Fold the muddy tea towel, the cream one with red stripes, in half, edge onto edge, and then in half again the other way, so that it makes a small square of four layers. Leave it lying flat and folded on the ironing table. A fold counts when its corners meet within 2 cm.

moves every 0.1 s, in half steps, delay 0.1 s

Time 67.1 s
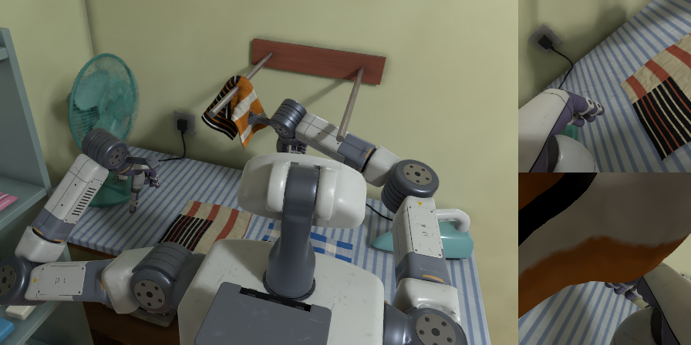C533 R528657503500600500527500596096t515488623i521606624m504606625r487607622l472604602e588624431 L435664467500600500473500404096t515512623i521394624m504394625r487393622l472396602e389672398

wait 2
Li501500500r500511501l500502501
Li502500500m501500500r500542494l502524507
Li502500500m502500500r502563467l506554496
Lr503550448l507561468
Lr502523457l505538455
Ll501511465
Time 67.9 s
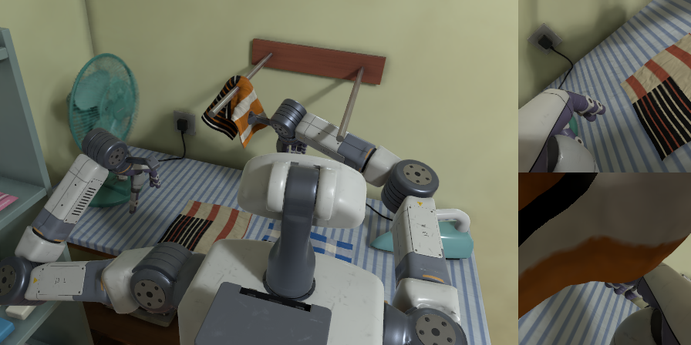C533 R528657503500600500527500596096t515488623i521606624m504606625r487607622l472604602e588624431 L435664467500600500473500404096t515512623i523394624m506394625r489457590l477451597e389672398

Ll500500486
Lr500500498l501500497
Lr500500498l501500498
Ri501500500r500489501l500498501 Lr500500498
Ri502500500m501500500r500458494l502476507 Lr500500498
Ri502500500m502500500r502437467l506446496 Ll500500499
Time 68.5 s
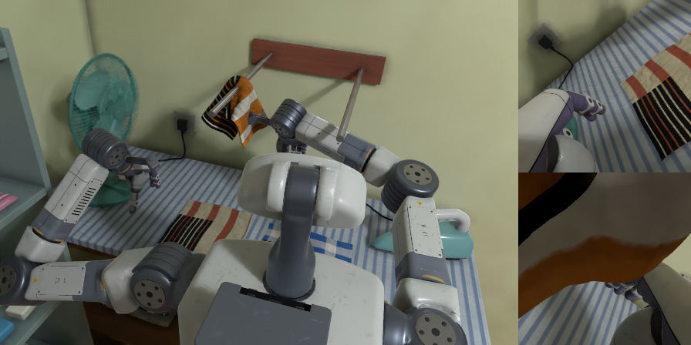C533 R528657503500600500527500596096t515488623i521606624m504606625r487604622l472604603e588624431 L435664467500600500473500404096t515512623i523394624m506394625r490461569l479462562e389672398

Rm502500500r503450448l507439468
Rl505462455 Lr500499499l500499499
Rl501489465
Rl500500486 Lr500499499
Rt500501500i500499500m500499500r500500495l500501494 Lt500499500i501501500m500501500
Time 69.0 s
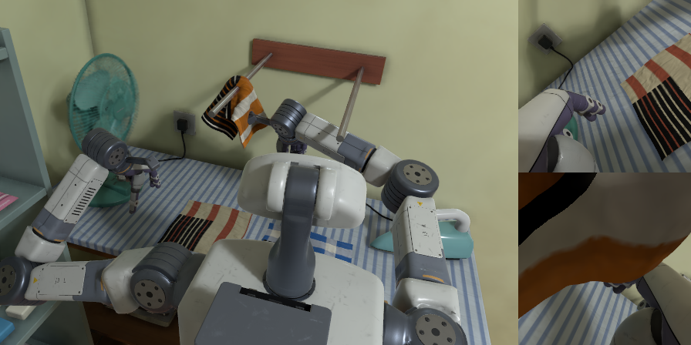C533 R528657503500600500527500596096t515488623i523606624m506606625r490540571l479538566e588624431 L435664467500600500473500404096t515512623i523394624m506394625r490460567l479461560e389672398

R509506496502500502500t500512501i500485501m500488500 L498506498502500500500t500488501i500515501m500512500
R523514492505498505500 L497514493506502497500i500515501
R548526487508496511500t500514501i501487500m500488500 L493528485511506494500t500486501i500513500m500512500
R573538478511494516500t500512500i501489500m500488500 L490540480519508490500t500489500i500511500m500512500
R594550470514494520500t500513500i500488500m500488500 L487554474522510490500t500488500i500512500m500512500
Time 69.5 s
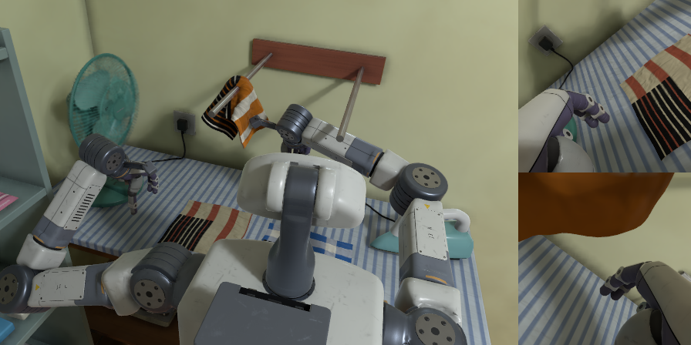C533 R530659502498600502526498597080t515499624i523591625m506595625r490540566l479539560e595626430 L435666466501600502472503404079t515501624i523409625m506405625r490460566l479461560e391678396

R601554464518492519500t500513500i500488500m500488500 L486560470524512487500t500487500i500512500m500512500
R602554460518492519500t500511500i500495500m500488500 L488564468526512487500t500488500i500505500m500511500
R599552454520490519500t500503500i500495500m500495500 L492568469528512484500t500497500i500504500m500505500
R591544446519490515500t500502500m500496500 L501572471525512483500t500498500m501504500
R579528436518488507500t500502500i500498500l500500499 L513572473524514479500t500498500l500500499
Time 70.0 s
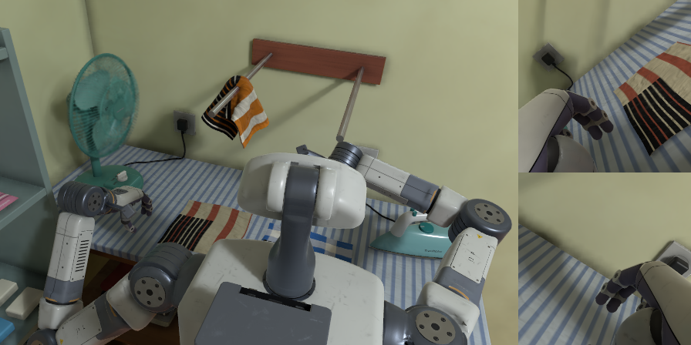C533 R555672494481597517521487597044t515517624i524576625m506576625r490540566l479539560e628640415 L432681459514596524465527411044t515483625i523423625m506423625r490460566l479461560e409706379

R547508440514488497500t501513498i499494499m500492498r500501498l500501498 L521560482517512480500t501486498i500507499m500508498r500500497l500500498
R513492453509492492500t500505499i500497499m500497499r500501499l500500499 L523540492510506486500t500495499i500503499m500503499r500500499l500500499
R493488473504496491500t500498500i500501500m500501500l501500501 L518518501503504493500t500501500i500499500m500499500l500500501
R492492489501498494500r500500501 L511508502r500500501
Lr500500501
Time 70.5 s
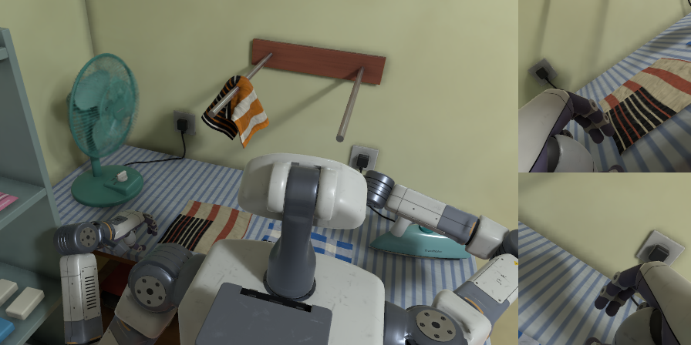C533 R565674482479594526513477596032t516524623i523571625m506571624r490540565l478539559e642644401 L436692456529590534463543418032t516475623i523429625m506429624r490460565l478461559e428718367

hold
Lt500501500
B500500501
B500499509
B500498522
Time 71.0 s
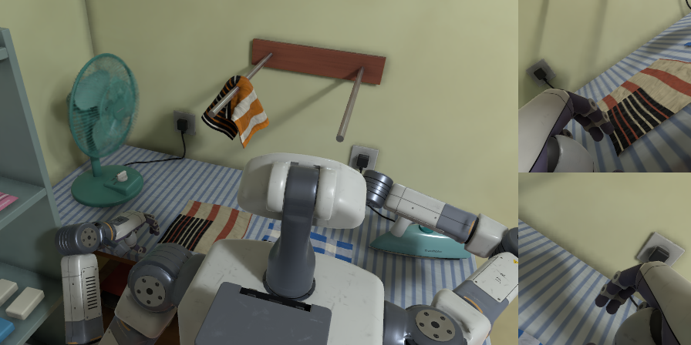C533 R564673482481595525512477596040t515519624i524574625m506574625r490540566l479539560e642644402 L437693456529590534463543418040t515480624i523426625m507426625r490460566l478461560e428718367

B500496537
B500494551
R500500500 B499493562
B499493568
B499493573
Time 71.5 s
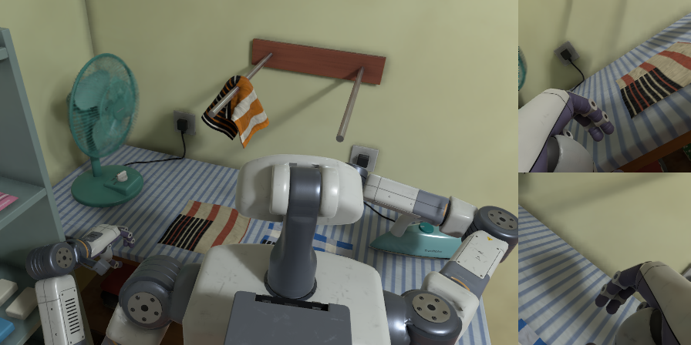C533 R543673487477595522495477597040t515519624i524574625m506574625r490540566l479539560e635643419 L422693440523590538477543413040t515480624i523426625m507426625r490460566l478461560e428718353

B498493574
B498493571
B498493564
B498495556
B498496546
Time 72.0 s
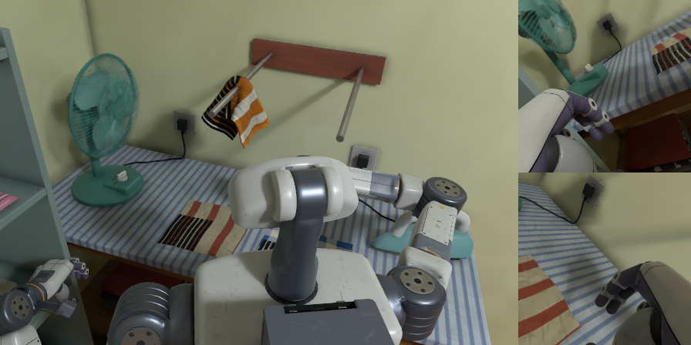C533 R510673488472595515471477593040t515519624i524574625m506574625r490540566l479539560e616643446 L405693411513589543500543410040t515480624i523426625m507426625r490460566l478461560e434718328

B499498531
B499499516
hold
hold
hold
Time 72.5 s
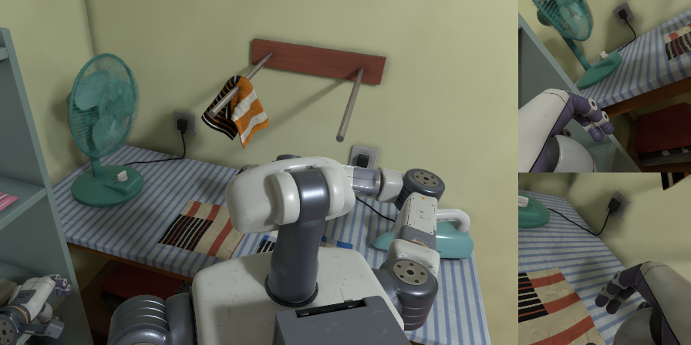C533 R500673486471595513463477590040t515519624i524574625m506574625r490540566l479539560e606643454 L401693401509589544507543410040t515480624i523426625m507426625r490460566l478461560e437718319

hold
hold
R502500500500502498500 L507500515
R504502499498506498500 L512502532502502500500
R506504499497512496500 L524502561502506498500
R507508497495516495500 L532502581502508498500
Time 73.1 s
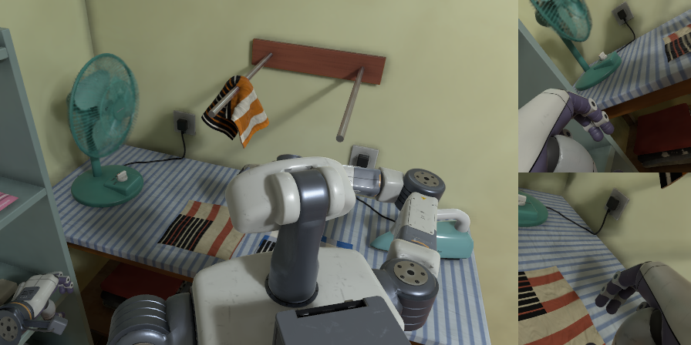C533 R500673486471595513464477590040t515519624i524574625m506574625r490540566l479539560e606643454 L402693403509590544507543410040t515480624i523426625m507426625r490460566l478461560e436718320

R507510497494518491500 L543500596500508498500
R506514499494518491500 L548500601498508498500e468504565
R504516501496520489500 L552498602496510499500e461500575
R500520502496520489500 L554496602494512501500e457496582
R496522503495520487500 L556494601492514502500e452488589
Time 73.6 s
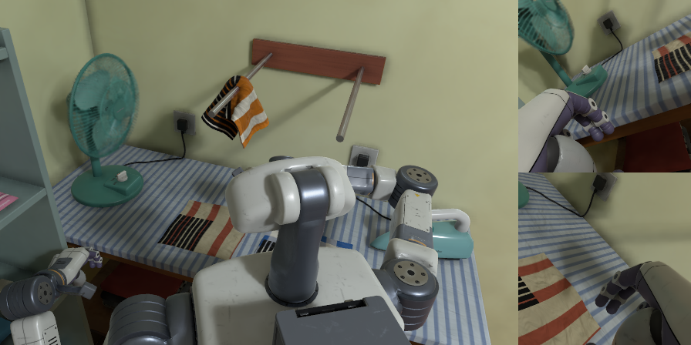C533 R502676485478597512476482595040t515519624i524574625m506574625r490540566l479539560e601642456 L411693424514590542502542409040t515480624i523426625m507426625r490460566l478461560e429719334

R494524501495520487500 L558492601488514502500e454482599
R490524502495520487500 L560490600486514503500e458474608
R488526502496520489500 L562490600485516505500e465468613
R486526501494518489500 L562490600483518507500e474464621
R485528499494516489500 L564490600481518510500
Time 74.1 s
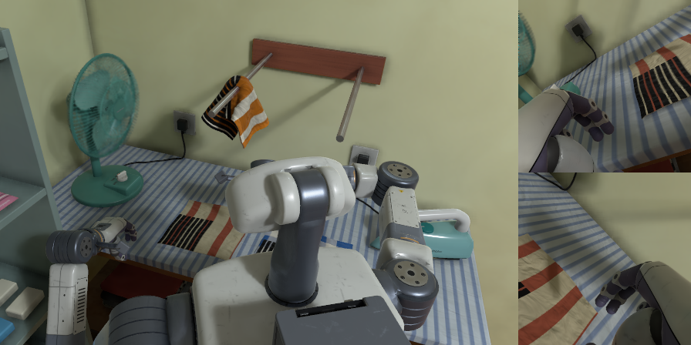C533 R501682486492599511492488599040t515519624i524574625m506574625r490540566l479539560e591642459 L427692450516594530489532406040t515480624i523426625m507426625r490460566l478461560e418714358

R485526499494516491500 L564490600481520510500
R487522496494514491500 L564492602480520512500
R487520494493512493500 L563494604480522514500
R486518490491510496500 L559496603482522514500
R488514488490508500500 L556498599485524515500
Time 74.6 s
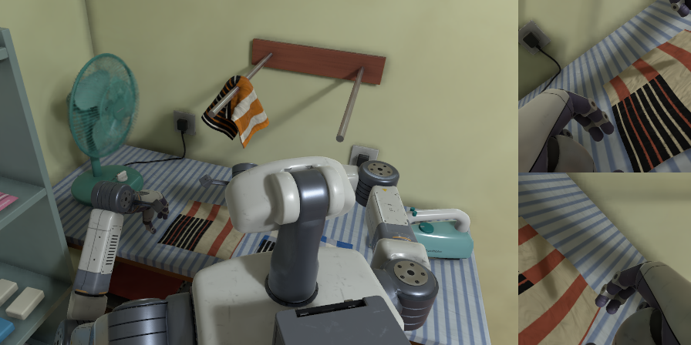C533 R498688485501600506504494600040t515519624i524574625m506574625r490540566l479539560e580643460 L442690474510599511471514405040t515480624i523426625m507426625r490460566l478461560e417702388

R489508486490506502500 L550500590485522515500
R493504487 L538500572490518512500
R496502491496502501500 L526500550493512507500
L511502526499508504500
L504500509
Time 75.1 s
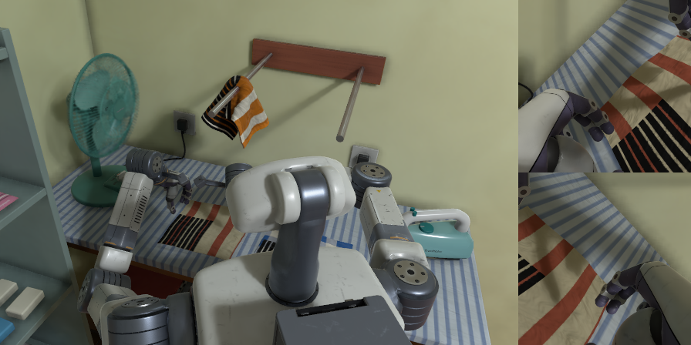C533 R496690482501600500509500600040t515519624i524574625m506574625r490540566l479539560e577644461 L452690493500600499455499411040t515480624i523426625m507426625r490460566l478461560e425689409

hold
hold
R500500500
R500508500498500502500 L500508500
R498520500 L498520500
R496538501 L498538500
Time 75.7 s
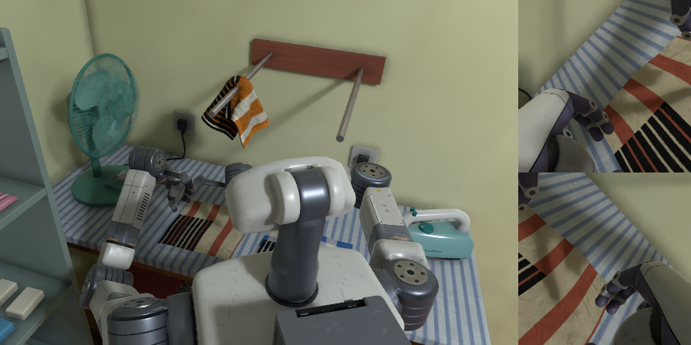C533 R495690482500600499509501600040t515519624i524574625m506574625r490540566l479539560e577644461 L453690494500600499454499411040t515480624i523426625m507426625r490460566l478461560e425689409

R496552501 L498554500
R496558501 L498558500
R498552502 L498552500
R500540500 L500540500
R500528500 L500528500
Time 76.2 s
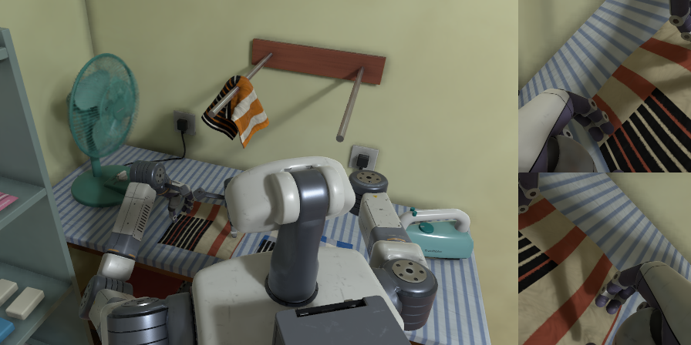C533 R495702482500600498509502600040t515519624i524574625m506574625r490540566l479539560e576650460 L452702494499600499454499411040t515480624i523426625m507426625r490460566l478461560e425694405

R500516498 L500516500
R500510498 L500510500
L500510500498498500500
hold
Lm500500501
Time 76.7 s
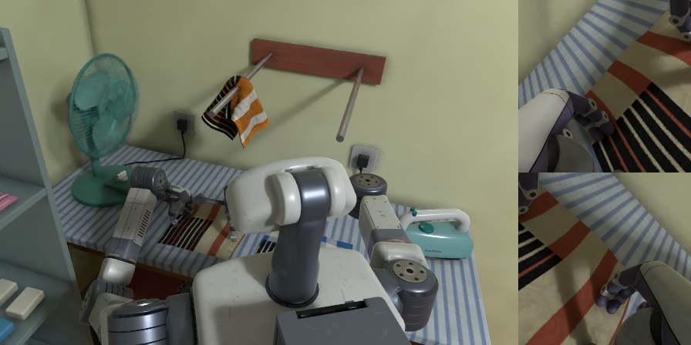C533 R495705482499600499509501600040t515519624i523574625m506574625r490540566l479539560e576652460 L452704494500600500454500411040t515480624i523426625m507426625r490460566l478461560e426695404

R500508500m501500501
L500508500i501500501
R500506500i501501501 L500506500
hold
R500506500
Rm500501501 Lm499500500
Ri500501500 Li500499500
hold
Rt500505500i500494500m500495500 Lt500495500i500507500m500505500
Li500506500
Ri500494500m500495500 Li500507500m500505500
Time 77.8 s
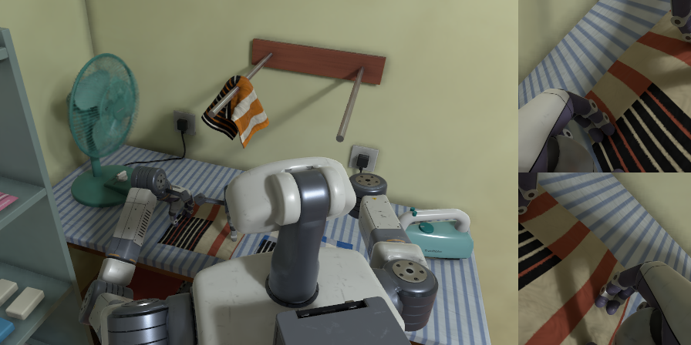C533 R495704482499600500509501600036t515521624i524572626m507572625r490540566l479539560e576652460 L453704494500600500455500411035t515478624i524429626m506428625r490460566l478461560e426695404

Rt500504500i500493500m500495500 Lt500496501i500507500m500505500
Ri500494500m500495500 Li500507500m500505500
Rt500504500i500493500m500495500 Lt500496500i500507499m500505500
Rt500504500i500493499m500495500 Lt500494500i500508500m500505500
Rt500504500i500493499m500495500 Lt500493500i500507500m500505500
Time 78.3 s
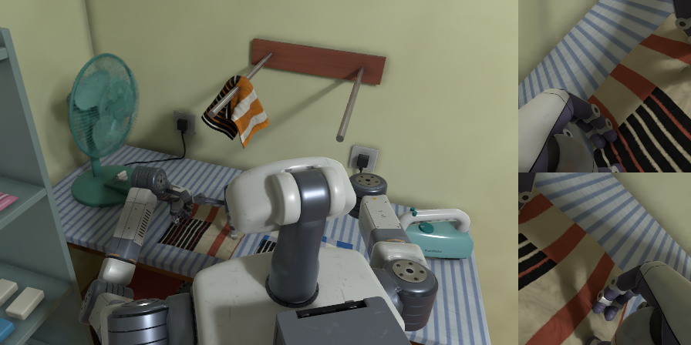C533 R495704482499600500509501600022t515527624i524564626m507564625r490540566l479539560e576652460 L453704494500600500454500411022t515473625i524438626m506436625r490460566l478461560e426695404

Rt500504500i499494500m500495500 Li500506500m500505500
Rt500504500i499495500m500495500 L498508500t500493499i500508499m500505500
Rt500504500i499495500m500495500 Lt500493499i500508499m500505500
Rt499504500i500494500m500495500 Lt500494499i499507499m500505499
Rt499505500i500494500m500495500 Lt500495500i499506499m500505500
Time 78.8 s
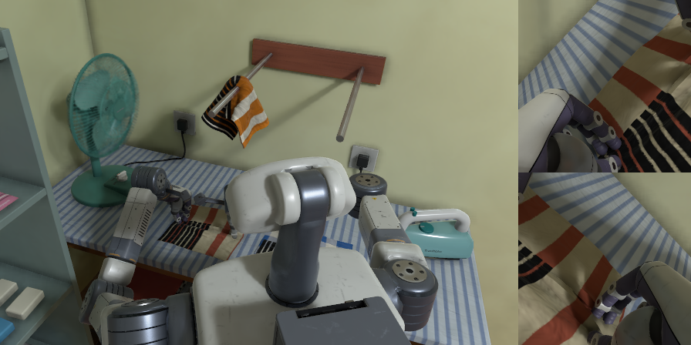C533 R495704482499600499509501600009t516532624i524556626m507556625r490540566l479539560e576652460 L453704494500600500454500411003t515464624i525448626m506444625r490460566l478461560e426695404

Rt500505500i500493499m500495500 Lt500496500i499505499m500505500
Rt500505500i500493498m500494500 Lt500495500m500505500
Rt500505500m500494500 Lt500493500m500506500
Rt500506500 Lt500497499m500506499
Rt500503499i499499500m499498499 Lt500492497i499504498m500503498r500500499l501500499
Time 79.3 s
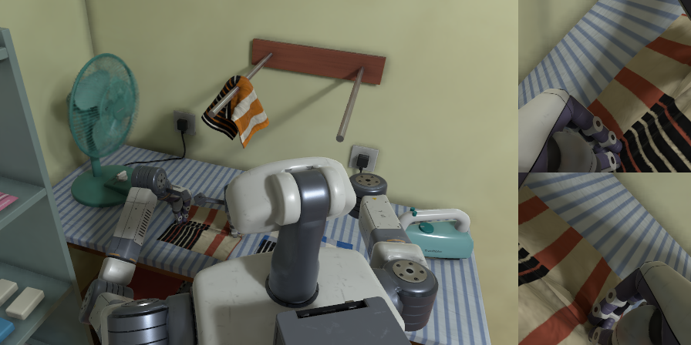C533 R495704482499600499509501600000t515537625i525549625m507549626r490540566l479539560e576652460 L453704494500600500454500411000t515462626i524451625m506449626r490460566l478461560e426695404

Rt500509497i498497499m499495498r500500499l500500499 Lt501487496i498506498m499505497r500500497l501500497
Rt501513496i497494498m499493497r500500497l500500497 Lt501484495i498506498m499506497
Rt501514496i498493498m499492497 Lr500500497l501500497
Rr500500497l501500497 Lr500500497l501500497
R500508500r500500497l501501497 L498508500
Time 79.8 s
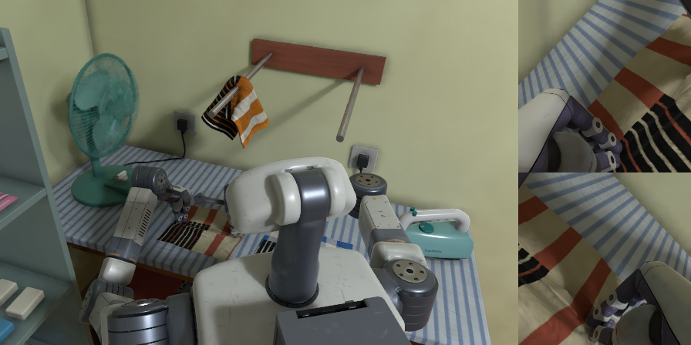C533 R495704482499600499509501600000t515537625i524547625m507548626r490540563l479539557e576652460 L453704494499600500454499411000t515461626i524452625m506449626r490460563l479461557e426695404

Li498506498r500500497l500500498
R500508500t501515495r500500497l500500498 Lr500499497l500500498
Rr500500497l500500498 L500508500l500500498
R500508500l500500498 Lr500499498l500499498
Rr500501498l500501498 Lr500499498
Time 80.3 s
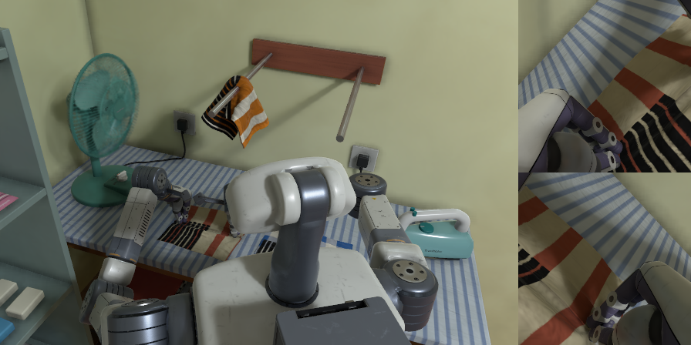C533 R494704482499600499509501600000t515537625i524546624m507548626r491540559l479540553e576651460 L453704494499600500454499411000t515461625i524452625m506449626r490459558l479461553e426695404

R498506500r499501498 L500506500l500499499
Rl500501499 Lr500499499l500499499
Rr499501499l500501499 Lr499499499
Ll500499499
Rr500502499 Lr499499499
hold
hold
Lr500499500
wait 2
R500502500t501512496i499499499m499496497 L500502500t501488496i498504499m500504498r500500501l500500501
R500498500t501502498i501510502m500506499r500499504l500500502 L500498500t501497498i500494501m500496499r500500503
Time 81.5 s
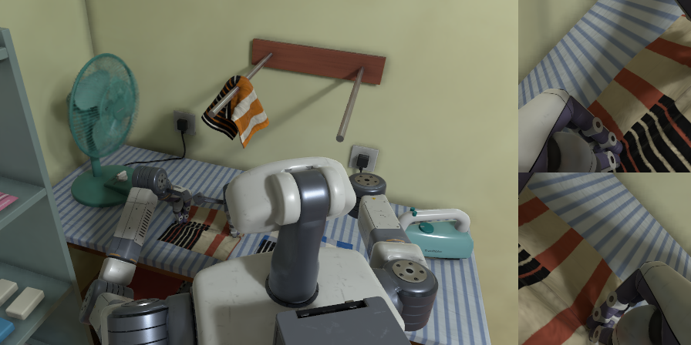C533 R494704482499600499509501600000t515537625i524546624m507548626r490543556l478542551e576651460 L453704494499600500455499411000t515461625i524452625m506449626r490457556l478458551e426695404

R500496500t500491499i501518502m500517499r500497508l501497505 L500494500t500508499i501486501m500487499r501504506l501502504
R500494498t500487500i501518501m500520500r500498506l501498505 Lt500512499i501482501m500485500r501504506l501502507
R499494496t500487500i500517499l500499503 L500494498t500513500i500484500m500488500r500502506l501502506
R497494494t500493500i499510499r500500502l500500502 L500496498t500507500i499491499
R497498493r500500502l500500502 L497496496i499497499r500499503l500500502
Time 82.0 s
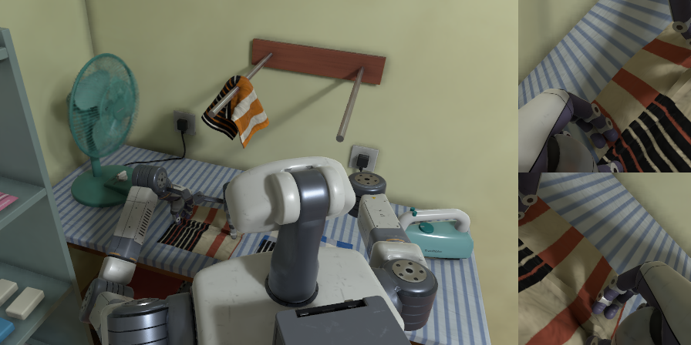C533 R494703482499600499509502600024t515527625i524564626m507567626r490540563l479539556e576651460 L453703494499600499455499411021t515471624i524436626m506435625r490461563l479461558e426695405

R497500493r500500502 L499498496
R498500490r500500502l500500502 L499500494
R498500490 L499502494
R496500491
R497500493 L499500496
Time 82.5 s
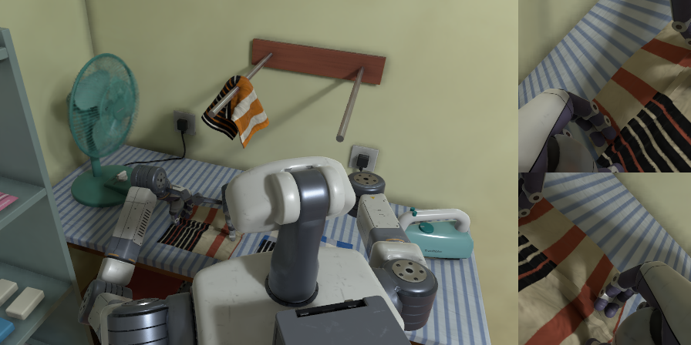C533 R493703479499600499509501600031t515524624i523569625m507569626r490540566l478539559e575651460 L453703493499600499455499411026t515474624i524433625m506433625r490460566l478461559e425695404

R497500494 L499500496
R499500494
hold
hold
hold
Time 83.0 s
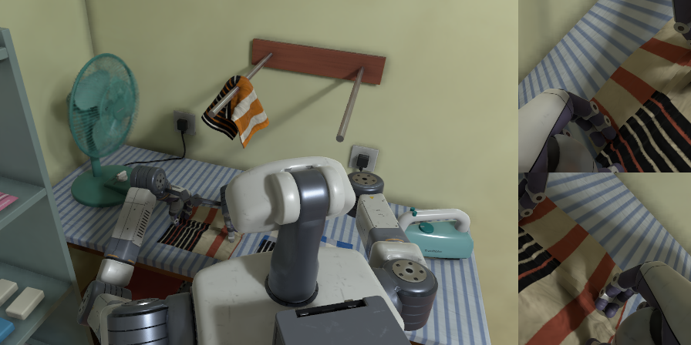C533 R493703478499600499509501600031t515524624i523569625m507569626r490540566l478539559e574651460 L453703492499600499455499411026t515474624i524433625m506433625r490460566l478461560e425695403

R502504502502500500500 L498504498502500500500
R504508501504500499500 L495506497504500499500
R504510501 L495510497
R502510502 L498510498
R500508502 L500510500
R500508500
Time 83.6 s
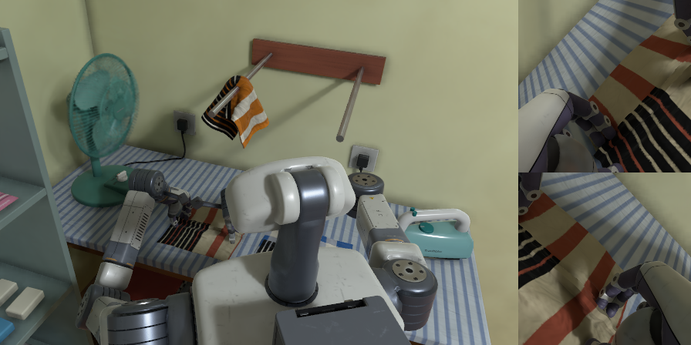C533 R493704478500600500509500600031t515524624i523569625m507569626r490540566l478539559e575651460 L452704492500600501455501411026t515474624i524433625m506433625r490460566l478461560e424697402

L500508500
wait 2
Rt500505500i500496500m500495500 Lt500495500i500504500m500504500
R498508498 L500508498
R497508496i500496500m500495500 L499508496i500504500m500505500
R497508496t500505500i500496500m500495500 L499508496t501495500i500504500m500505500
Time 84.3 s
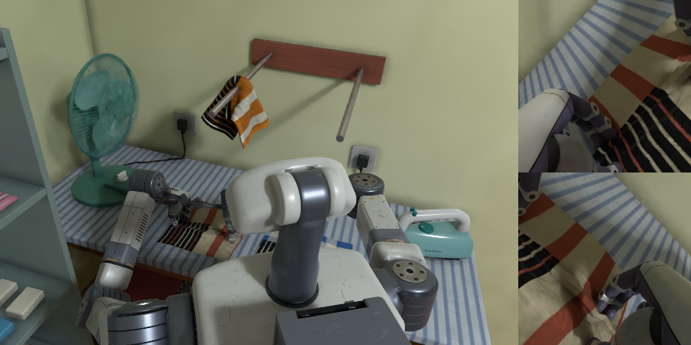C533 R493704478500600500509500600025t515526624i523566625m507566625r490540566l478539559e574652460 L452704491500600501455501411020t514471624i524436625m506436625r490460566l478461560e424697402

R498508498i500496500m500495500 L499508496t501496500i500504500m500505500
R498506498t501504500i500496500m500495500 L499508496t501496500i500504500m500505500
R497506496t501505500i500495500m500495500 L501508496t501496500i500505500m500505500e505508495
R497506496t502505500i500495500m500495500 L501506496t501496500i500505500m500505500e506508497
R497506496t501505500i500495500m500495500 L501506496t501496500i500505500m500505500
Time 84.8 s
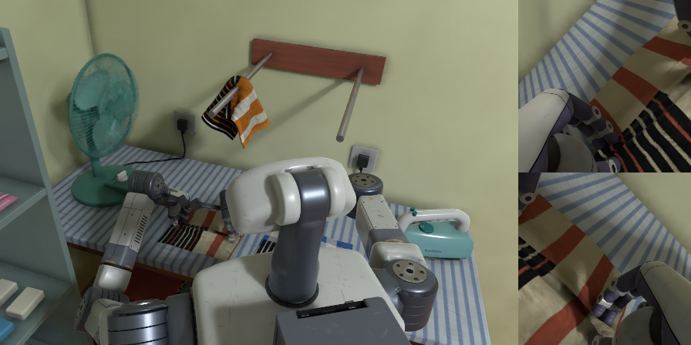C533 R493704477500600500509500600013t514531624i523560625m507559625r490540566l478539559e574652460 L452704490500600501455501411009t514466624i524441625m506443625r490460566l478461560e424697401

R497506496t501505500i500495500m500495500 L499506496t501496500i500505500m500505500
Rt501505500i500495500m500495500 L499506496t501496500i500505500m500505500
R498506498t501505500i500495500m500495500 L499506496t501495500i500505500m500505500
R500504498t501505500i500495500m500494500 L497506496t501494500i500506499m500506500
Rt501507500i500494499 L497506496i500504499m500502499
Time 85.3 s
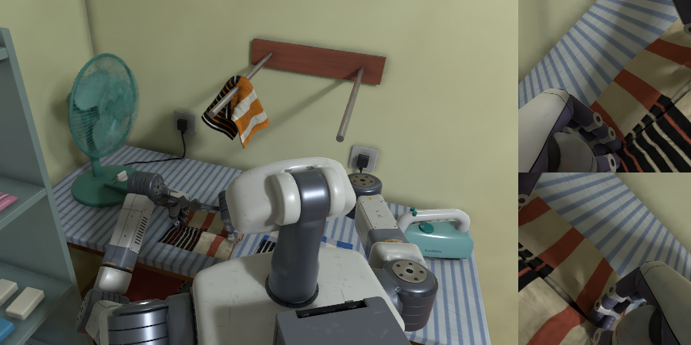C533 R492704476500600500509500600001t514537625i524553626m507552626r490540566l478539559e573652460 L452704489500600501454501411000t515462625i524448626m506448626r490460566l478461560e424698400

R498506498t501505499i500497499m499497499 Lt501491497i499505498m499505497r500500499
Rt501512496i499495498m499494497r500500499l501500499 Lt501486495i498507498m499508496r500500497l500500498
Rt502517495i498494498m499491496r500500497l501500497 Lt501485495i497508497m499509496l501500497
Rt502517495i498495498 Lr500500497
Rr500500497l501500497 Lr500500497l501499498
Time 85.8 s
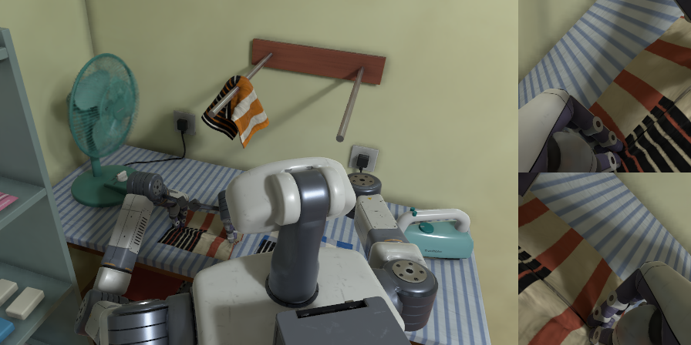C533 R492704476500600501509499600000t514536626i524548625m507551627r490540565l479539558e573652460 L452704489500600501455501411000t515462625i525451625m507450626r491460564l479461558e424698400

Rr500500497l501501498 Ll501500498
Rl500501498 Lr499500497l500500498
R500506500498502500500r500500497l500500498 L498506500498502500500l500500498
R500502500496502501500l500500498 L498502500496504501500r500500497l500500498
R502494500496502501500r500501497l500501498 L498492498r500499497l500499498
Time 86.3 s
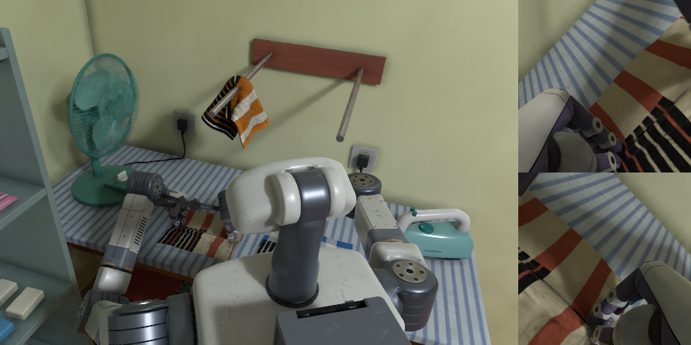C533 R492704476499600500510500600000t514537626i524549625m508551627r490540560l479540554e573652460 L452704488500600501454501411000t515462626i524451625m507450626r490460559l479460554e424698400

R502480498l500501498 L497480496l500499498
R502464487498502500500r500501498 L496464489498500500500l500499498
R499448474496500501500r500501498l500501499 L494448479496500501500r500499499
R499440462492500502500l500501499e496452503 L493440465492500502500l500499499
R495434452490500502500r499501499e494428501 L491434455489500504500r500498499e491486508
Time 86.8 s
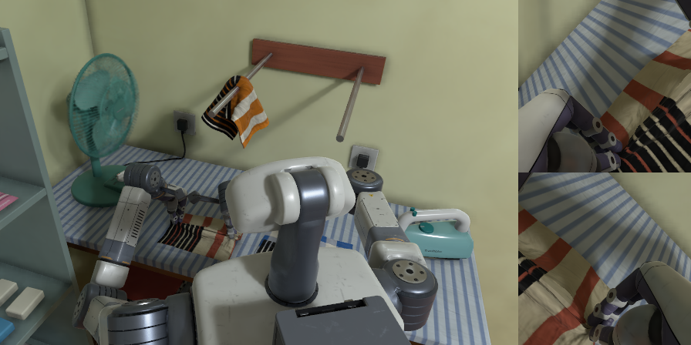C533 R492697473499600497511503599000t514538626i523549625m508550627r490542557l478541551e573649461 L451697485499600498453498412000t515462626i524451625m507450626r490459557l478459551e423696402

R494434446488502502500r499501499e491414498 L492434449489502504500e473464509
R493436442489500504500e491416494 L491434445487502505500e451448501
R493444440487500505500e492426491 L490442439487502505500e437440492
R493452432484502503500e490436490 L489452433485500505500e436442484
R493466430484502503500e486458492 L489466433484502503500e436446476
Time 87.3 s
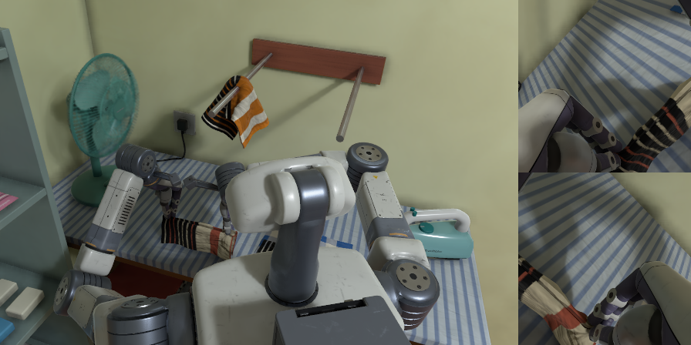C533 R491683460496599489511511599000t515538626i524549625m508550627r490543556l478542551e571630460 L449683474496599489452489413000t515462626i524451625m507450626r490457556l478458551e415686403

R491478431486502503500e484474493 L489478435484502503500e439450471
R491488443489502504500e487478494 L491488445486502503500e450458471
R494492458490500502500e493474493 L494492458490500502500e465468476
R497496476494500501500e497480494 L495496474494500501500e479480484
R500500490496500501500e502490498
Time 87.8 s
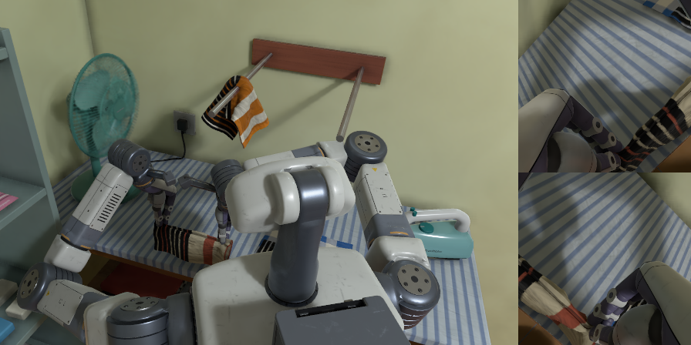C533 R488677445493597478512522597000t515538626i524549625m508550627r490543556l478542551e568622458 L447677458493597479452478415000t515462626i524451625m507450626r490457556l478458551e402676397

Re502498500
hold
hold
hold
hold
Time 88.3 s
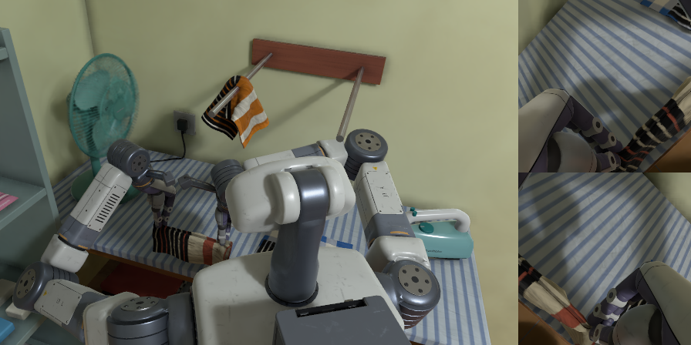C533 R488677444492597477512524596000t515538626i524549625m508550627r490543556l478542551e568621457 L447677457493597478452477415000t515462626i524451625m507450626r490457556l478458551e401674396

hold
hold
hold
hold
hold
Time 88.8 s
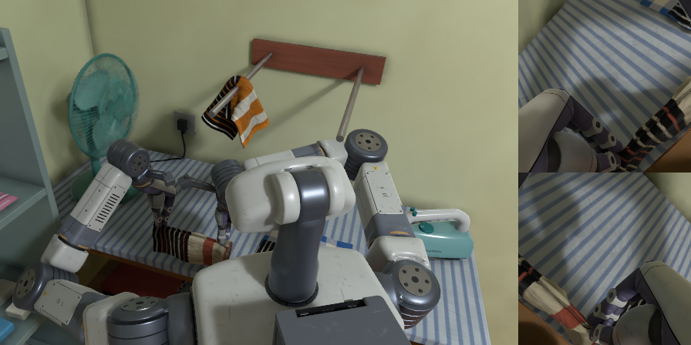C533 R488677444492597477512524596000t515538626i524549625m508550627r490543556l478542551e568621457 L447677457493597478452477415000t515462626i524451625m507450626r490457556l478458551e401674396

hold
hold
hold
hold
hold
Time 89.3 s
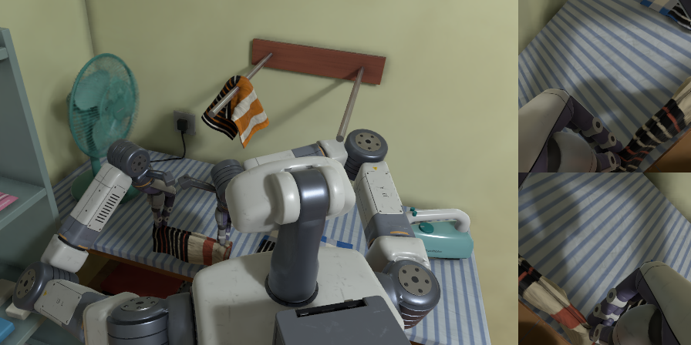C533 R488677444492597477512524596000t515538626i524549625m508550627r490543556l478542551e568621457 L447677457493597478452477415000t515462626i524451625m507450626r490457556l478458551e401674396

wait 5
R504510509 L502510510498500500500e496492501
R508520521498500500500 L506518521496500501500e495482505
R514528542494500501500 L512526540494500501500e497470515
R520530559493500503500 L517530558494500503500e512472530
R524530571493500503500 L522532571493500503500
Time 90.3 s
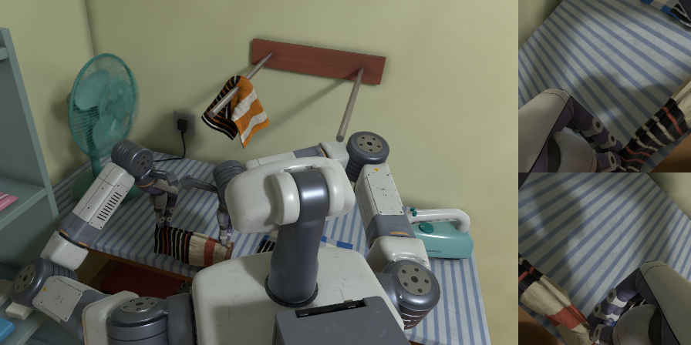C533 R489680447492597476512525596000t515538626i524549625m508550627r490543556l478542551e570623458 L448680461492597476452475416000t515462626i524451625m507450626r490457556l478458551e400672397

R527532576493500503500 L525532577493500503500
R527536576492500502500 L525534575493500503500
R526538572492500502500 L522538569493500503500
R523544567493500503500 L520542563493500503500
R522548563491500504500 L518546560493500503500
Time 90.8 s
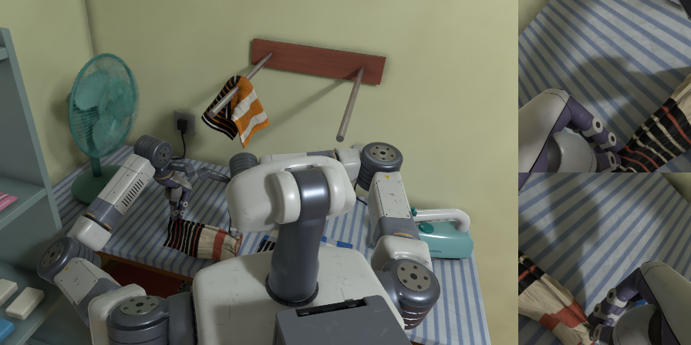C533 R495687463490594469511532594000t515538626i524549625m508550627r490543556l478542551e580630459 L454688478490594469453468418000t515462626i524451625m507450626r490457556l478458551e410669409

R522552559491500504500 L517548556491500504500
R519550555491500504500 L516546552491500504500
R517538546493500503500 L514536542493500503500
R513524536 L510520533496500503500
R508510519498500500500 L505508517498500500500
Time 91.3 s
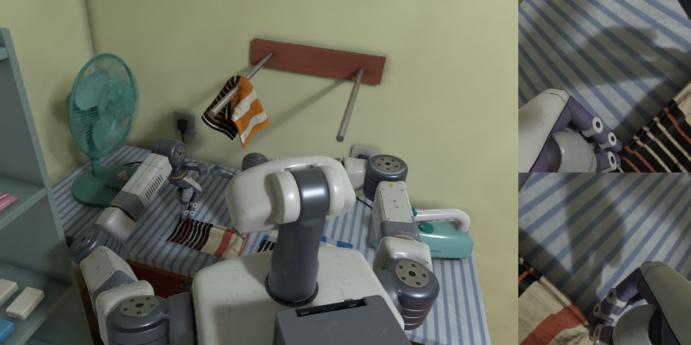C533 R499697475487591462510540591000t515538626i524549625m508550627r490543556l478542551e586638460 L458698490487592462453461421000t515462626i524451625m507450626r490457556l478458551e422668419

R504504509
hold
hold
hold
R503500504502500500500t501512496i499497499m498495496r500500501l500500501 L501500506502500500500t501488496i498504499m499505497r499500501
R504500509504500499500t501500498i501508501m499506498r500499502 L502500510504500499500t500500498i500492501m500493499r500501504l500501501
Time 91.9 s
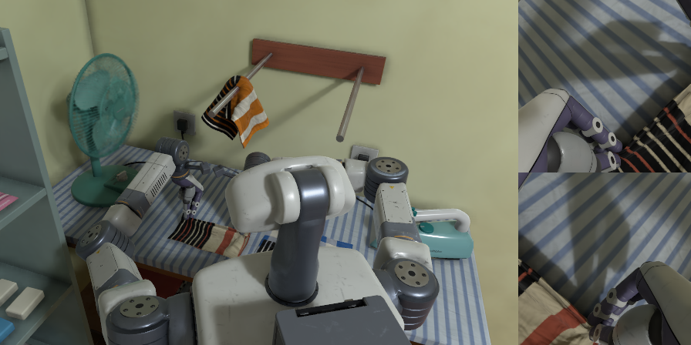C533 R500699479486591460510541591000t515538626i524549625m508550627r490543556l478542551e586639460 L459699493487591460454459421000t515462626i524451625m507450626r490457556l478458551e424667420

R504500511506500499500t500486499i502520501m499519500r500498505l501499504 L503498514506500499500t500514499i500480501m500482500r500502508l501501504
R505498513506500499500t500481499i501522500m499518499r500498508l501498505 L502498512506500499500t500520499i500482499m500478499r500501506l501502505
R505498513506500497500t500482500i500518499m499517499 L504498511506500499500i499482499m500483500l500501504
R505498513506500497500t500491500i499509499m499509499 L505498513506500499500r500500502
R505500513506500497500m500505500r500500502l500500502 L505498513506500497500t500503500i500495500m500497500r500500502l500500502
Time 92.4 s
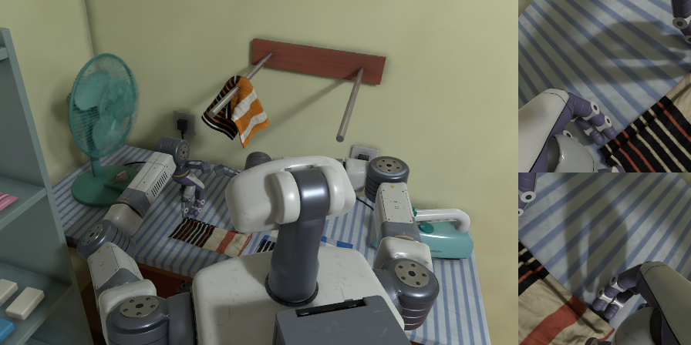C533 R501699482487592464511538592033t515522624i525571626m506570625r490540564l479540556e586639460 L459699495488593464454463420033t515478624i524431625m506428625r490459563l479460556e425667421

R504496511510500498500i499501500 L505496513509500496500
R502482508519500494500l500500502 L503484507519500494500r500501501l500500502
R500468498529500490500 L500470498529500490500r500501501
R492456479535500489500 L492456477535500489500
R486454458533500490500l501499501 L486452458532500488500l501500501
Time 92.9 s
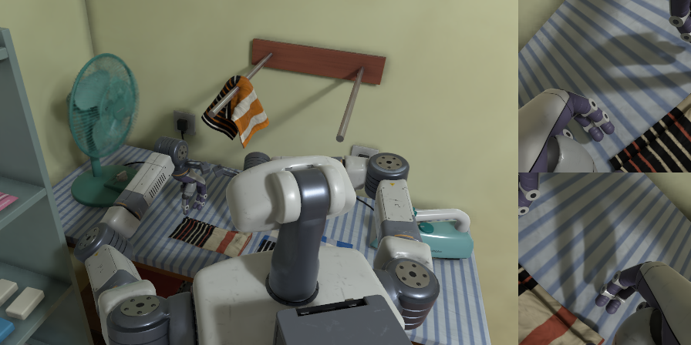C533 R502696484491597475512525596041t515519625i524575625m506574625r490540566l478540559e585635460 L460696498492597476452475416040t515481624i524426625m506425625r490460565l478460558e422669418

R477454433525500491500 L479454433525500491500
R472456416515500493500 L474458415515500495500l501501501
R470460408511500496500 L470462408509500496500e431506428
R471462412509500496500 L471464412507500497500
R476472429507500497500 L476472429506500497500
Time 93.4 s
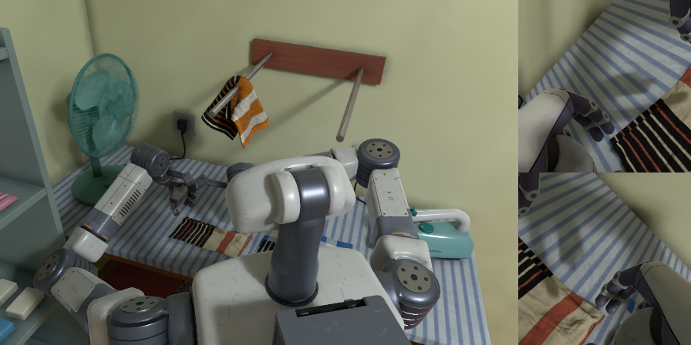C533 R497686469498600495513505599041t515519625i524575625m506574625r490540566l479539560e577626459 L455686483498600496451495413041t515481624i524426625m506425625r490460566l479461560e406674403

R485480452 L484482450504502497500
R493490477 L493490475
R498496492500500500500
R500502498
hold
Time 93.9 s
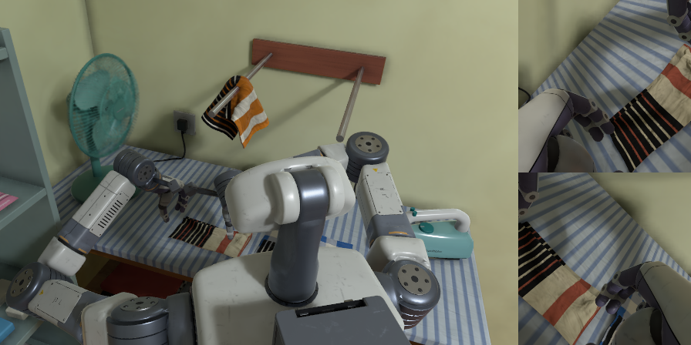C533 R493681459499600499513501599041t515519625i524575625m506574625r490540566l479539560e569623458 L452681472500600499451499413041t515481624i524426625m506425625r490460566l479461560e399674394

L498500500
hold
hold
hold
hold
L500502502500504500500
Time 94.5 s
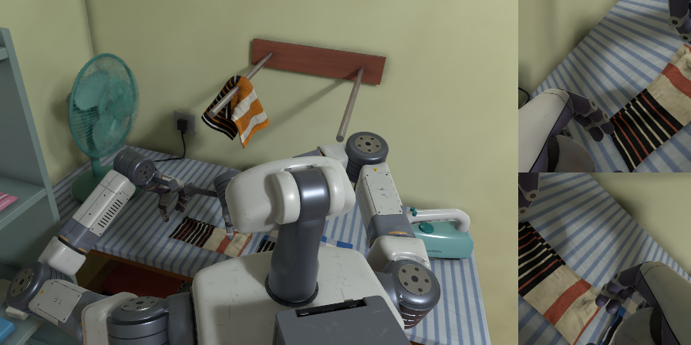C533 R493681459499600499513501599041t515519625i524575625m506574625r490540566l479539560e569623458 L452681472500600499451499413041t515481624i524426625m506425625r490460566l479461560e399673394

L504502501500510500500
L509506502500518500500
R500502500 L511506504500524500500
R502504500 L515508503502532500500
R502504502 L517510505502538500500
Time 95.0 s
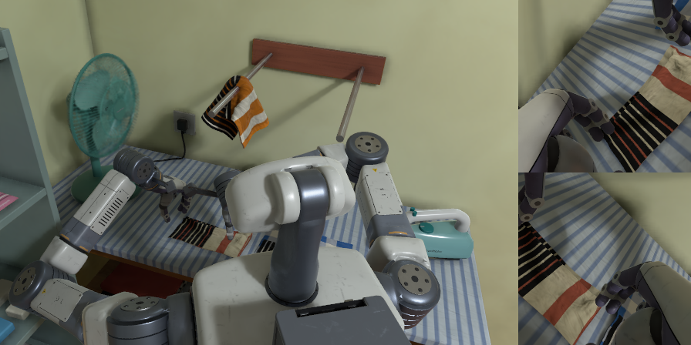C533 R493681459499600499513501599041t515519625i524575625m506574625r490540566l479539560e569623458 L453682473499600499440499420041t515481624i524426625m506425625r490460566l479461560e400674395

R502504502 L517512505500540500500
L517512505500540500500
R500504500 L517510505500542498500
R500504500 L519510504500542498500
R502504500 L517510505500542500500
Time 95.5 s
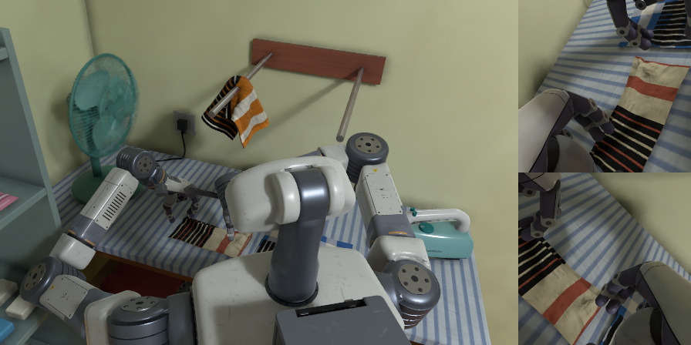C533 R494682459499600499513501599041t515519625i524575625m506574625r490540566l479539560e570623458 L457685474500600500416500445041t515481624i524426625m506425625r490460566l479461560e403675399

R502504500 L519512504500540500500
R502502500502500500500 L517512505500540500500
R500504500 L517512505500540500500
L519512504500542500500
R500504502 L522512506500542500500
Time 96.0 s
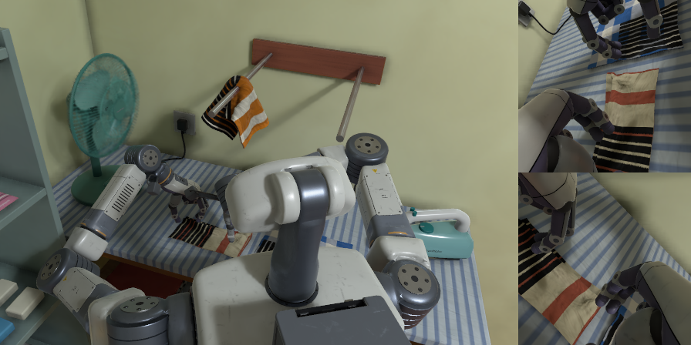C533 R494683459500600500513500599041t515519625i524575625m506574625r490540566l479539560e570623458 L462688475500600500403500477041t515481624i524426625m506425625r490460566l479461560e408674405

R502504502 L526514507500542500500
L530518508500540500500
R502504500500498498500 L536522509500540500500
L541526510500540500500
L545532510500540500500
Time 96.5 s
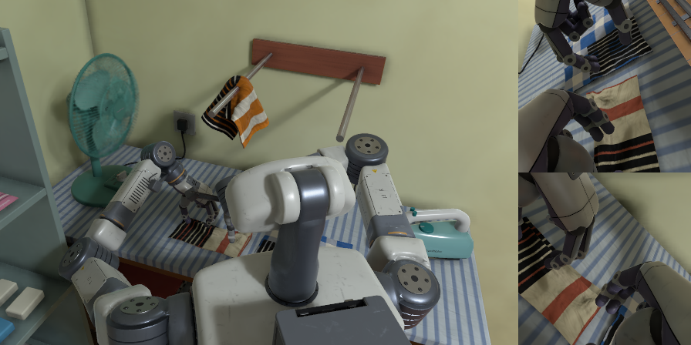C533 R494684459500600500513500599041t515519625i524575625m506574625r490540566l479539560e570624458 L469692477500600500401500511041t515481624i524426625m506425625r490460566l479461560e417673413

R502502502 L543538510500536500500
L528542507500524500500
R500502500 L513544504500512500500
L502542502
L500534500
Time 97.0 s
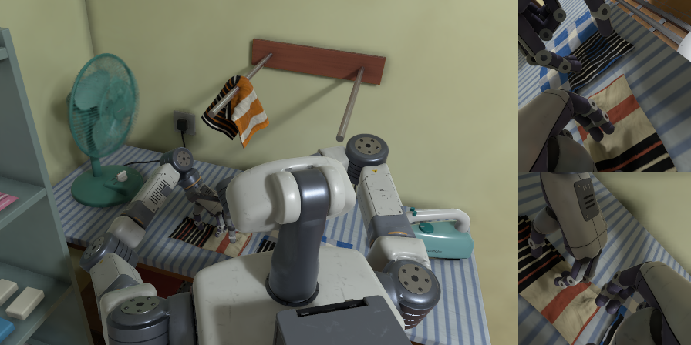C533 R495685459500600499512500599041t515519625i524575625m506574625r490540566l479539560e570624458 L476701479500600500405500532041t515481624i524426625m506425625r490460566l479461560e426674418

L500520500
L500508500
hold
Lt500499500
Li500499500
Lt500495500i500504500m500505500
L498506500
L496506503t500495500i500504500
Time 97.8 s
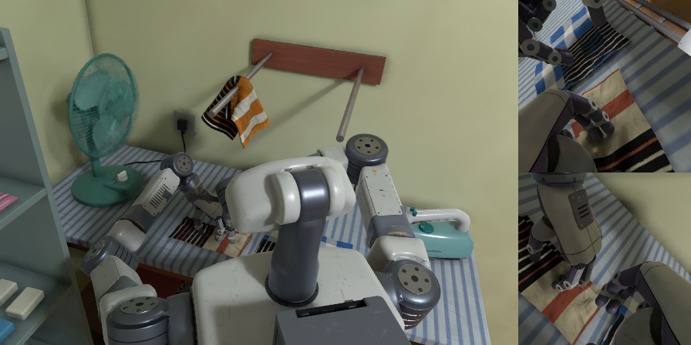C533 R494685459500600500512500599041t515519625i524575625m506574625r490540566l479539560e570624458 L476704479500600500405500532039t515481624i524427625m506427625r490460566l479461560e426676418

L494506503t500495500i500505500m500505500
L493506503
L492506502t500496500i500505500m500505500
L492506502t500495500i500505500m500505500
L492506502m500505500
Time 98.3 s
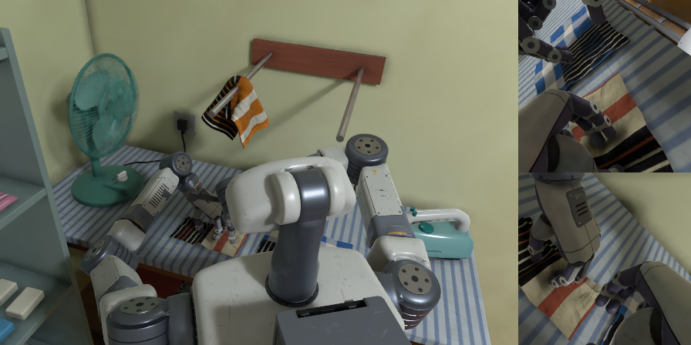C533 R494685459500600500512500599041t515519625i524575625m506574625r490540566l479539560e570624458 L475704479500600500405500532026t515475624i524433625m506434625r490460566l479461560e426676418

L493506503t500495500i500505500m500505500
L493506503t500495500i500505500m500505500
L493506503t500495500i500505500m500505500
L492504502t500495500i500505500m500505500
L492504502t500495500i500505500m500505500
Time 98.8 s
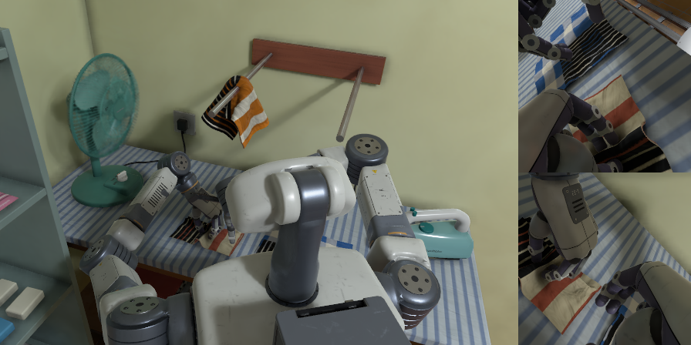C533 R494684459500600500512500599041t515519625i524575625m506574625r490540566l479539560e570624458 L474704479500600500405500532012t515468625i524441625m507441625r490460566l479461560e426675418

Lt500495500i500505500m500505500
L496504501t500494500i500505500m500505500
L496504501t500494500i500505500m500505500
Lt500493499i500505499m500506499
Lt500495499m500504499
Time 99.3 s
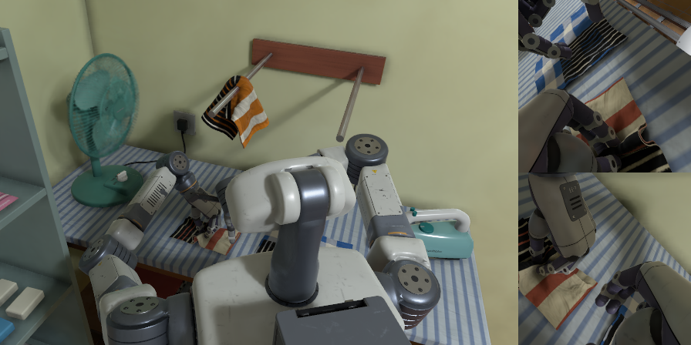C533 R494684459500600500512500599041t515519625i524575625m506574625r490540566l479539560e570624458 L473704480500600500405500532001t515464625i524448626m507447626r490460566l479461560e426675418

Lt501490497i499504499m499505498l500500499
Lt501485495i498505498m499506496r500500497l500500497
Lt501484495i497506498m499507497
Lm499507497r500500497l501500497
Lr500500497l501499497
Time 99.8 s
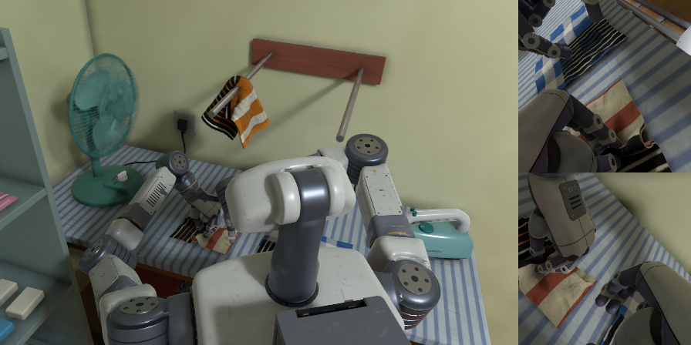C533 R494685459500600500512500599041t515519625i524575625m506574625r490540566l479539560e570624458 L473704480500600500405500532000t515463625i524449626m507448626r490460564l479461557e425675418

L498504500
L498500500r500500497l500500498
L496488501r500500497l500500498
L492470500l500500498
L480452500500494502500r500499498l500499498
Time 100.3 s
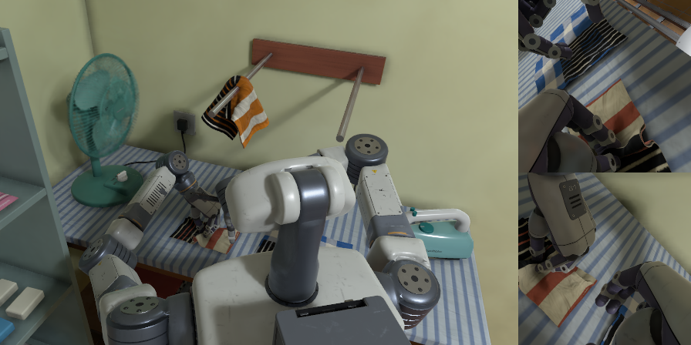C533 R494685459500600499512500599041t515519625i524575625m506574625r490540566l479539560e570624458 L473704480500600500405500532000t514463625i523449626m507448626r490460559l479460554e425675418

L463438497501488504500r500499498
L451432497501482506500l500499499e459462490
R500500500 L444430496502480508500r499499499l500499499e450450485
L436432496502476510500e448448482
L430438495502474510500r500498499e451454479
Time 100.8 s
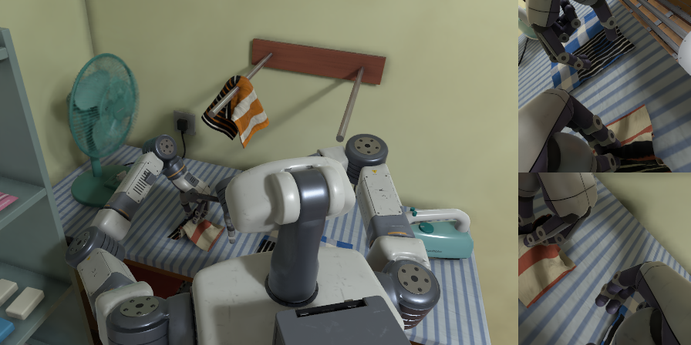C533 R494685459500600499512500599041t515519625i524575625m506574625r490540566l479539560e570624458 L465691479497600500403497524000t514463625i523449626m507448626r490459557l478459552e418667417

L422452495500472510500
L415466494500470512500
L407480493498468513500
L405488494499466515500
L409492495498466513500
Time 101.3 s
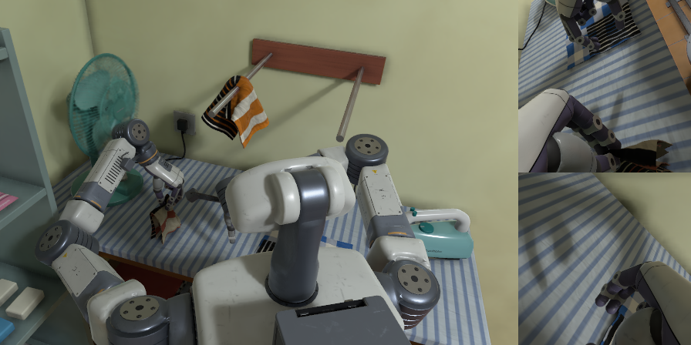C533 R495685459500600499512500599041t515519625i524575625m506574625r490540566l479539560e570624458 L446679478488599500401488501000t514463625i523449626m507448626r490457556l478458551e407659410

L416494496500470512500
L432496497500476510500
L451496497500482508500
L473498499
L490500500500496502500
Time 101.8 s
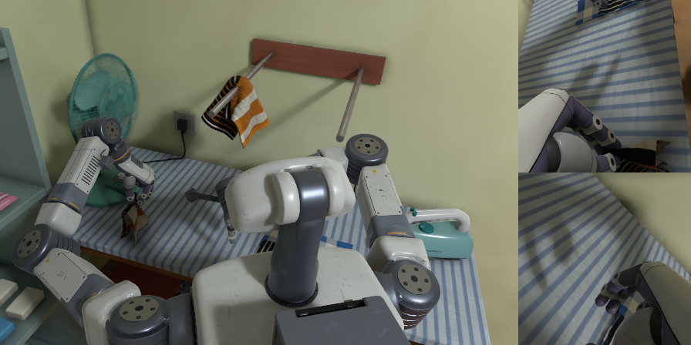C533 R494685459500600499512500599041t515519625i524575625m506574625r490540566l479539560e570624458 L425677477479598494405478476000t514463625i523449626m507448626r490457556l478458551e401657404

L498500500
hold
hold
hold
hold
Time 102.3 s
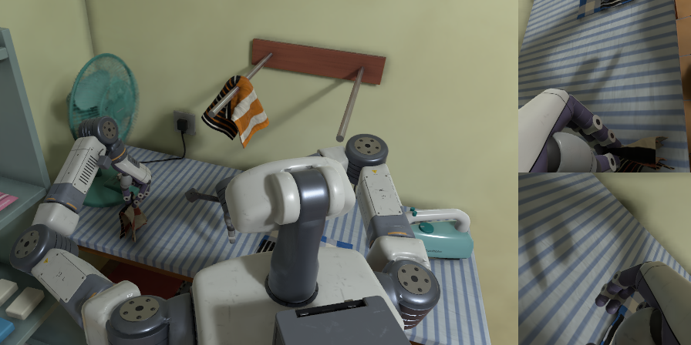C533 R494685459500600499512500599041t515519625i524575625m506574625r490540566l479539560e570624458 L424677477478597494406478474000t514463625i523449626m507448626r490457556l478458551e400656404

L502500500
hold
hold
L502502500
hold
hold
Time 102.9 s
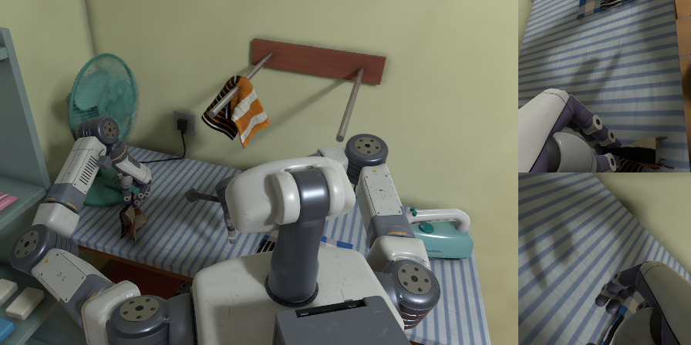C533 R494685459500600499512500599041t515519625i524575625m506574625r490540566l479539560e570624458 L424677477478597494406478474000t514463625i523449626m507448626r490457556l478458551e400656404

hold
L509508502
L520518506498500502500
L541526512499500504500
L556530516497500507500
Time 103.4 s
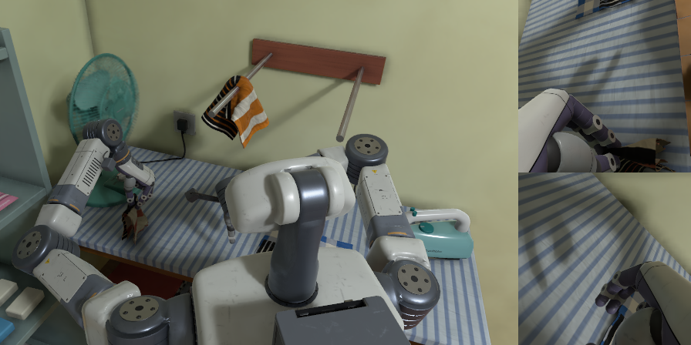C533 R494685459500600500512500599041t515519625i524575625m506574625r490540566l479539560e570624458 L427679477478597494406477475000t514463625i523449626m507448626r490457556l478458551e401657404

L569530519498500509500
L573528520498500509500e530504529
L575530520498500511500
L571534519498500513500
L567540518497500515500
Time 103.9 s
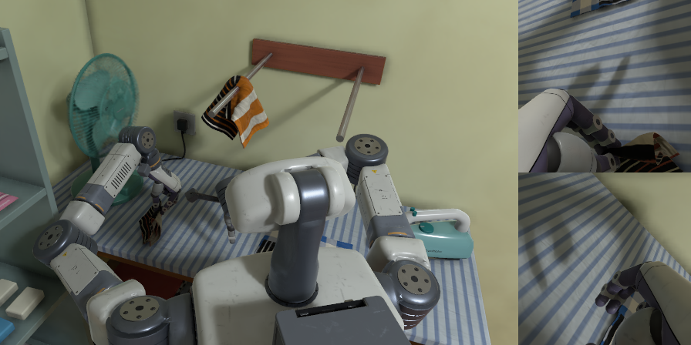C533 R494685459500600499512500599041t515519625i524575625m506574625r490540566l479539560e570624458 L443687482470595492408469475000t514463625i523449626m507448626r490457556l478458551e408659411

L562544516495500515500
L558546517495500517500
L554544516495500517500
L545532512497500515500
L532518508
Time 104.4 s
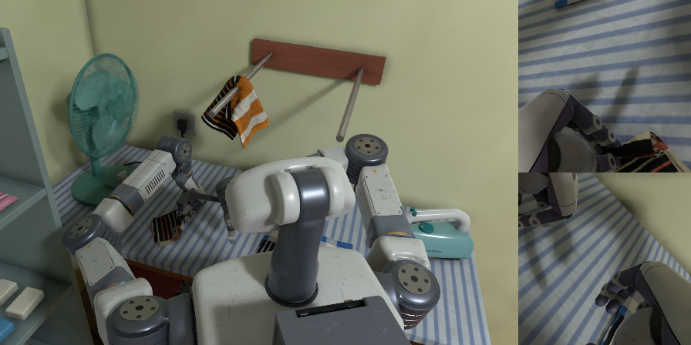C533 R495685459500600499512500599041t515519625i524575625m506574625r490540566l479539560e570624458 L457697486457590488413456477000t514463625i523449626m507448626r490457556l478458551e419661419

L517508505501500504500
hold
hold
hold
L504498501500500498500i499506498
L511498502501500496500t501495498i501497500m500497499r500501502l500501501
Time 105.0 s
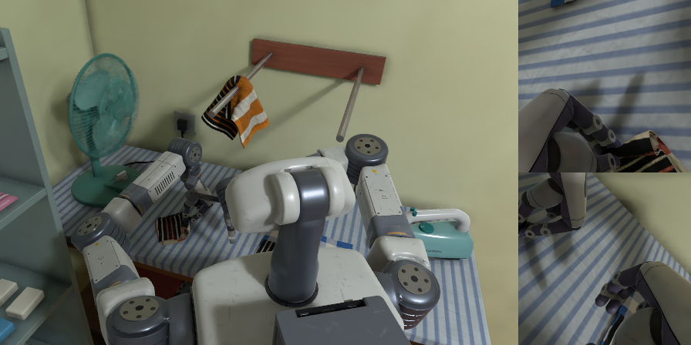C533 R494685459500600499512500599041t515519625i524575625m506574625r490540566l479539560e570624458 L460698487455588488415453477000t514463625i523449626m507448626r490457556l478458551e423662421

L513498504501500494500t501514500i501483502m500480500r500501503l501501503
L513500504501500494500t501527499i500473500m500474499r500502508l501502507
L513500504501500494500t500528500i500475500r500501505l500501505
L515500503503500493500t500517499i499482498m500484499
L515496503503500493500r500500502l500500502
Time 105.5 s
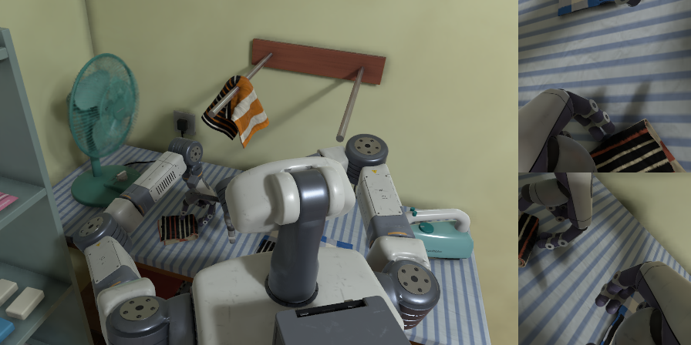C533 R494685459500600499512500599041t515519625i524575625m506574625r490540566l479539560e570624458 L463698487459590488413457476045t515484625i524425627m507425625r491459563l479461557e423662421

L515492503504500489500
L509484502506500478500
L498474500508500468500r500500502l500500501
L485464497511500461500
L472458493511500461500
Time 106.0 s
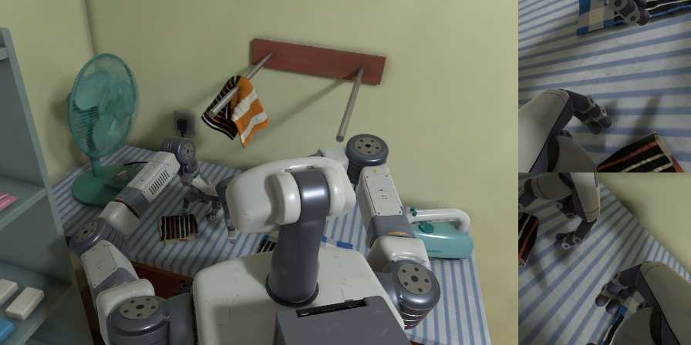C533 R495685459500600499512500599041t515519625i524575625m506574625r490540566l479539560e570624458 L466695488475597493407474475060t515491624i524416625m507416625r491460565l478461559e421664419

L448452486508500468500
L425446480506500478500e446490462
L412446476503500485500
L414448476504500487500
L431460481502500491500
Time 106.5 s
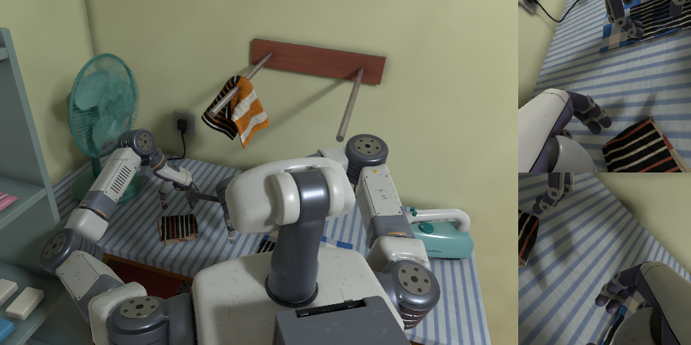C533 R494685459500600499512500599041t515519625i524575625m506574625r490540566l479539560e570624458 L451683484496600499404496474060t515491624i524416625m507416625r491460566l478461559e410665411

L451472487501500494500
L474486493
L491494498
hold
hold
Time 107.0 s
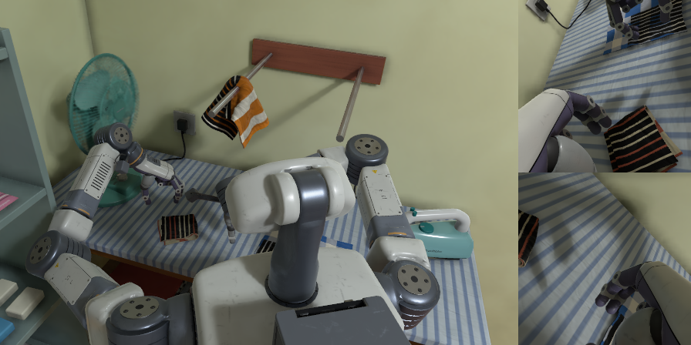C533 R495685459500600499512500599041t515519625i524575625m506574625r490540566l479539560e570624458 L443678482500600500404500474060t515491624i524416625m507416625r491460566l478461559e405663407

L500500500
hold
hold
hold
hold
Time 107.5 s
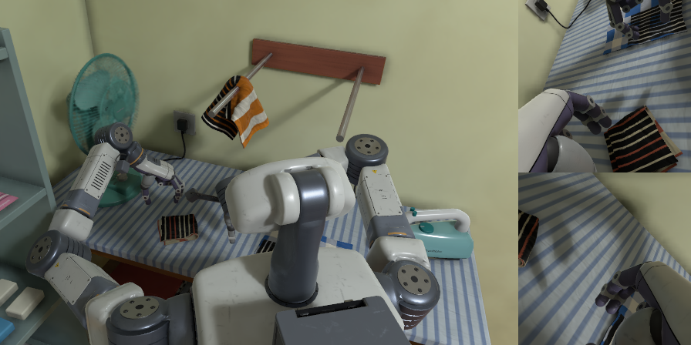C533 R494685459500600499512500599041t515519625i524575625m506574625r490540566l479539560e570624458 L443677482500600500404500474060t515491624i524416625m507416625r491460566l478461559e405663407

hold
hold
hold
hold
hold
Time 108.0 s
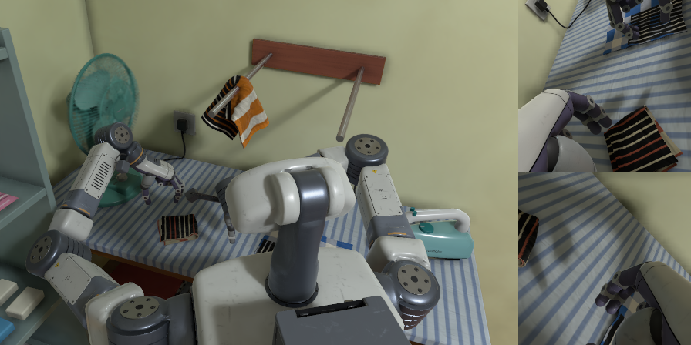C533 R494685459500600499512500599041t515519625i524575625m506574625r490540566l479539560e570624458 L443677482500600500404500474060t515491624i524416625m507416625r491460566l478461559e405663407

done
